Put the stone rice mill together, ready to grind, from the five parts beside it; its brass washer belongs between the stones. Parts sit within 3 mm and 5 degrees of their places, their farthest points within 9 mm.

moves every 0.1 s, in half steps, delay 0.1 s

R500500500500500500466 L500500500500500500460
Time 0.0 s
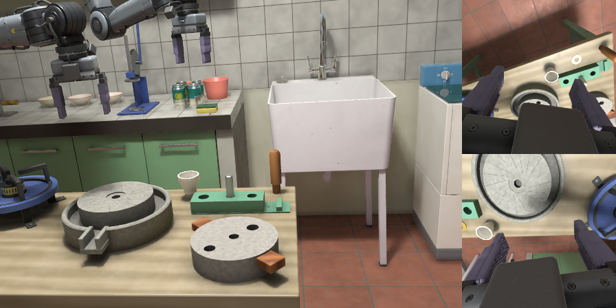C519 R408556510501600501400501496094e322507537 L468539581500600496579497439094e397508634

R513500497498498499500 L504502500501504498460
R532502494496496498500 L512506499503510495460
R558504491492492498500 L523512498505518491500
R582506488490488497500 L530518498505526489460
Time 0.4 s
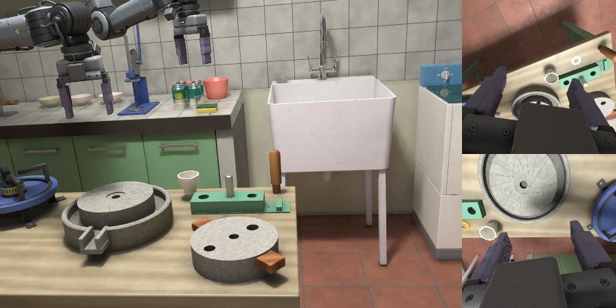C519 R413557509502600499400502493077e324509534 L470540581503600497575496434080e398508634

R596506484488486496500 L535520498506532488467
R602506485488484496500 L539520498507532486500
R602506485487484495500 L539520498507532486500
R602506485487486495500 L538520497505534485500
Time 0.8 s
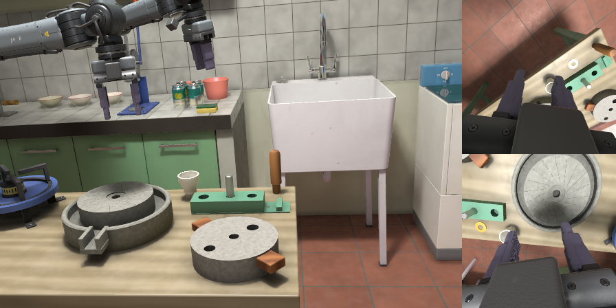C519 R435558506505599490402503482060e340513521 L478545580513599501557494418039e401507635

R602506485488484496500 L536520496505534485500
R604506486489484495500 L538522497507532486500
R604506486488484494500 L539520498507532486500
R602506485487484495500 L538520495505532485500
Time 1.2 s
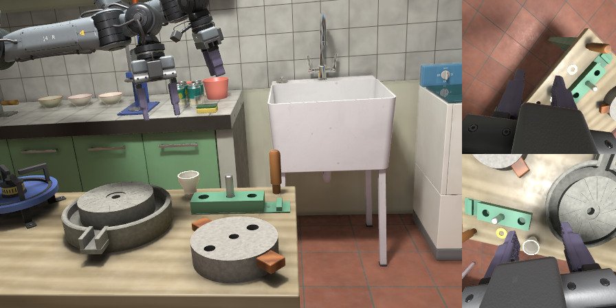C519 R458560503509598481405503470060e360513513 L487550580524597502534493406039e405506638

R602506485487486495500 L536520496505532485500
R602506485488486496500 L538520497507532486500
R604506486488484496500 L537520494507532486500
R604504486488484494500 L536518496506532488500
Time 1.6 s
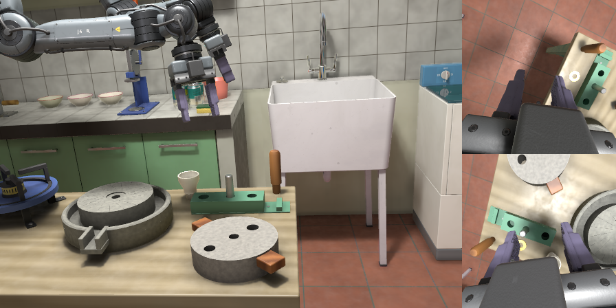C519 R481561499514595473409502459060e380509508 L495554579535594500508496400039e409504641

R600504488488484494500 L529516497505526489500
R596506488488484496500 L520512497503518490500
R581504490491488495500 L513506497501512494500
R559502494493492496500
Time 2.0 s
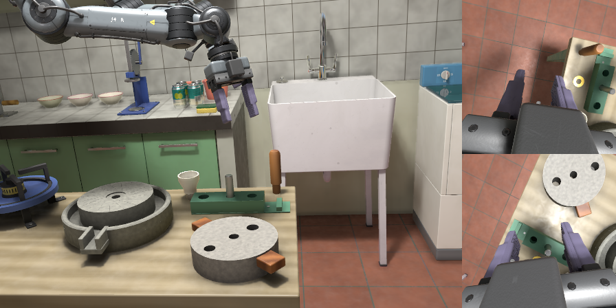C519 R503562496521592466414500449060e400500508 L501557578542591496491500400039e413502643

R532504498496494498500
R512502499
hold
hold
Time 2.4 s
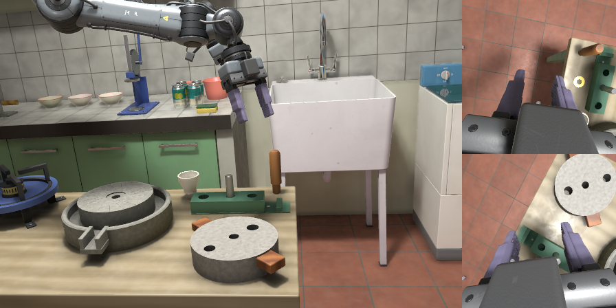C519 R509563495523591465416500446060e408495510 L501557578542591496489500401039e414502644

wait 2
B500499500
B500494501
B499484504
B498472506
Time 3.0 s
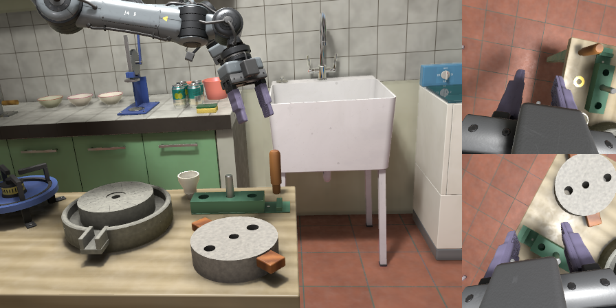C519 R509563495523591465416500446060e407495509 L501557577542591496489500401039e413502643

B497462508
B497453510
B497446512
B497441514
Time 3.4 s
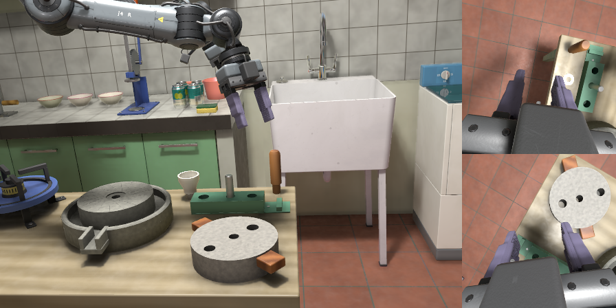C519 R508563483524591465417500444060e407495495 L498557565542591497492500400039e409502629

B497438514
B497436514
B496436514
B496438514
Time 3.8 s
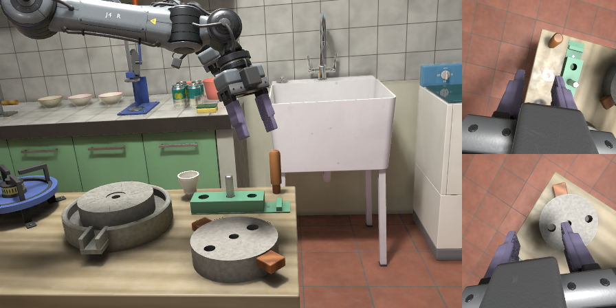C519 R509563462525591466420500440060e407495470 L495557544542591498496500400039e404502604

B497442513
B497447512
B497455510
B498464508
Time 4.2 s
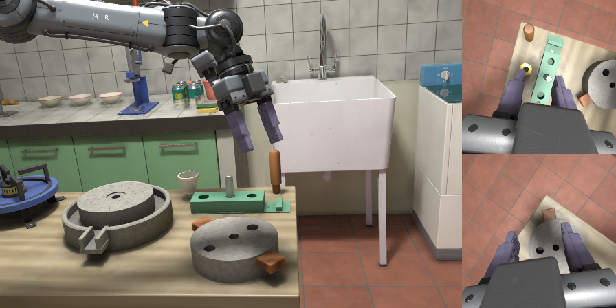C519 R510563443527591467422500437060e407495447 L493557524542591500500500400039e399502580

B499473506
B499484504
hold
hold
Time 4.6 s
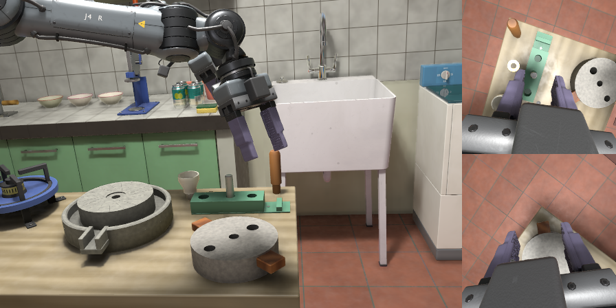C519 R510563433527591468424500435060e408495435 L492557514542591501502500400039e397502568

hold
hold
hold
hold
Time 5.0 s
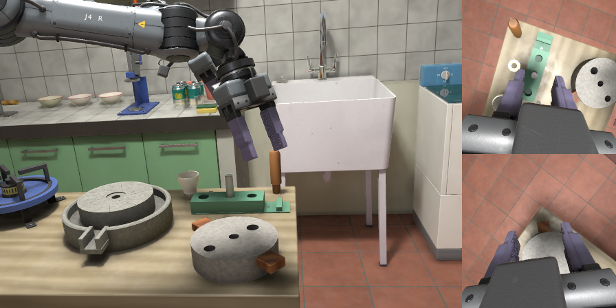C519 R510563434527591468424500435060e408495435 L492557514542591501502500400039e397502569

hold
R500504500 L500504500
R500512500e500512500 L500512500e500512500
R500524500e500528500 L500524500e500528500
R500538500e500538500 L500536500e500538500
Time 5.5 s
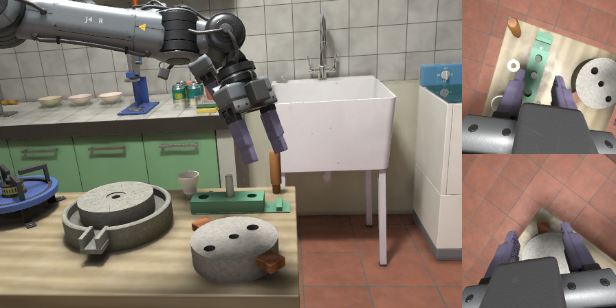C519 R510565434527591468424500435060e408496435 L492560514542591501502500400039e397503568

R499546502e502540501 L500546500e500540500
R500550500e501540503 L500552500e500540500
R500546500e501540503 L500546500e500540500
R500540500e500540500 L500540500e500540500
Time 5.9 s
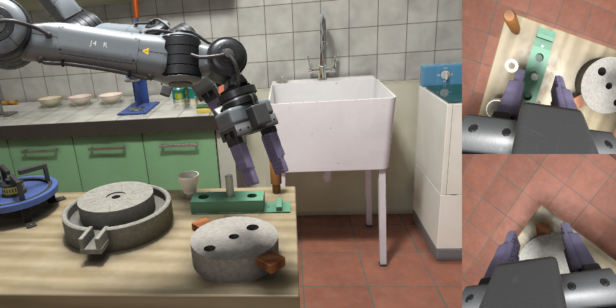C519 R510575434527591468424500435060e408504436 L492570514542591501502500400039e397512568

R500538500e500540500 L500538500e500540500
R500540500e500540500 L500540500e500540500
R500542500e500540500 L500540500e500540500
R500540500e500540500 L500540500e500540500
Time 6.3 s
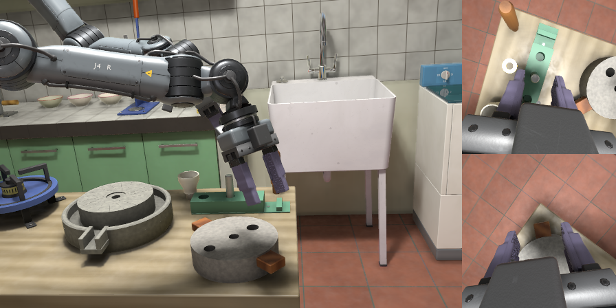C519 R510585434527591468424500435060e408513436 L492579514542591501502500400039e397521568

R500538500e500540500 L500538500e500540500
R500536500e499540497 L500538500e500540500
R500538500e499540497 L500538500e500540500
R500540500e500540500 L500538500e500540500
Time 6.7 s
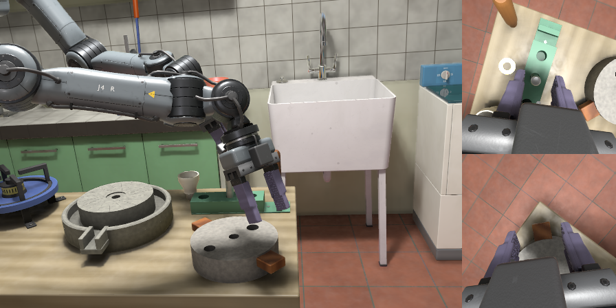C519 R510593434527591468424500435060e408522436 L492588514542591501502500400039e397530568

R500540500e500540500 L500540500e500540500
R500536500e498540499 L500536500e500540500
R501526498e497542496 L500526500e499540502
R500512500e497526496 L500512500e499524502
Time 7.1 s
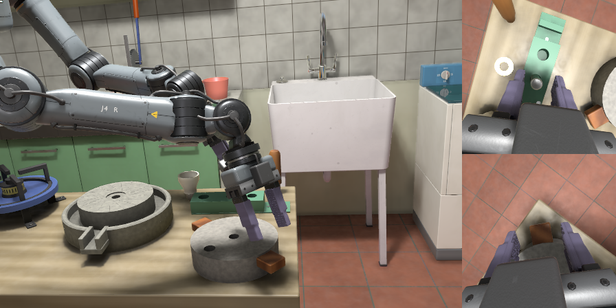C519 R510602434527591468424500435060e408531436 L492596514542591501502500400039e397539568

hold
hold
hold
hold
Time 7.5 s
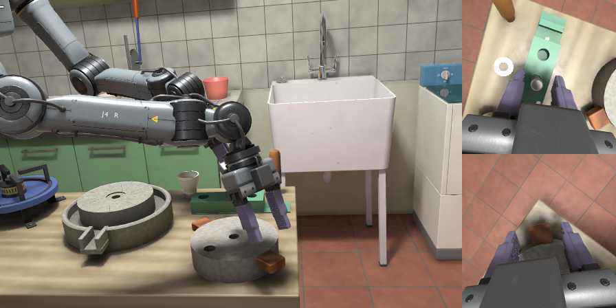C519 R510602434527591468424500435060e408535435 L492597514542591501502500400039e397542568

R500502500 L500504500
L500516500
L500530500
L498540499
L498544499
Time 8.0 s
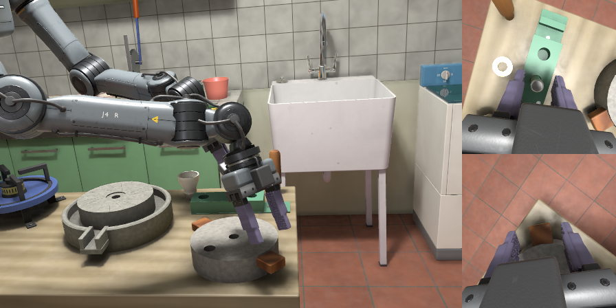C519 R510602434527591468424500435060e408534435 L492600514542591501502500400039e397542568

L500538500
L499528502500498500460
L501514503
L500506500
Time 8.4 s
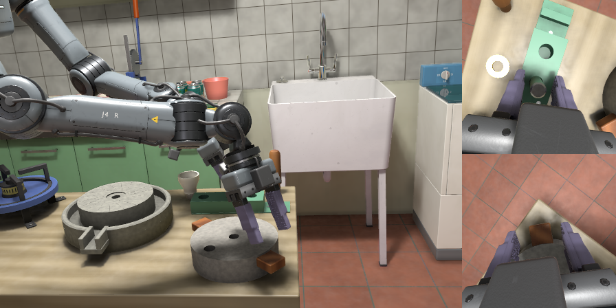C519 R510602434527591468424500435060e408534435 L492609514542591501503500400039e397541567

hold
hold
hold
hold
L500482500
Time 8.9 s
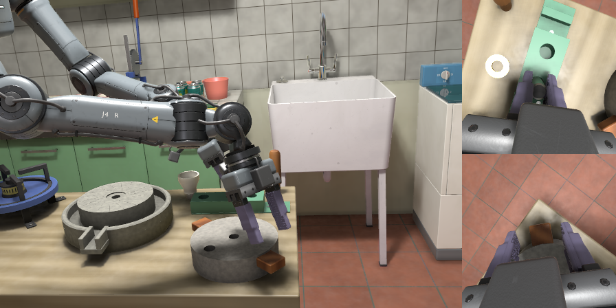C519 R510602434527591468424500435060e408534435 L492609514542591502503500400019e398541567

L500460500
L503434499
L498416499500502500500
L482410495500508500500
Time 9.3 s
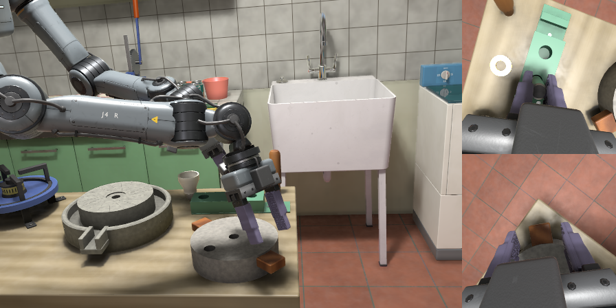C519 R510602434527591468424500435060e408534435 L492601514542591501503500400019e397542568

L462422492500514500500
L437450483500522500500
L415480477500530500500
L406496477500534500500
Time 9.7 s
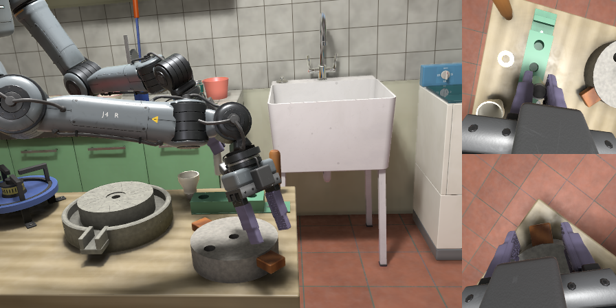C519 R510602434527591468424500435060e408534435 L484585512542591497492500400019e390546570

L405500479500534500500
L408500478500534500500
L407500475500534500500
L404500476500536500500
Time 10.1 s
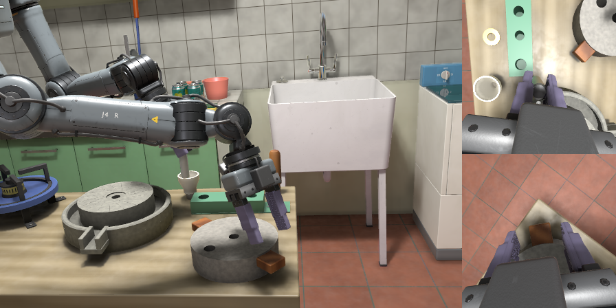C519 R510602434527591468424500435060e408534435 L463584507540590486467500406019e374552573

L406500477500534500500
L406500477499534502500
L406500477501534503500
L408500478500532500500
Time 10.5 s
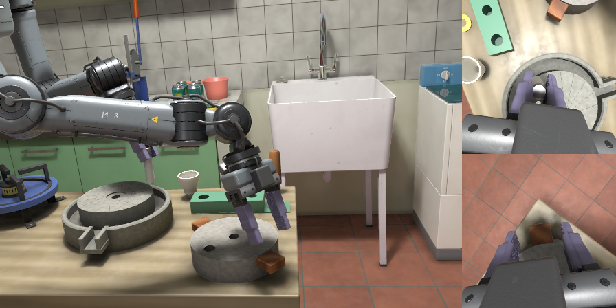C519 R510602434527591468424500435060e408534435 L442584502535590476443500418019e358554573

L418502481500530500500
L444512487500522500500
L469518491500512500500
L489514499
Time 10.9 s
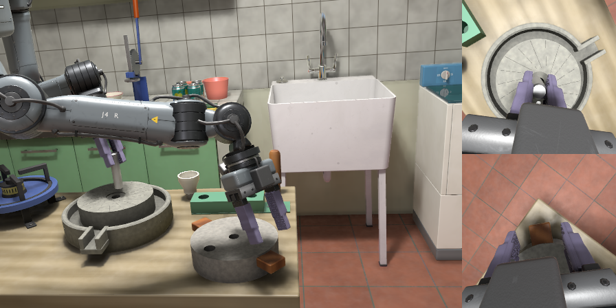C519 R510602434527591468424500435060e408534435 L424585498529591469427500432019e347554575

hold
L498500499
hold
hold
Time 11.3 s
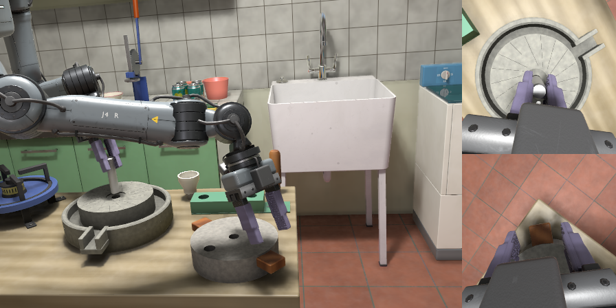C519 R510602434527591468424500435060e408534435 L423587498528591468425500433019e348554577

L500506500e511500505
L500514500e517498515
L500516500
L498516499
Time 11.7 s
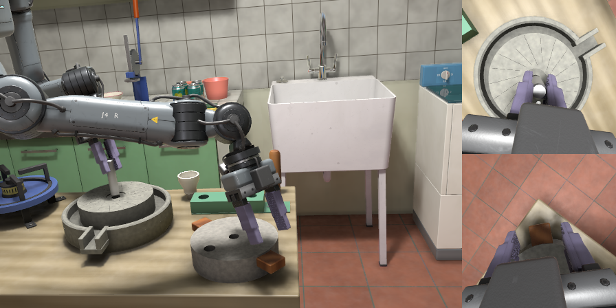C519 R510602434527591468424500435060e408534435 L423589498528591469425500433019e350554579

L499520502
L500526500
L499534502
L497538501
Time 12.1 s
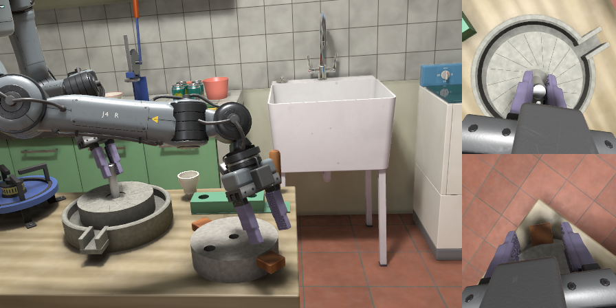C519 R510602434527591468424500435060e408534435 L423591498529590468425500433019e352553583

L496542503503502504500
L496542503
L494542504
L494540504504500502500
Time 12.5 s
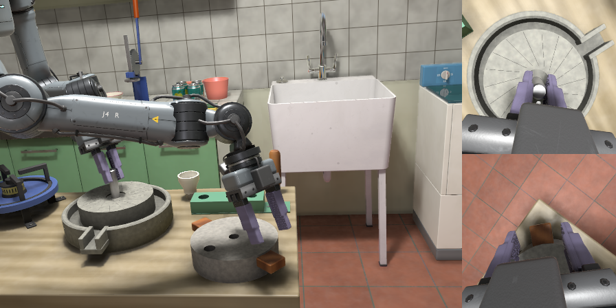C519 R510602434527591468424500435060e408534435 L423595498528591468425500434019e354553585

L494536504
hold
hold
hold
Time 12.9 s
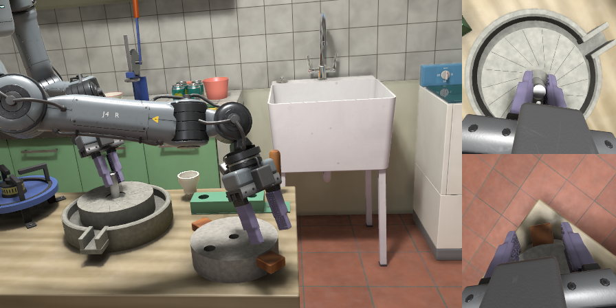C519 R511602434527591468424500435060e408534435 L423596498528591468425500434019e355553586

L496516503502500501523
L500504500500500500500
L500500500
hold
hold
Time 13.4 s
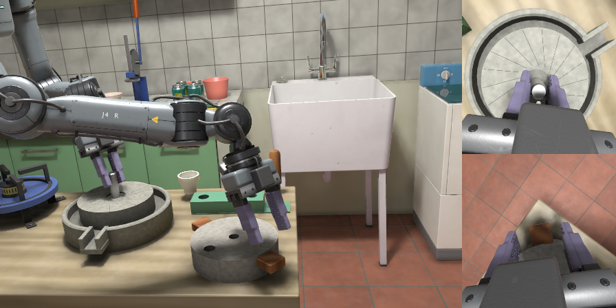C519 R510602434527591468424500435060e408535435 L423597498528591468425500434032e355553586

hold
hold
hold
L500482500
L500460500
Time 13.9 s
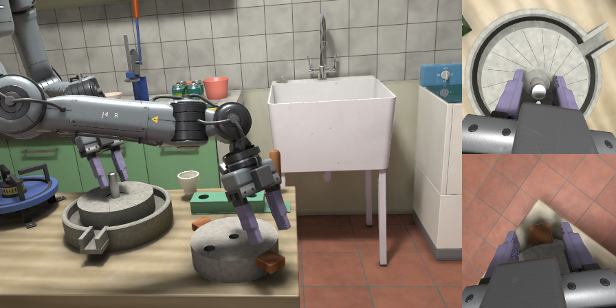C519 R510602434527591468424500435060e408534435 L423596498528591468425500434042e355553586

L501436498
L508424502500500500513
L537446516502502501500
L565482531
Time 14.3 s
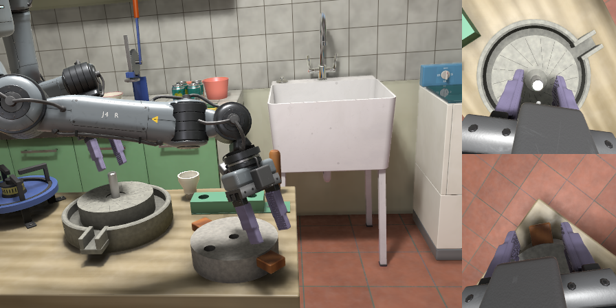C519 R510602434527591468424500435060e408534435 L424583498528590468425500434042e345554572

L579512538504502502500
L583530540504504502500
L584536538504504502500
L582536537
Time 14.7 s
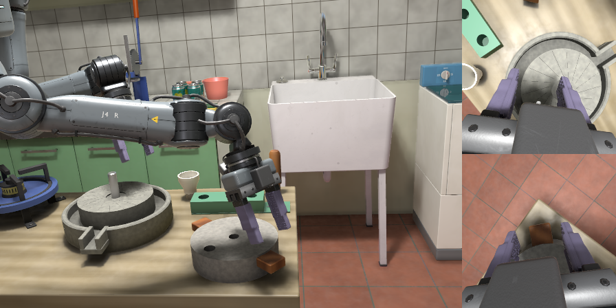C519 R510602434527591468424500435060e408534435 L440584506526591469423500436055e348553554

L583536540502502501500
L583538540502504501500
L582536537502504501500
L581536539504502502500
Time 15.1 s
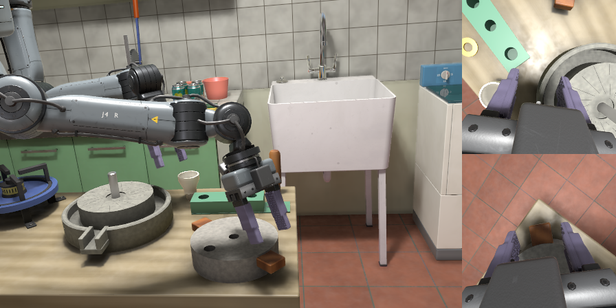C519 R510602434527591468424500435060e408534435 L458593514524592469421500438055e363552554

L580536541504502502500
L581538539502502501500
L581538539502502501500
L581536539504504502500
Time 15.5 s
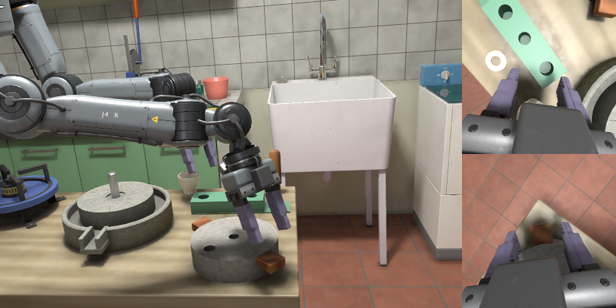C519 R510602434527591468424500435060e408534435 L476601523522593471420499440055e381549560

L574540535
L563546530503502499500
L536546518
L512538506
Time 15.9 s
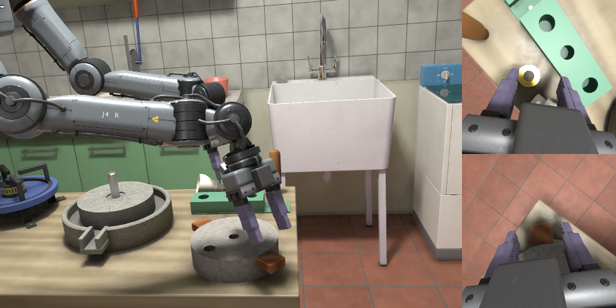C519 R510602434527591468424500435060e408534435 L492610530520594472419500442055e399540567

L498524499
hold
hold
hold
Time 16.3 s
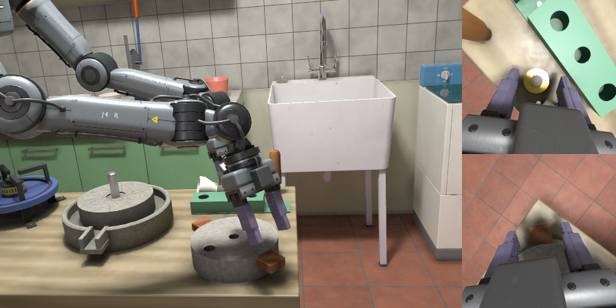C519 R510602434527591468424500435060e408534435 L494616531520594472419500442055e402538568

L501510498
L501522498
L500528500
L499530502
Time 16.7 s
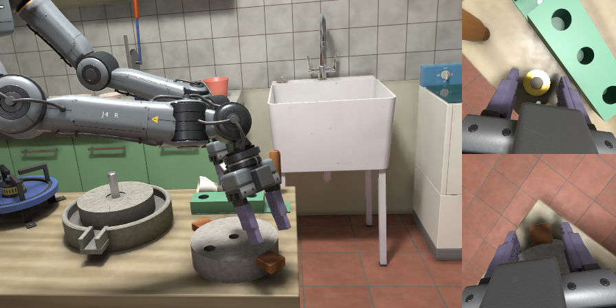C519 R510602434527591468424500435060e408534435 L494619531520594472419500442055e403538568

L500526500
L501518498
L500510500
hold
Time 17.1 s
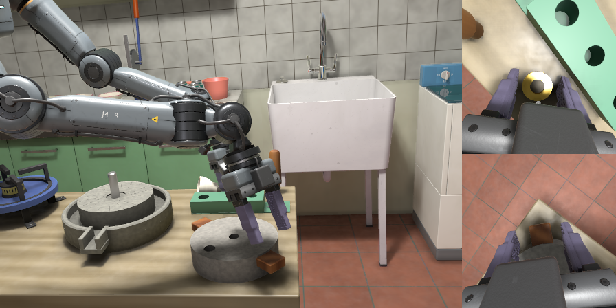C519 R510602434527591468424500435060e408534435 L494624531520594472419500442055e405536567

hold
L500500500500500500483
hold
L500502500
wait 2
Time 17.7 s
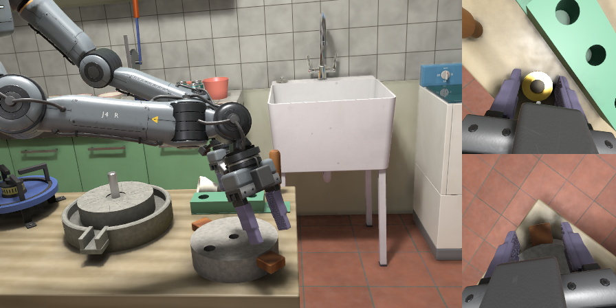C519 R510602434527591468424500435060e408534435 L494624531520594472419500442042e405536567

L500500500500500500497
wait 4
L501480498
L497458496
L484438492499498502500
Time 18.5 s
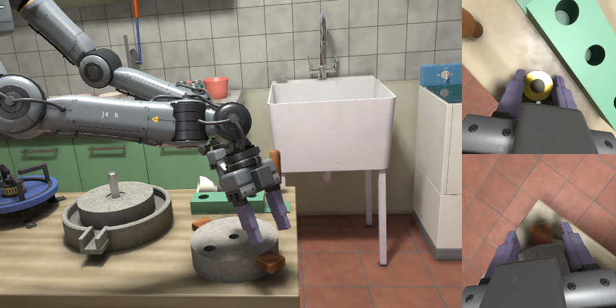C519 R510602434527591468424500435060e408534435 L494623531520594472419500442040e405536567

L467428485499496502500
L443440475500492500500
L422456465500490500500
L413462460500488500500
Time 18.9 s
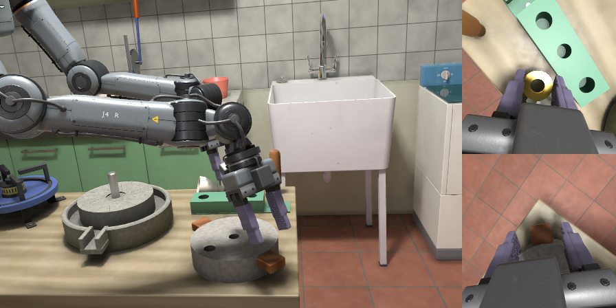C519 R510602434527591468424500435060e408534435 L487608528521594473421500439040e393544566

L414462458500488500500
L414464456499488502500
L414464458499488502500
L414462458500488500500
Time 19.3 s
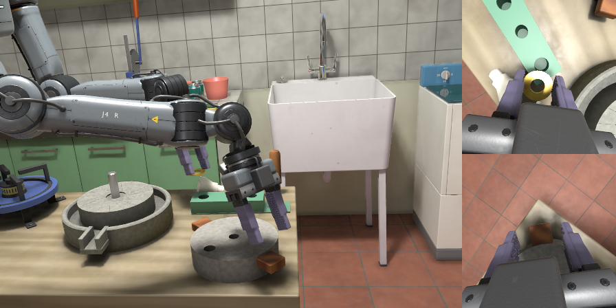C519 R510602434527591468424500435060e408534435 L468600519523594475427500432040e373551561

L415462459500488500500
L415464459500488500500
L415464459500488500500
L414462461499488502500
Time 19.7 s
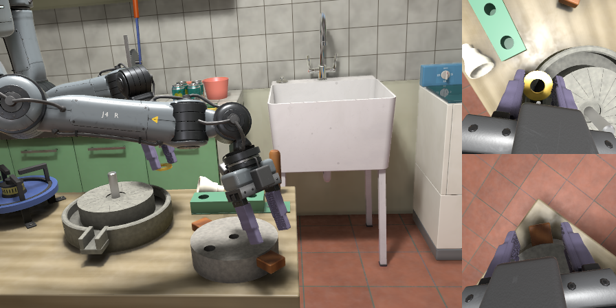C519 R510602434527591468424500435060e408534435 L449591510526594477434501425040e358554563

L416464462499490502500
L417470460500490500500
L424480464500490500500
L453504478499492502500
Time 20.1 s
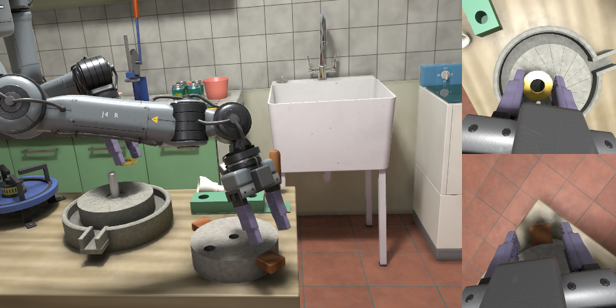C519 R510602434527591468424500435060e408534435 L430583501528594480441500419040e352554571

L482526491
L496522498
L500508500
hold
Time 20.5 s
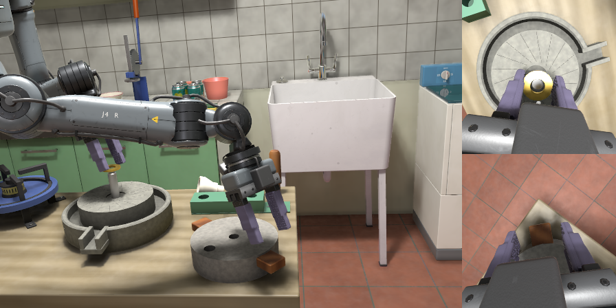C519 R510602434527591468424500435060e408534435 L423586498528594481444500417040e354554578

hold
L500506500
L500514500501500498500
L500514500
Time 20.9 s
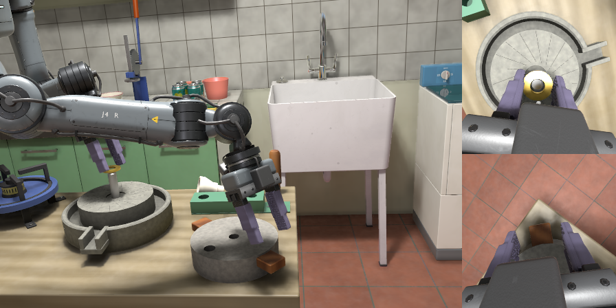C519 R510602434527591468424500435060e408534435 L423587498528594480444500417040e354554578

L499514502
L500520500
L500526500
L500532500
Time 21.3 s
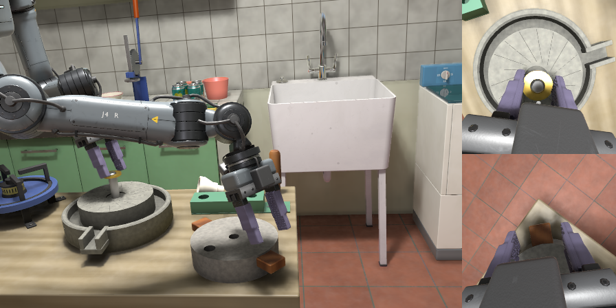C519 R510602434527591468424500435060e408534435 L423591498529594481444500417040e357554581

L500538500
L500538500
L499536502
L500528500
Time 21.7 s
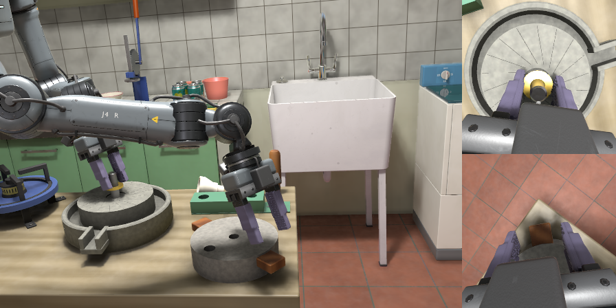C519 R510602434527591468424500435060e408534435 L423599498529594481444500417040e361553585

L500520500
L500510500
L500502500
L500500500
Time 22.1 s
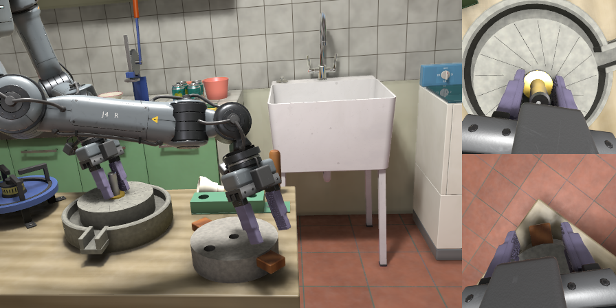C519 R510602434527591468424500435060e408534435 L423603498529594481444500417040e364552587

hold
L500500500500500500516
hold
hold
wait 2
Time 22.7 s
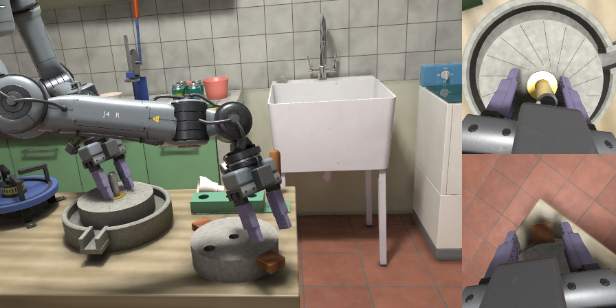C519 R511602435527591468424500435060e408534435 L424603500529594482444501417055e364552587

hold
hold
L492496489
L492488489
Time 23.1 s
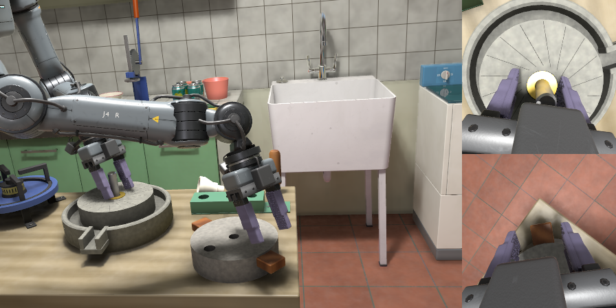C519 R511602434527591468424500435060e408534435 L424603500529594482444502417055e364552588

L493474487
L496466495
L499468502
L500472500
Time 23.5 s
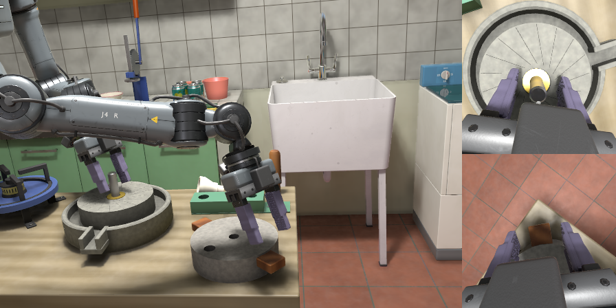C519 R510602434527591468424500435060e408534435 L423597498529594481444500417056e361553585

L501484498
L500496500
hold
hold
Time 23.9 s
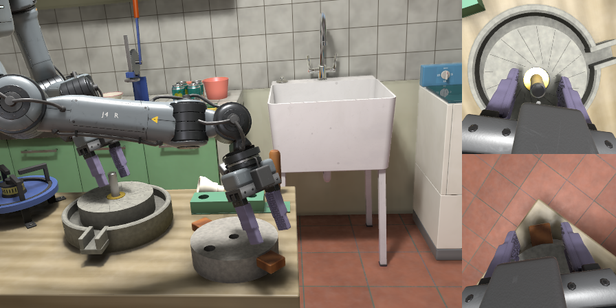C519 R510602434527591468424500435060e408534435 L423594498529594481444500417056e359553583

R500510500 L515500492500502500504
R500520500 L535500484498506499500
R502522501 L558498474498508499500
R502518501 L574500468499510497500
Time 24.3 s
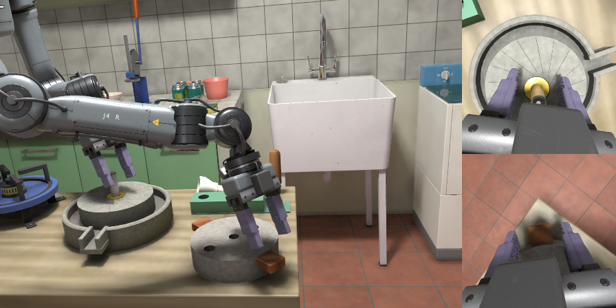C519 R510605434527591468424500435060e408534436 L428595496528594479441500419059e360554580

R503510499 L583502461497510496500e554494447
L587502461497512496500e562488449
R500500500 L586508463496512498500e566484455
L583516464496512498500e569478461
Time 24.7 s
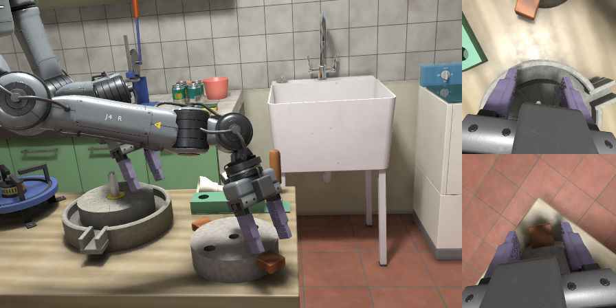C519 R511607434527591468424500435060e409533437 L447595487528593475434500425060e371552568

L583522464497512496500
L582528463497512496500
L577536467497512496500
L569538470496510495500
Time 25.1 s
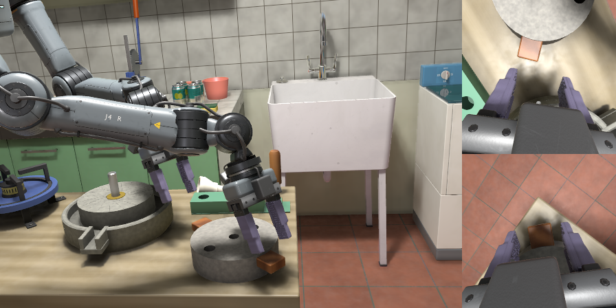C519 R510607434527591468424500435060e409534437 L465601479527592471427500431060e387546559

L549532478497508496500
L531522487
L516512495498502499500
hold
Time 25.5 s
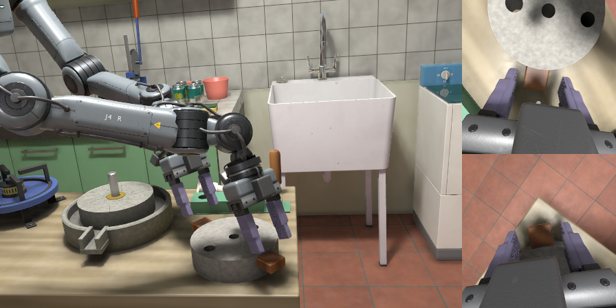C519 R510607434527591468424500435060e409534437 L475607475527591468424500435060e398539553

hold
hold
R500512500 L498512499
R500524500 L500524500
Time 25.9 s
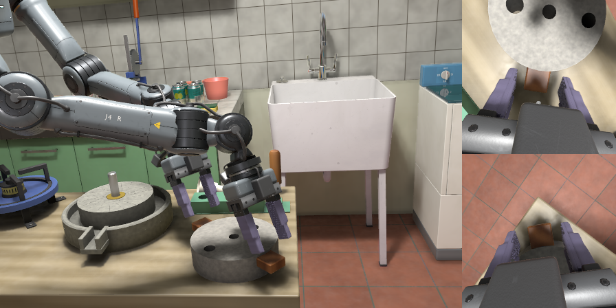C519 R510608434527591468424500435060e409534437 L476607475527591467424500435060e398539553

R500534500 L500532500
R502536501500498500500 L500536500
R501530503 L500530500
R499522502500500500460 L500522500501500498460
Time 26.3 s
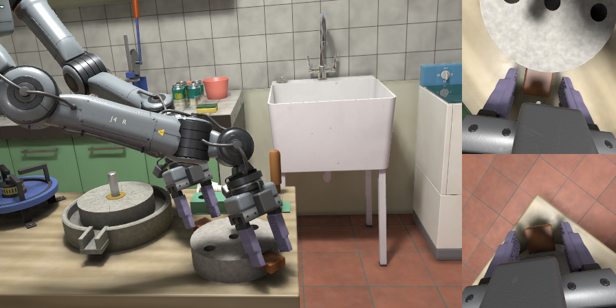C519 R511615434527591468424500435060e412532440 L475615475527591468424500435060e399538552

R500514500500500500460 L500512500501500498460
R500506500500500500460 L500506500500500500460
L500502500499500502460
R500500500500500500460 L500500500500500500460
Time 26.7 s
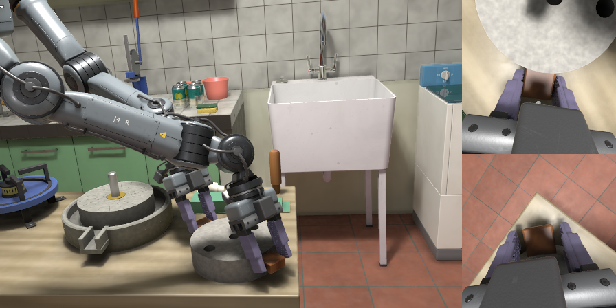C519 R511617434527591468424500435050e414530442 L475617475528591468424500435040e399537551

R500500500500500500460 L500500500500500500490
R500500500500500500490 L500500500500500500490
R500500500500500500490 L500500500500500500490
R500500500500500500490
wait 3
R495488504500496500500 L490488502500498500500
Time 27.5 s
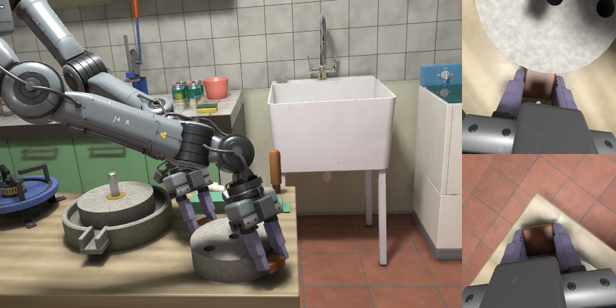C519 R511617434527591468424500435040e414530442 L475617475528591468424500435040e399537551

R490476511500494500500 L480476503500494500500
R488456519500490500500 L472454506500490500500
R496432525499486497500 L476436508498486499500
R494410529499484497500 L473416509499484497500
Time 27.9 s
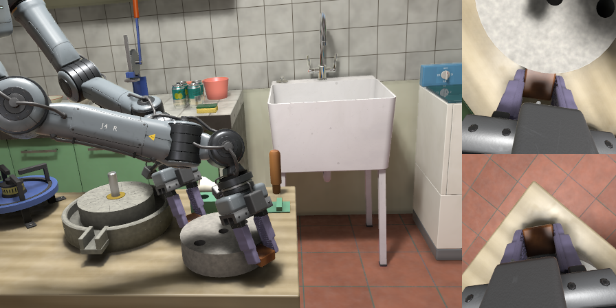C519 R506614438528591470428500431040e408535439 L469613477528591470428500431040e395542555

R485412533499484497500 L465418511499484497500
R481420533499484497500 L461424510498484499500
R481426533498484499500 L461428510500484500500
R485422533501484498500 L464426509500484500500
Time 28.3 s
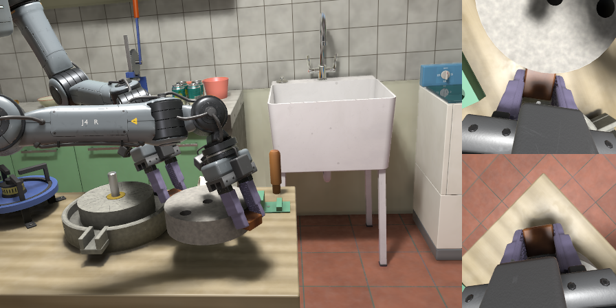C519 R501598445532591473437500423040e398541433 L459598479532591473437500423040e384548561

R483424534499484497500 L466428510501484498500
R478428538499482497500 L458432512499482497500
R470436541500482500500 L452436514500482500500
R466442545498482499500 L449442517500482500500
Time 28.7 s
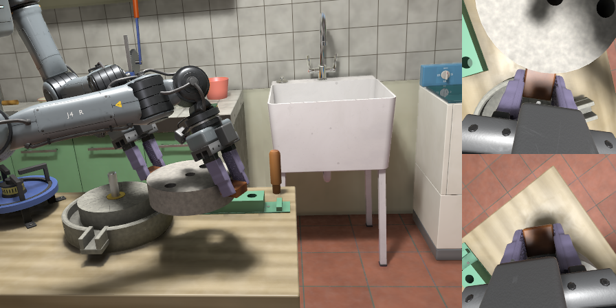C519 R495585454535591478447500415040e393544432 L449585482536591478447500415040e377550565

R462446548499482497500 L446450517498482499500
R458456552499482497500 L442458522498482499500
R452466554501482498500 L439466523500482500500
R450474555501482498500 L436474524500482500500
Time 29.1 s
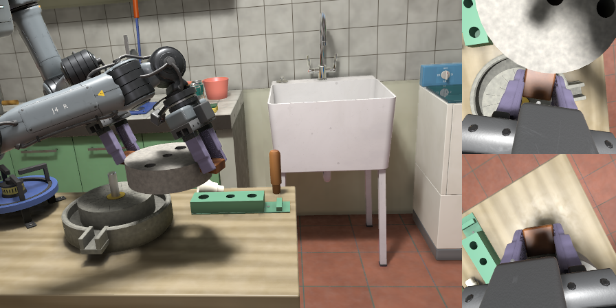C519 R484577464538591483459500409040e387547432 L435577487538591483459500409040e374552572

R450480555499482497500 L436482524500482500500
R447486556498482499500 L436486524498482499500
R445488555500484500500 L435488525500484500500
R445488555501484498500 L435488525500484500500
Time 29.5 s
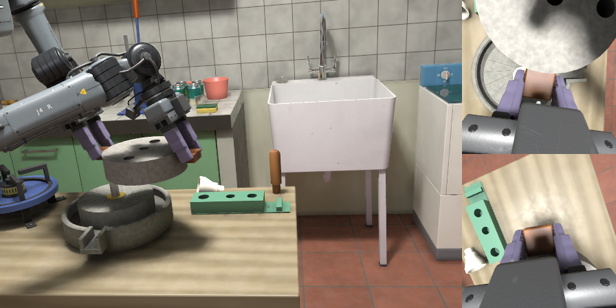C519 R472575477540591488471500404040e380549432 L420575492540591488471500404040e376550582

R445490555501484498500 L438490525500484500500
R444490557500482500500 L438490525500482500500
R444490557500482500500e486504497 L438490525500484500500
R447492551498484499500e491502495 L442492522500486500500
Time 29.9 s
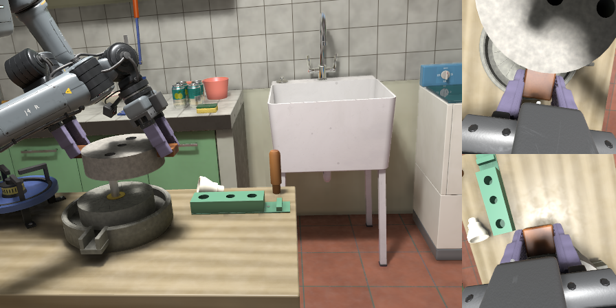C519 R458575489541591493484500401040e376550430 L405575498542591494484501401040e381547589

R453496543498486499500e494500495 L451496518498486499500
R470502528e497498492 L470502511
R486508513501496498500e500498491 L486508506500496500500
R499504506e501500494
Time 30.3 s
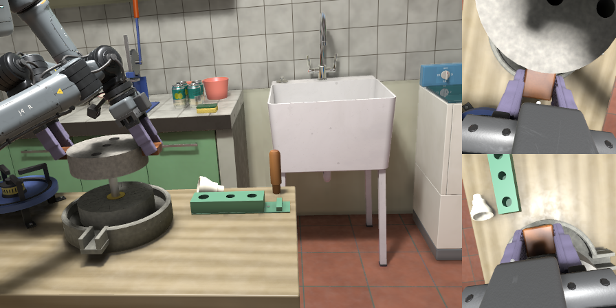C519 R449577497541591496491500400040e374550429 L395577502542591496491500400040e383546591

L503494499
hold
R503488499
R503490499 L504490497
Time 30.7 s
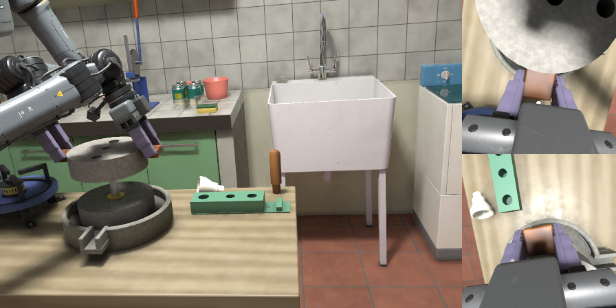C519 R449578497541591497492500400040e374550429 L395578502542591497492501400040e383546591

R505498498 L506498496
R507504499 L508506497
R507506499499500497500 L506506496498500499500
R505504498 L505504498
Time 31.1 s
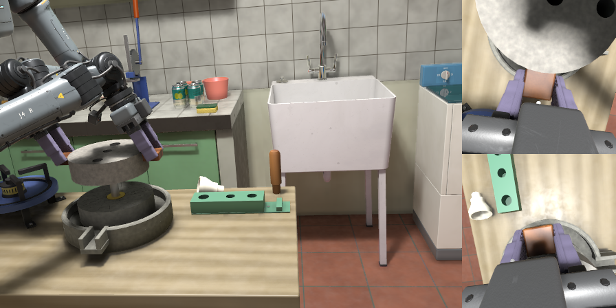C519 R449581497541591497492500400040e374550428 L396581502542591497492500400040e384545592

R503508499 L503506499
R503514499 L501512498
R503522499499498497500 L502520496
R503528499 L504526497
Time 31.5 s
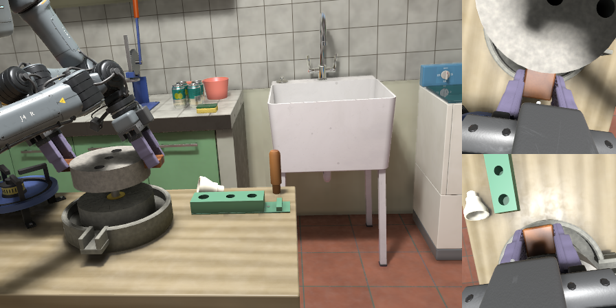C519 R449585497541591496492500400040e375549427 L396585502542591497492500400040e385545592

R503530499 L503528499
R503528499 L503526499
R503520499 L503520499
R503512499 L503512499
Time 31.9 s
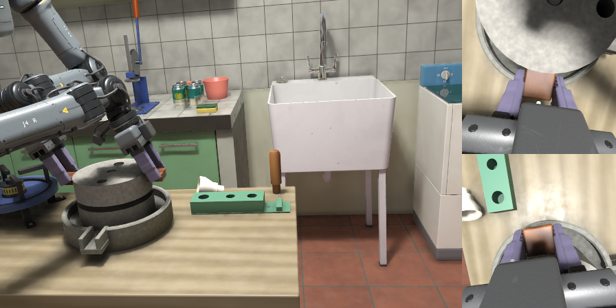C519 R449594497541591496492500400040e376548424 L396594502542591496492500400040e387544593

R504508497 L504508497
R502506496 L503506499
hold
L502502501
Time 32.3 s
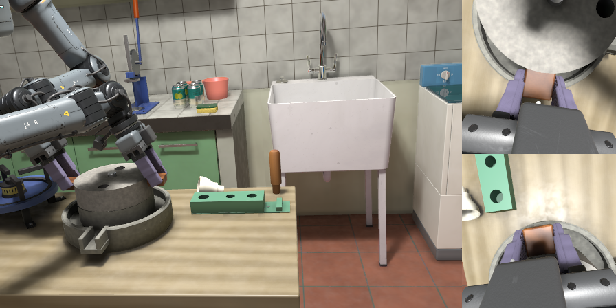C519 R450596497542591497492500400040e377548424 L396596501542591497492500400040e389543592

hold
hold
R502506496500500500522 L502506501500500500522
R501500498 L500502500
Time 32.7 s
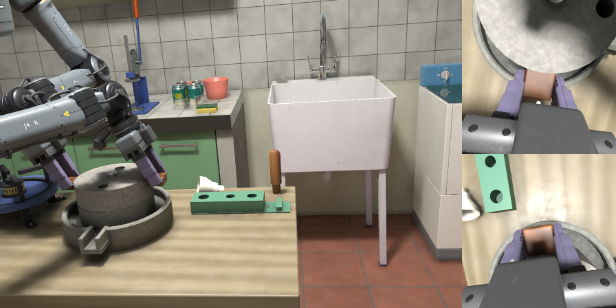C519 R450596497542591497492500400040e377548424 L396596501543590496492500400040e389543592

L500500500
R499500497
hold
hold
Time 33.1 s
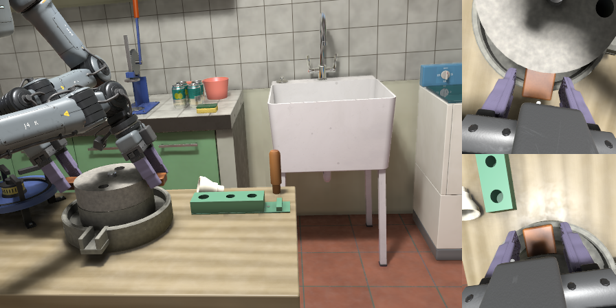C519 R450596497542591497493500400062e377548424 L396596501543590496492500400062e389543592

R500500500
hold
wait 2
R501480498 L500480500
R501456498 L504458502500500500507
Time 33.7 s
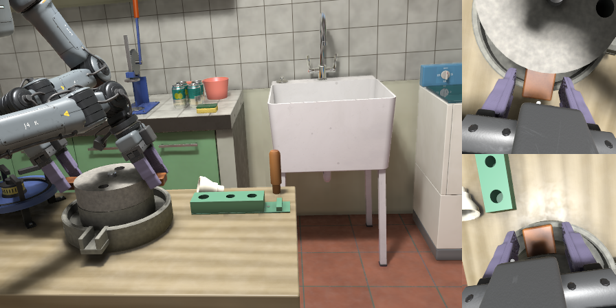C519 R450595497542591497492500400062e377548423 L396595501543590496492500400062e389543592

R504430500 L521444511500498500500
R514416498499498497488 L545442523498496499500
R547438488499490497500 L570464535496494498500
R581474478501482498500 L586488542496492495500
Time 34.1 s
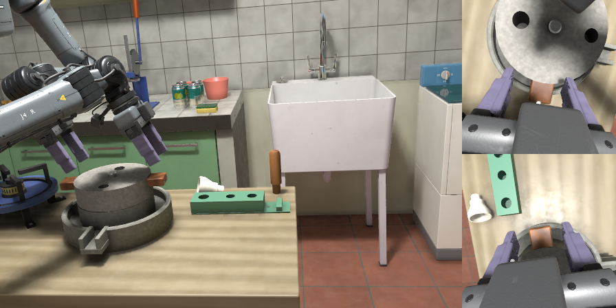C519 R452580497543590498494500400062e375549427 L403584505543590496494498400069e385544596

R594500474501480498500 L595498546496490495500
R597514473499480497500 L595500546495492497500
R599520472500478496500 L594502545495492497500
R599520472500478496500 L594504545496490495500
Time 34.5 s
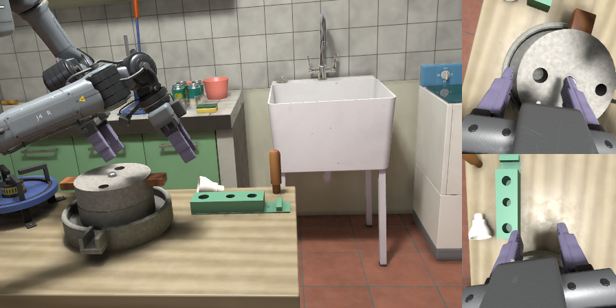C519 R473581491543590505510500400050e376551438 L423584515545589496500495400069e378543604

R599518472500480496500 L594512544494490495500
R602518471500480496500e569474515 L594520544494492495500
R599518472499478497500e575468507 L590532544493492496500
R591516475501480498500e574464504 L586544539493490496500
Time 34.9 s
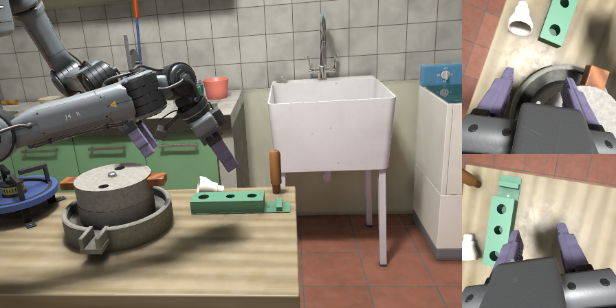C519 R495585485544589512526500403050e387548445 L444587526548588495507491401069e368546604

R571512480501486498500 L579556538496490495500e512502490
R549508487501490498500 L576562536496492495500e523498494
R524504492 L572564535495492497500e523498489
L563562530495492497500e525500486
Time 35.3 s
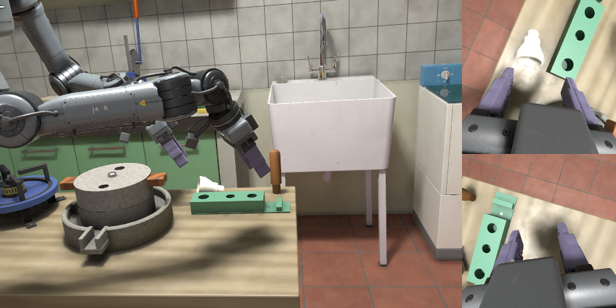C519 R509588481543589517536501407050e400541446 L462600535550586495514487402069e368548600

L543552517495494497500e521500490
L522540509
L507522504
hold
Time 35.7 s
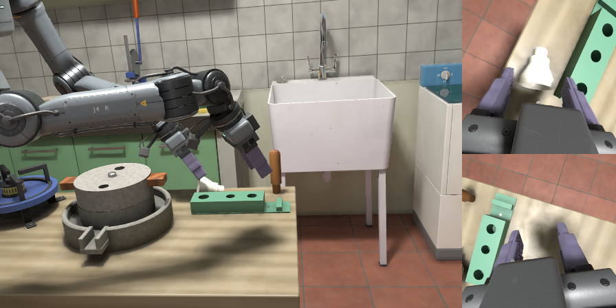C519 R509588481543589517536500407050e401541445 L470610539551586495517484403069e372547598

L499502497
hold
hold
L499510497
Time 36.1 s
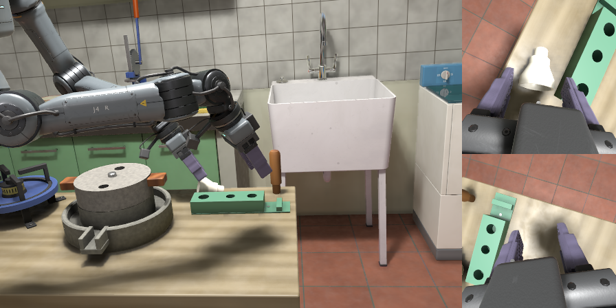C519 R509588481543589517536500407050e401541445 L470611538551586495517484403069e373547597

L500524496
L501534494
L501534494
L500530496
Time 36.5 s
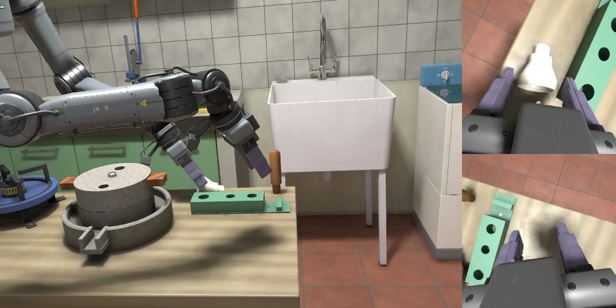C519 R509588481543589517536500407050e401541445 L470616537551586494517484403069e374548596

L501522498500500500486
L501512498
L501504498
hold
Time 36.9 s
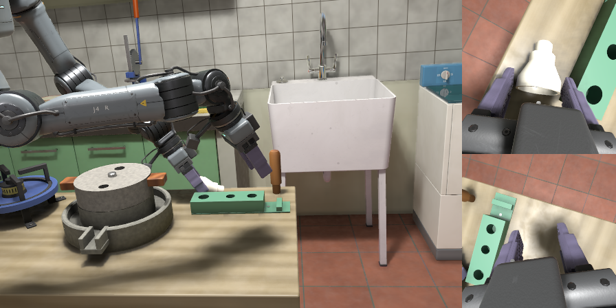C519 R509588481543589517536500407050e401541445 L470620537551586495517484403060e375548594

hold
L498500499500500500497
L498500499500500500497
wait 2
L500480500
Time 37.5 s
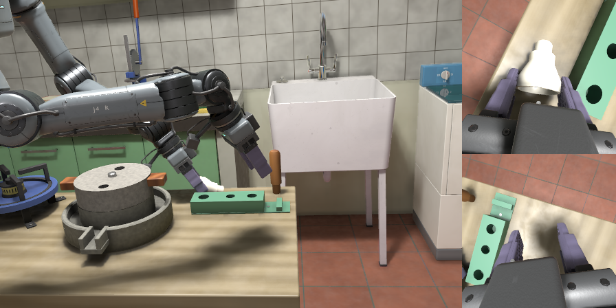C519 R509588481543589517536500407050e401541445 L470620536551586495517484403057e374548594

L500458500498498499500
L493442492492490503500
L485434481483482507500
L481438475478478507500
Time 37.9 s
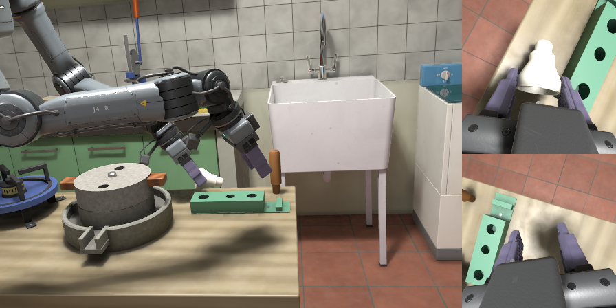C519 R509588481543588517536501407050e401541445 L470612536551586494520481404057e372548595

L480448474476476508500e464514468
L480450474476474508500e464514461
L480450474476474508500e462514451
L479452471476474508500
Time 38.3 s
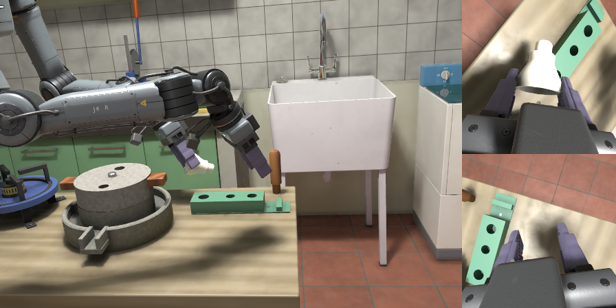C519 R509588481543588517536501407050e401541445 L465600530548587487539466414057e364552587

L481452472476474508500
L481450475476474508500
L480450474476474508500
L479454471476476508500
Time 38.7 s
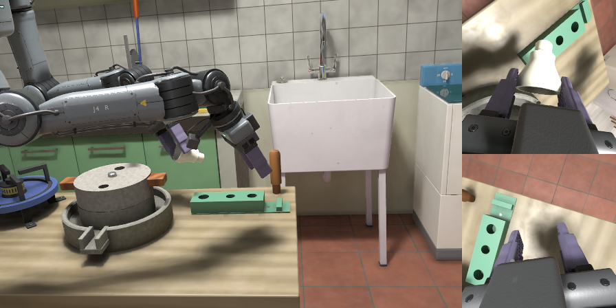C519 R509588481543589517536500407050e401541445 L461589524545587480557454432057e356554575

L477456470476476508500
L478460469478474509500
L476464468477474511500
L474468467476476512500
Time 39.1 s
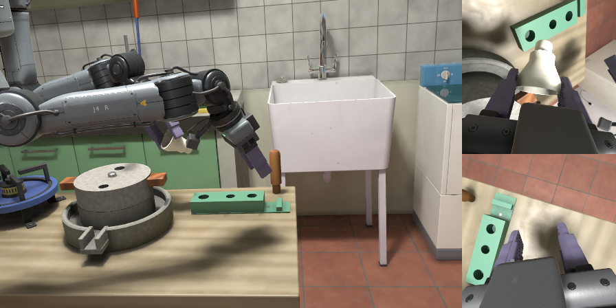C519 R509588481543589517536500407050e401541445 L456579517545585473571448454057e349554564

L472470463476476512500
L471476460478474511500
L469480460478476513500
L466484460477476515500
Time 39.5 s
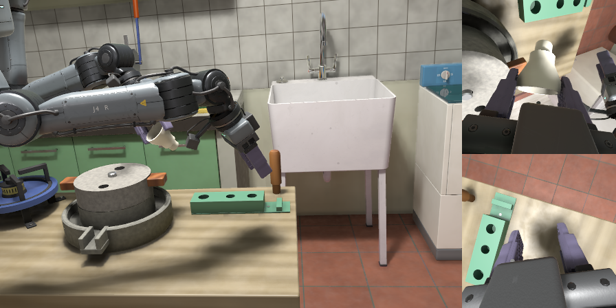C519 R509588481543589517536500407050e401541445 L449572509543584466583449478057e344553557

L465488455478476516500
L465494455479476514500
L465496455478476516500
L461496453478478518500
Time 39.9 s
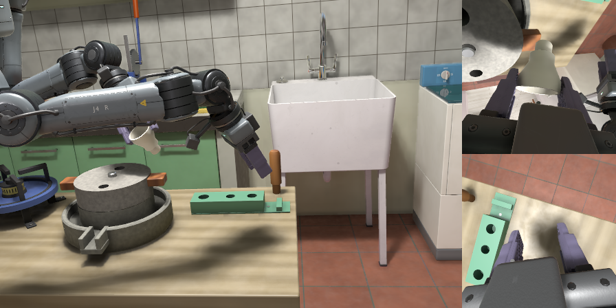C519 R509588481543589517536500407050e401541445 L442569500540582459590457503057e340552555

L462498451478478516500
L464500452478478516500e476494494
L463500454478478518500
L462498451478476518500e477494497
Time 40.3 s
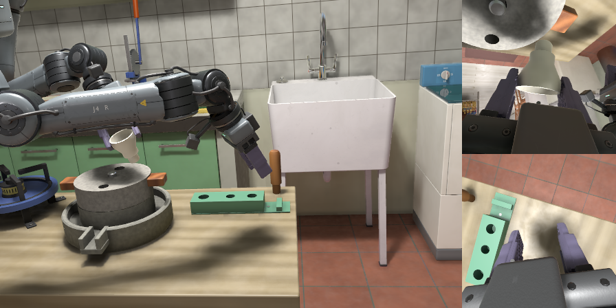C519 R509588481543589517536500407050e401541445 L433569489538579452592472525057e334551553

L462498451478476518500e479496505
L465498455478478516500
L465498458481480515500e477492497
L473498466485484512500e487496503
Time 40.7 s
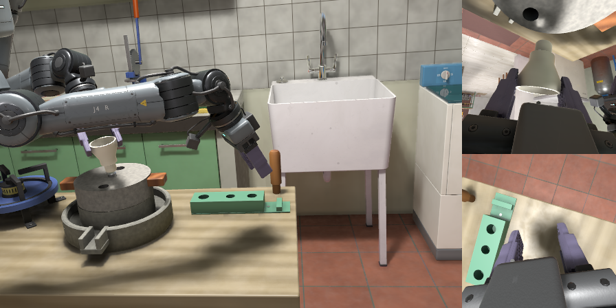C519 R509588481543588517536500407050e401541445 L425569479537575446589490545057e329549552

L482500478489488508500e489498503
L492500489e493498501
L496500495497500501500e498500499
Le498500499
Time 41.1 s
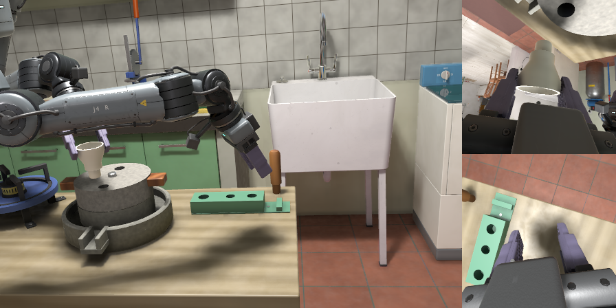C519 R509588481543589517536500407050e401541445 L421569473537573443584500554057e327549553

L501500503500500500500
L500498500
Le511504510
Le519508521
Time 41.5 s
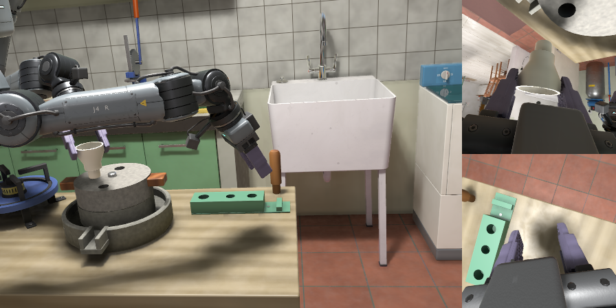C519 R509588481543589517536500407050e401541445 L421568473537573442584500554057e327549553

Le518510522
hold
R500500500 L500500500
hold
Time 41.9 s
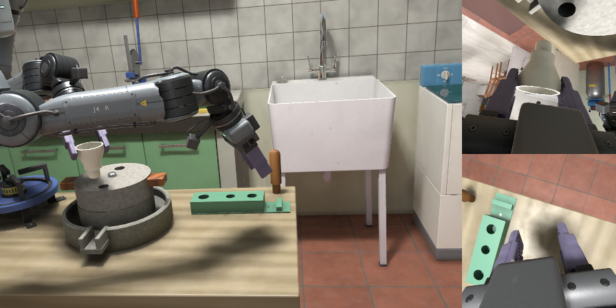C519 R509588481543589517536500407050e401541445 L421568473537573442584500554057e330551557

hold
B500501500
B501508503
B501522508
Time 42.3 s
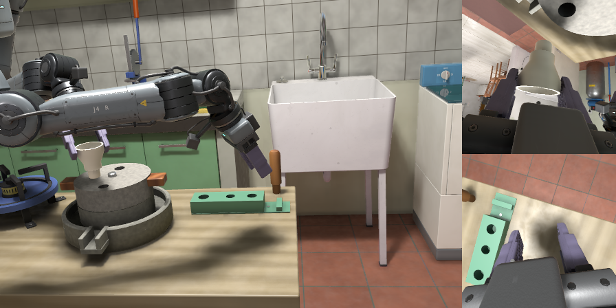C519 R509588481543589517536500407050e401541446 L421568473537573442584500554057e330551557

B502537513
B502548517
B502551519
B502547517
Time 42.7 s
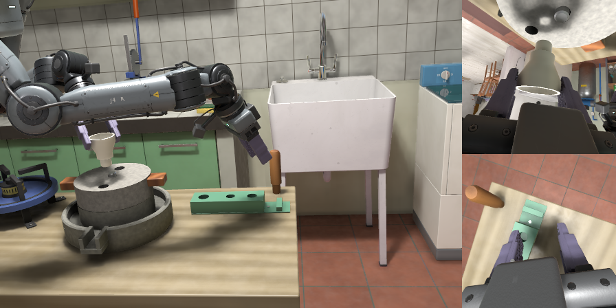C519 R511588506543588519540501408050e404541462 L423569494539573444582500557057e329551571

B502537513
B501522508
hold
hold
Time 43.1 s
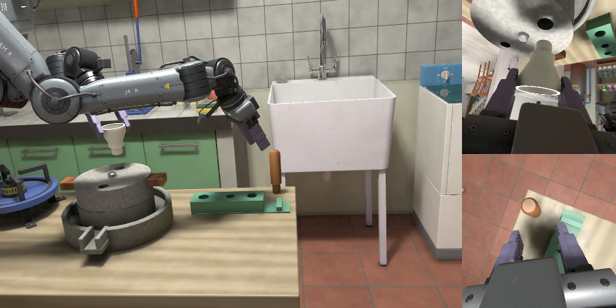C519 R511588527542588520543501410050e406541482 L423569512541573446580500560057e326550587

hold
hold
hold
hold
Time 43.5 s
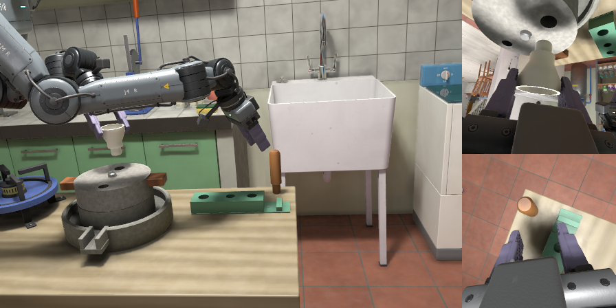C519 R511588525542588520543500410050e406541481 L423569510541573445580500560057e326551587

hold
L500502500
L500506500
L500510500
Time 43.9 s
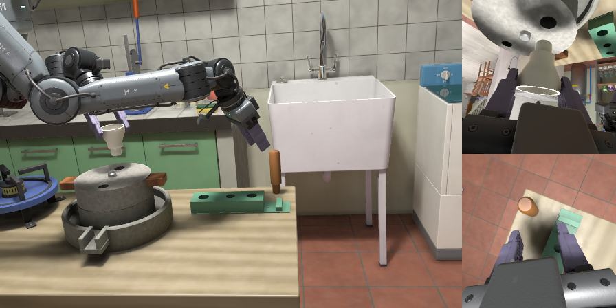C519 R511588525542589520543500410050e406541481 L423569510541573445580500560057e326550587

L500510500
L499510502
L499512502
L500512500
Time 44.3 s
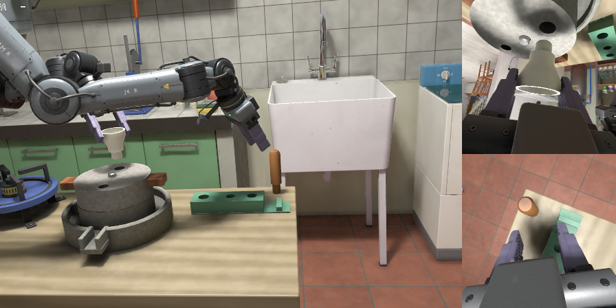C519 R511588525542589520543500410050e406541481 L423571511541573445580500560057e325550586

L500510500
L500510500
L499512502
L499512502
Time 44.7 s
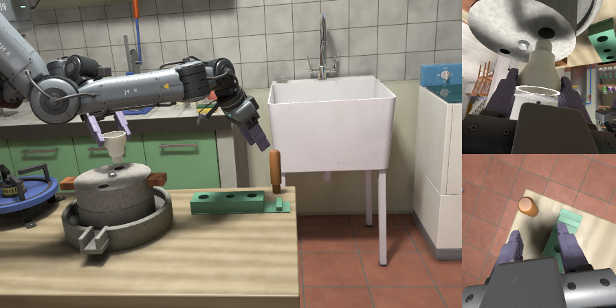C519 R511588525542589520543500410050e406541481 L423574511541573445580500560057e323549585

L502510501
L502510501
L500510500
L500512500
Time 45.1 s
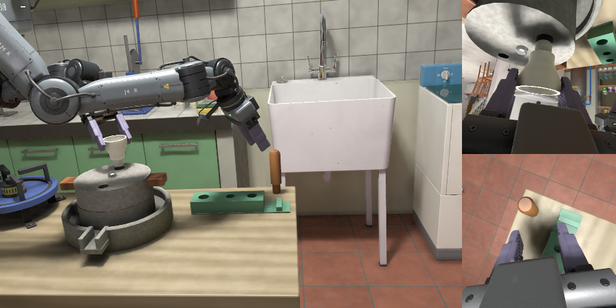C519 R511588525542588520543500410050e406541481 L423576511541573445580500560057e322549585

L500512500
L500510500
L500510500
L500510500
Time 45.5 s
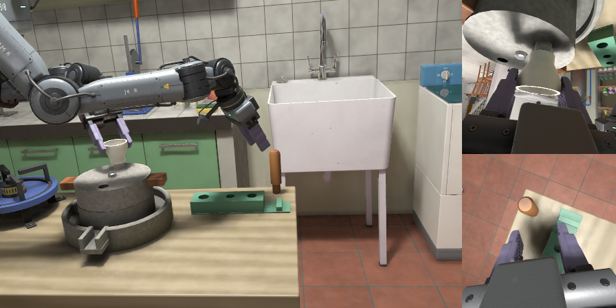C519 R511588525542589520543500410050e406541481 L423579511541573445580500560057e322549584

L500510500
L500512500
L500512500
L500510500e502502505
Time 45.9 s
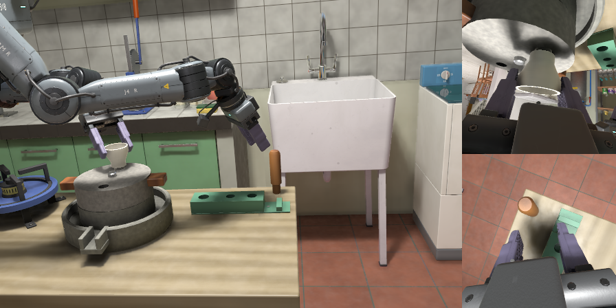C519 R511588525542589520543500410050e406541481 L423581511541573445580500560057e321548584

L500510500
L500508500
L500504500
hold
hold
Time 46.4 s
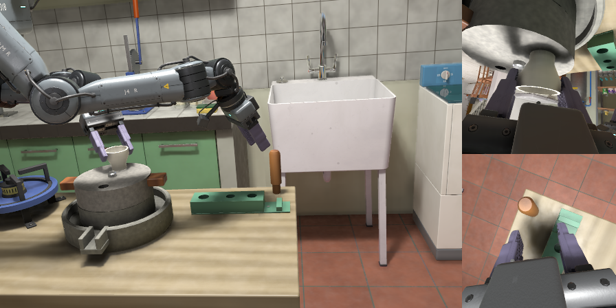C519 R511588525542589520543500410050e406541481 L423583511541573445580500560057e321549584

L500502500500500500523
hold
hold
L500500500
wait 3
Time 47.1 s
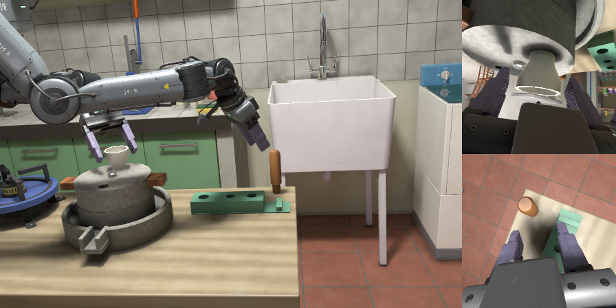C519 R511588525542589520543500410050e406541481 L423583511541573445580500560080e321549584

hold
R511502510499504502500 L500482500
R525506522498508504500 L499460502
R541508534498514504500 L494438508
R548510542498516504500 L483434516
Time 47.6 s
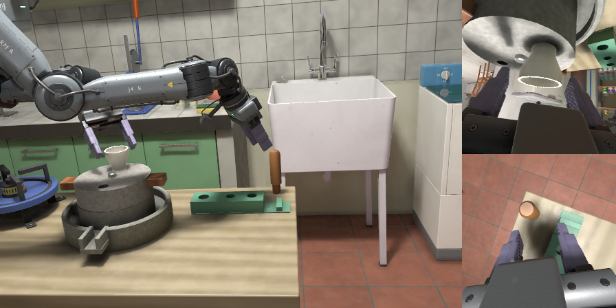C519 R513588527541589518540500408050e409538483 L423579511541573445580500560080e322549584

R540508536498514504500 L459470535e453484512
R527506523498510504500 L440512552e410464510
R508506511 L426536557e399454518
L430542559e409454528
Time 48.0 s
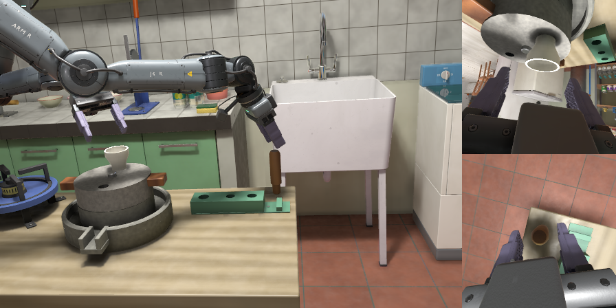C519 R522590535540591513530500405050e419529490 L415572518541573445580500560080e312545587

L435540557e424456535
L440536552
L454528542
L470518528
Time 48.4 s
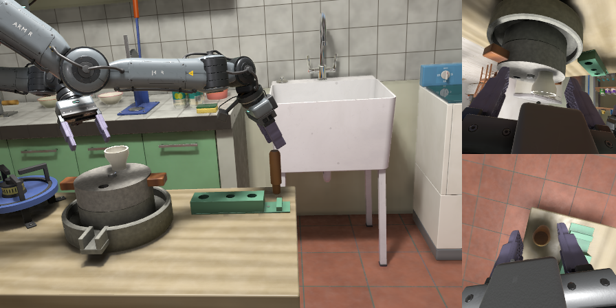C519 R522591535540591513530500405050e419529491 L400580531541573445580500560080e294535595

L485510512
hold
hold
hold
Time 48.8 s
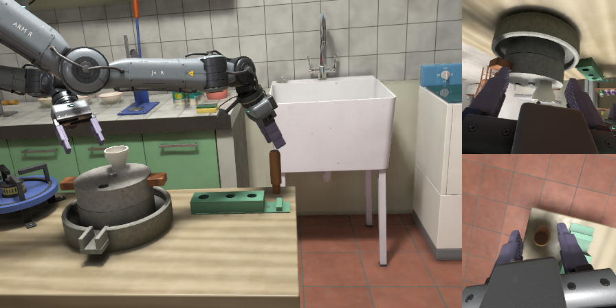C519 R522591535540591513530500405050e419529491 L396583535541573445580500560080e290533599

hold
R500514500
R500530500
R500542500
R500546500
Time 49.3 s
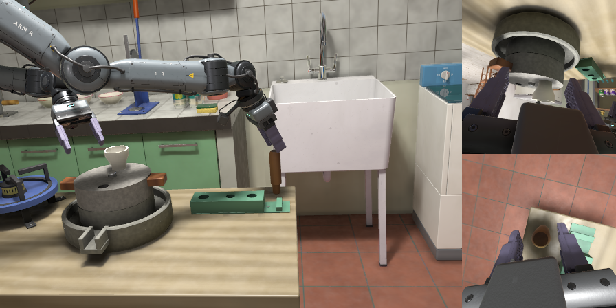C519 R522594535540591513530500405050e420528491 L396583535541573445580500560080e290533598

R500540500
R500528500500500500460
R500514500500500500460
R500506500500500500460
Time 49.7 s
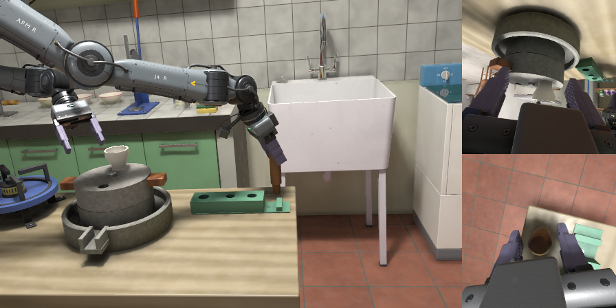C519 R522602535540591513530500405050e422526494 L396583535541573445580500560080e290533598

R500502500
R500500500500500500460
R500498500500500500470
hold
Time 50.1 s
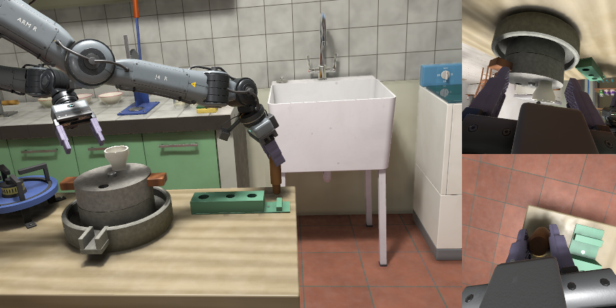C519 R522603535540591513530500405029e422525494 L396583535541573445580500560080e290533598

R500500500
hold
hold
hold
R502494501 L500496500
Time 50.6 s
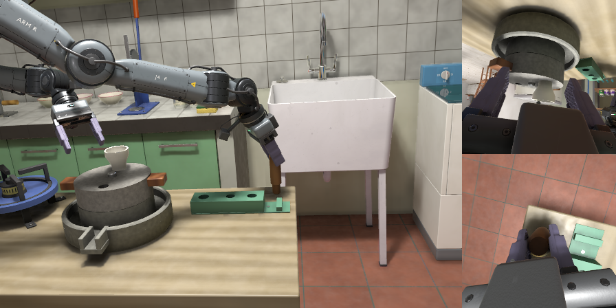C519 R522603535540591513530500405029e422525494 L396583535541573445580500560080e290533598

R502482501e502482501 L500484500e502484501
R500466500e500466500 L500466500e502466501
R500454500e499460497 L502454501e500458500
R498450499e496464495 L500450500e498458499
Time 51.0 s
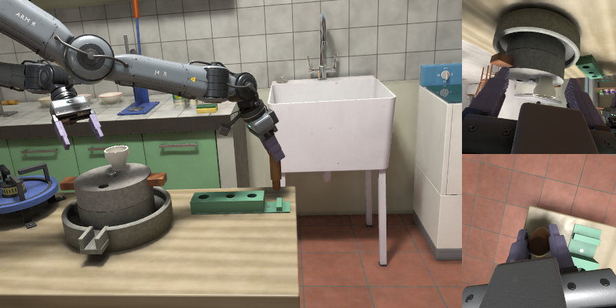C519 R523599535540591513530500405029e422522494 L396579535541573445580500560080e290529599

R498454499e496462498 L500454500e500458500
R500460500e502458501 L500460500e500460500
R502470501e503456504 L502470501e502462501
R500484500e504466505 L500484500e502474501
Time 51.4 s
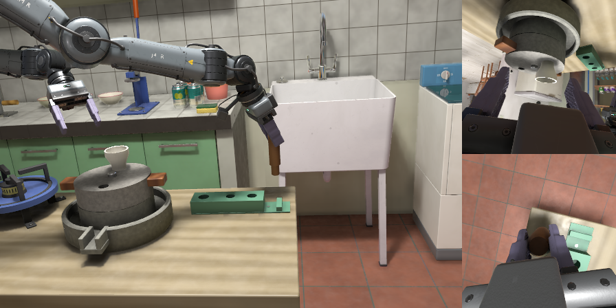C519 R522589535540591513530500405029e421513493 L396568535541573445580500560080e290520598

R500496500
hold
hold
hold
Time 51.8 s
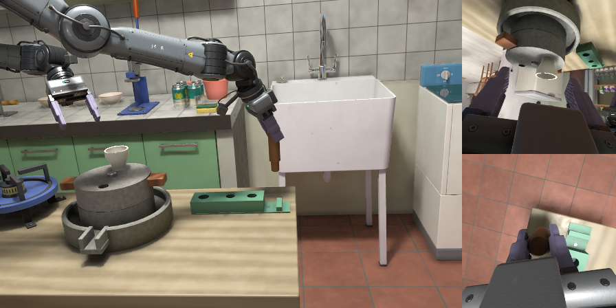C519 R522587535540591513530500405029e422509494 L396567535541573445580500560080e291516599

R486490493502506501500
R468480484501512503500
R447470471498520504500
R435458465501526503500
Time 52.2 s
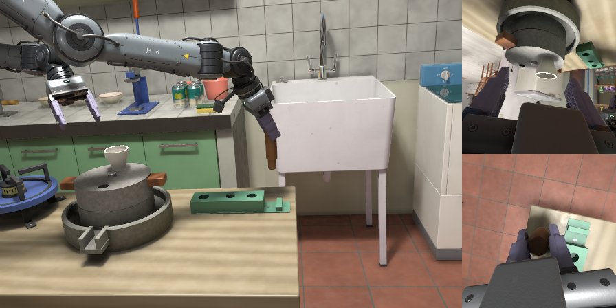C519 R519584533540591511526501403029e417514491 L396567535541573445580500560080e291516599

R423454461500528504500
R421454457500530504500
R422454458500530504500
R421458457500530504500
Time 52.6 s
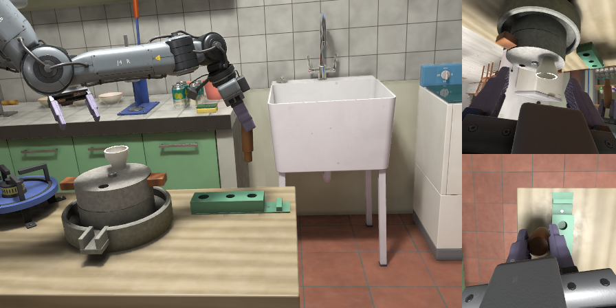C519 R503574525539592503505501400029e401527482 L396567535541573445580500560080e291516599

R416466457498532504500
R413474456499532502500
R414480454499530502500
R414486454497530501500
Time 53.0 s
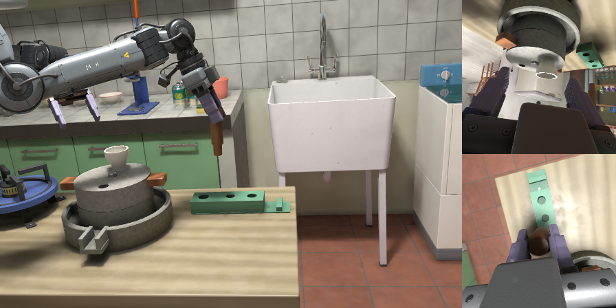C519 R485566515537593494481501402029e388533473 L396567535541573445580500560080e291516599

R412492453498532499500
R410498452498532499500
R410502452498530499500
R412502453498530499500
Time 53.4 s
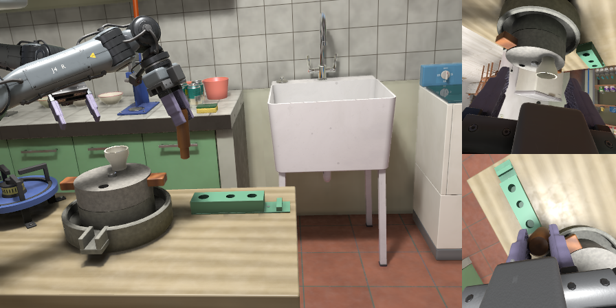C519 R465564505535592485459501409029e378533457 L396567535541573445580500560080e291516599

R410502452498530499500
R410502452498530499500
R410502452498530499500
R412500453498530499500
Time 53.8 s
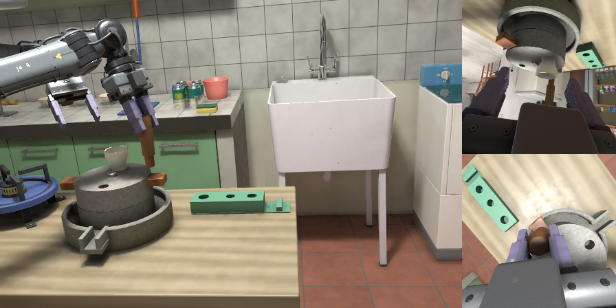C519 R445564494532592476440500420029e370527439 L396567535541573445580500560080e291516599

R413500456496530498500
R420504459498528499500
R446512470498518499500
R470520485498510499500
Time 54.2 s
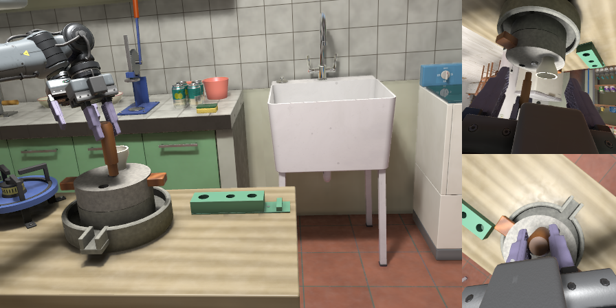C519 R426564484527591468423501436029e365517424 L396566535541573445580500560080e291516599

R488516494 L502500501
hold
hold
hold
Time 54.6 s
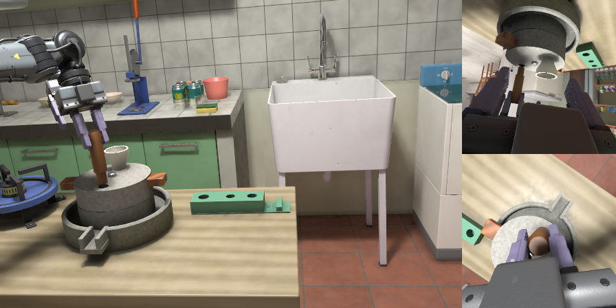C519 R421567482526591467421500439029e364515421 L396567535541573445580500560080e291516599

R502506501
R500514500501500503500
R500514500
R500514500500500500500
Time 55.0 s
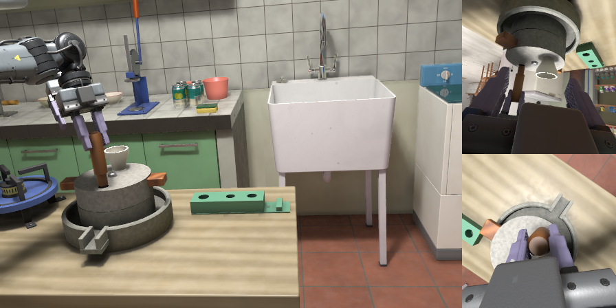C519 R421569482525591467421500439029e364515422 L396567535541573445580500560080e291516599

R500520500
R500528500
R500534500
R498540499
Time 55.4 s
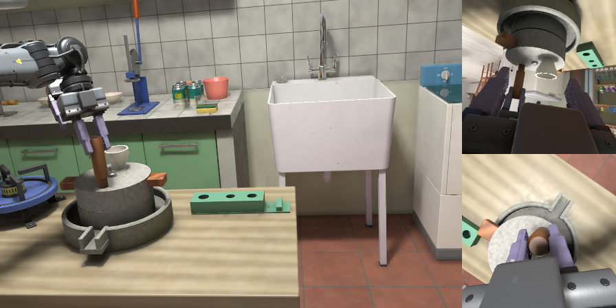C519 R422571482525591466421499439029e364516422 L396566534541573445580500560080e291516599

R496544498
R496544498502500501500
R495542497
R495540497
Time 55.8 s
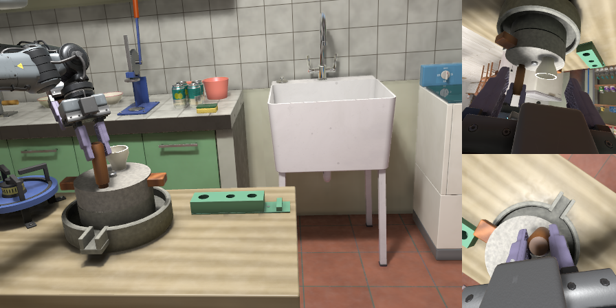C519 R422575482525591466421499439029e364516422 L396567534541573445580500560080e291516599

R495534497
R495528497501500503500
hold
hold
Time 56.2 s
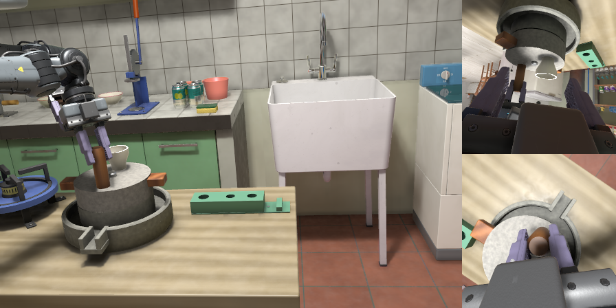C519 R422577482525591467420500439029e364516422 L396567534541573445580500560080e291516599

R498518499500494500500
R504512500500486500500
R513506502500476500500
R519502503500468500500
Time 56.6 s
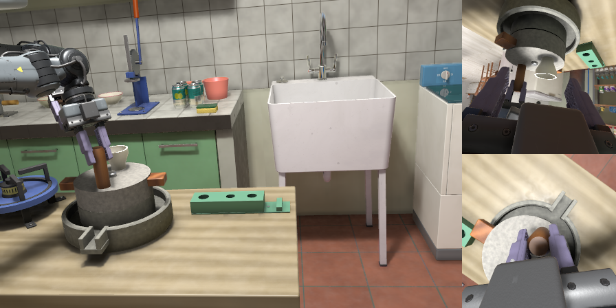C519 R422577482526591468423500436029e363516422 L396567534541573445580500560080e291516599

R522502505502466501500
R524502506502466501500
R522502509503464499500
R521502511503464499500
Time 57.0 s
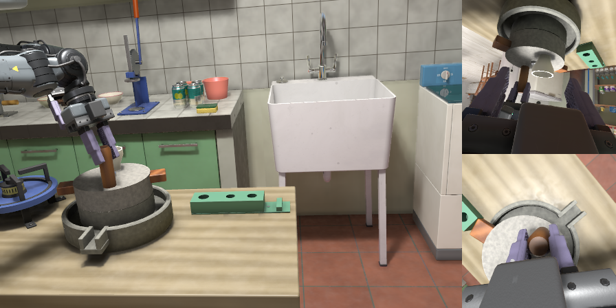C519 R426577483533591475442499419029e360515421 L396566534541573445580500560080e291516599

R520502513503466499500
R520502513503466499500
R520502514503466499500
R517502515501466498500
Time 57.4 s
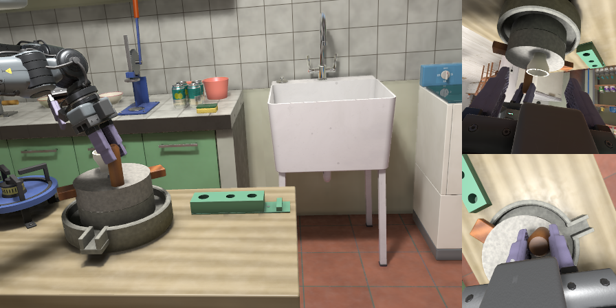C519 R431577485538591486467499406029e351517424 L396566534541573445580500560080e291516599

R516502517501466498500
R516502517503466499500e452530563
R515502519503466499500e456532574
R515502519501466498500e465530577
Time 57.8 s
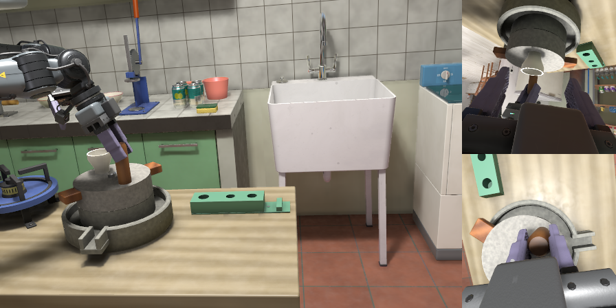C519 R434577488541591497494499400029e340523436 L396566534541573445580500560080e291516599

R512502520501466498500e478528579
R511502522502466501500e493528575
R511502522502466501500e505526574
R509502522503466499500e515524568
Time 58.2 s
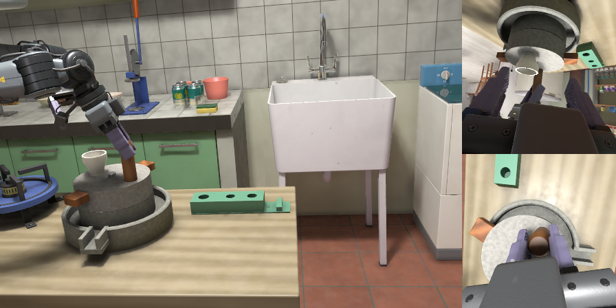C519 R437577492540591508521499402029e334530454 L396566534541573445580500560080e291516599

R508502524503466499500e524522559
R508502524501466498500e532516543
R506502523501468498500e537512519
R504502522503470499500e539506489
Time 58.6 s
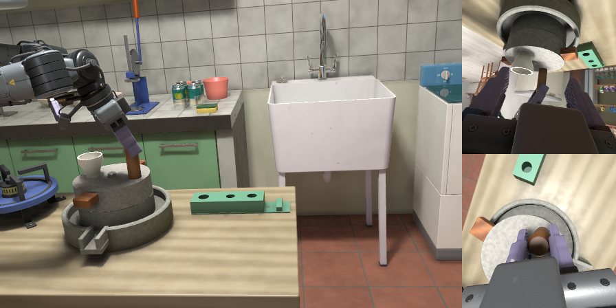C519 R438577496536591518547499412029e340535468 L396566534541573445580500560080e291516599

R503502517503478499500e532500467
R502502514503486499500e519498467
R502502510503492499500
R502502505
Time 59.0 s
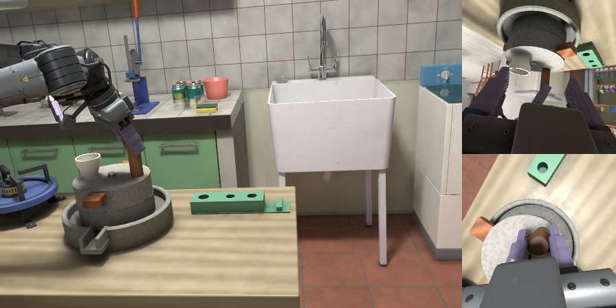C519 R438577499532591524561499421029e347536465 L396567534541573445580500560080e291516599

R502502501501506498500e489496490
R501502498501512498500e485494486
R502502496502512501500
hold
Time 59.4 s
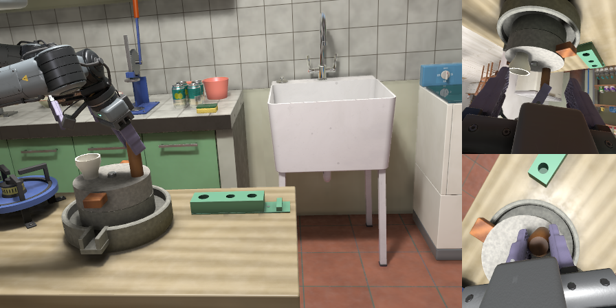C519 R438577499534591524560499420029e346536463 L396567534541573445580500560080e291516599

hold
hold
R502500501500502500523e502496487
R500500500e508494479
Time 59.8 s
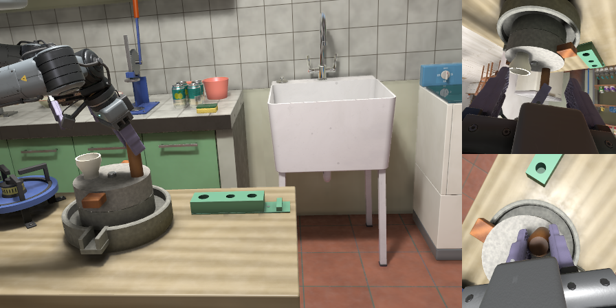C519 R438577499534591523558499418029e346536463 L396566535541573445580500560080e291517599

R500500500499500502500e509498487
hold
hold
hold
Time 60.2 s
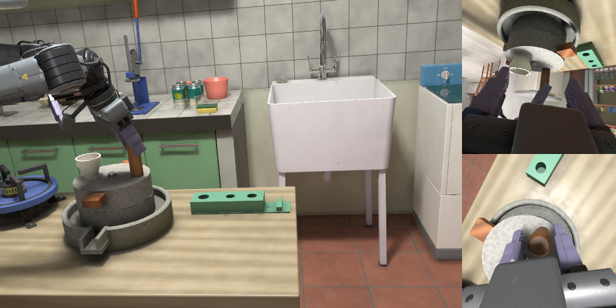C519 R438577499533591523558499419049e347535460 L396566535541573445580500560080e291516599

hold
hold
R497486496500500500518e514498482
R496470494e531492453
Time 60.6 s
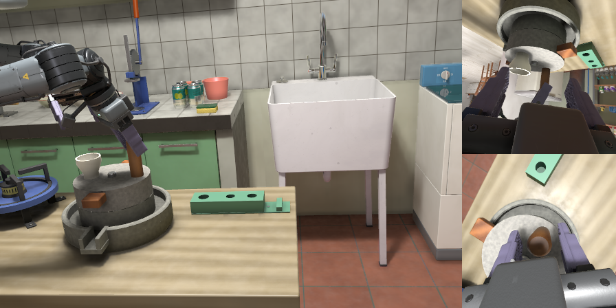C519 R438576499533592523558500418059e347535460 L396567535541573445580500560080e291516599

R497462489e552470398
R493462487e564452371
R491460487e564444382
R490452488502500501500e569432391
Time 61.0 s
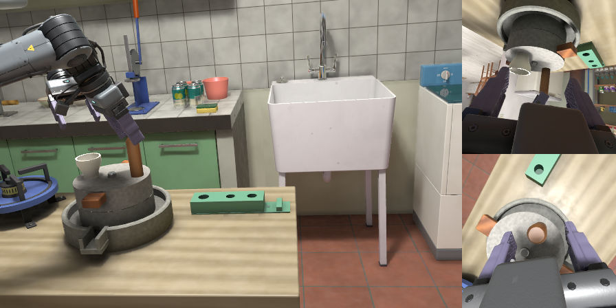C519 R437568496534591522558499418070e357529441 L396567534541573445580500560080e291516599

R487442486e577412393
R486444484e570412412
R491458487e548432446
R494476495e527458473
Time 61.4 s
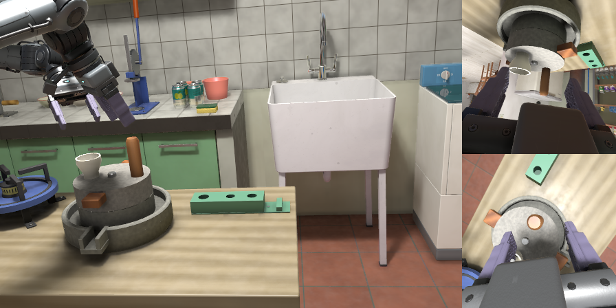C519 R434556493534591523557499418070e372512419 L396567534541573445580500560080e291516599

R498490499
hold
hold
hold
hold
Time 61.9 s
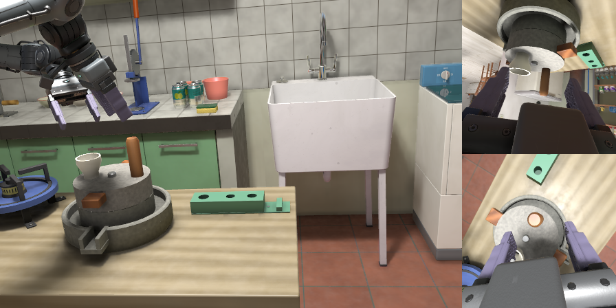C519 R434554493533591523558500418070e376507415 L396567535541573445580500560080e291516599

R500500500499500502500
hold
R500500500500500500500
hold
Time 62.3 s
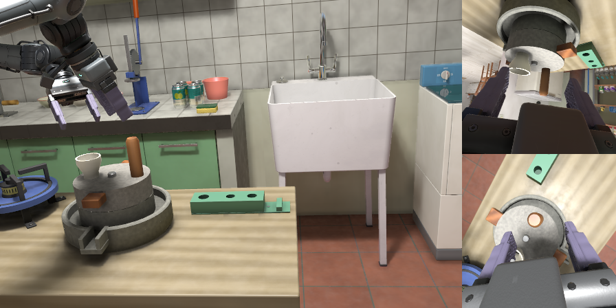C519 R434554493533592523558500418070e376507416 L396567535541573445580500560080e291516599

hold
hold
hold
hold
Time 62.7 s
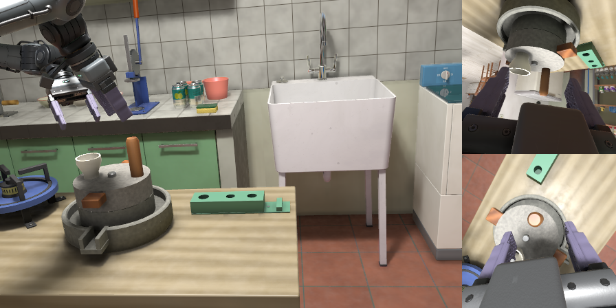C519 R434554493533592523558500418070e376507415 L396567535541573445580500560080e291516599

hold
hold
hold
hold
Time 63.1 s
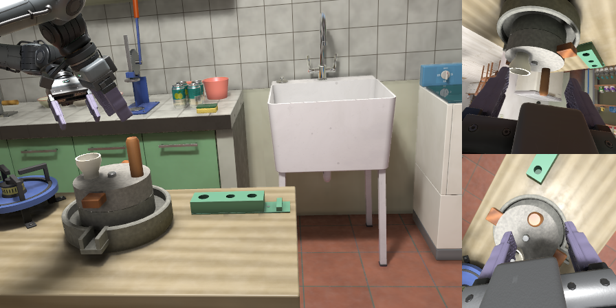C519 R434554493533592523558500418070e376507415 L396567535541573445580500560080e291516599

done
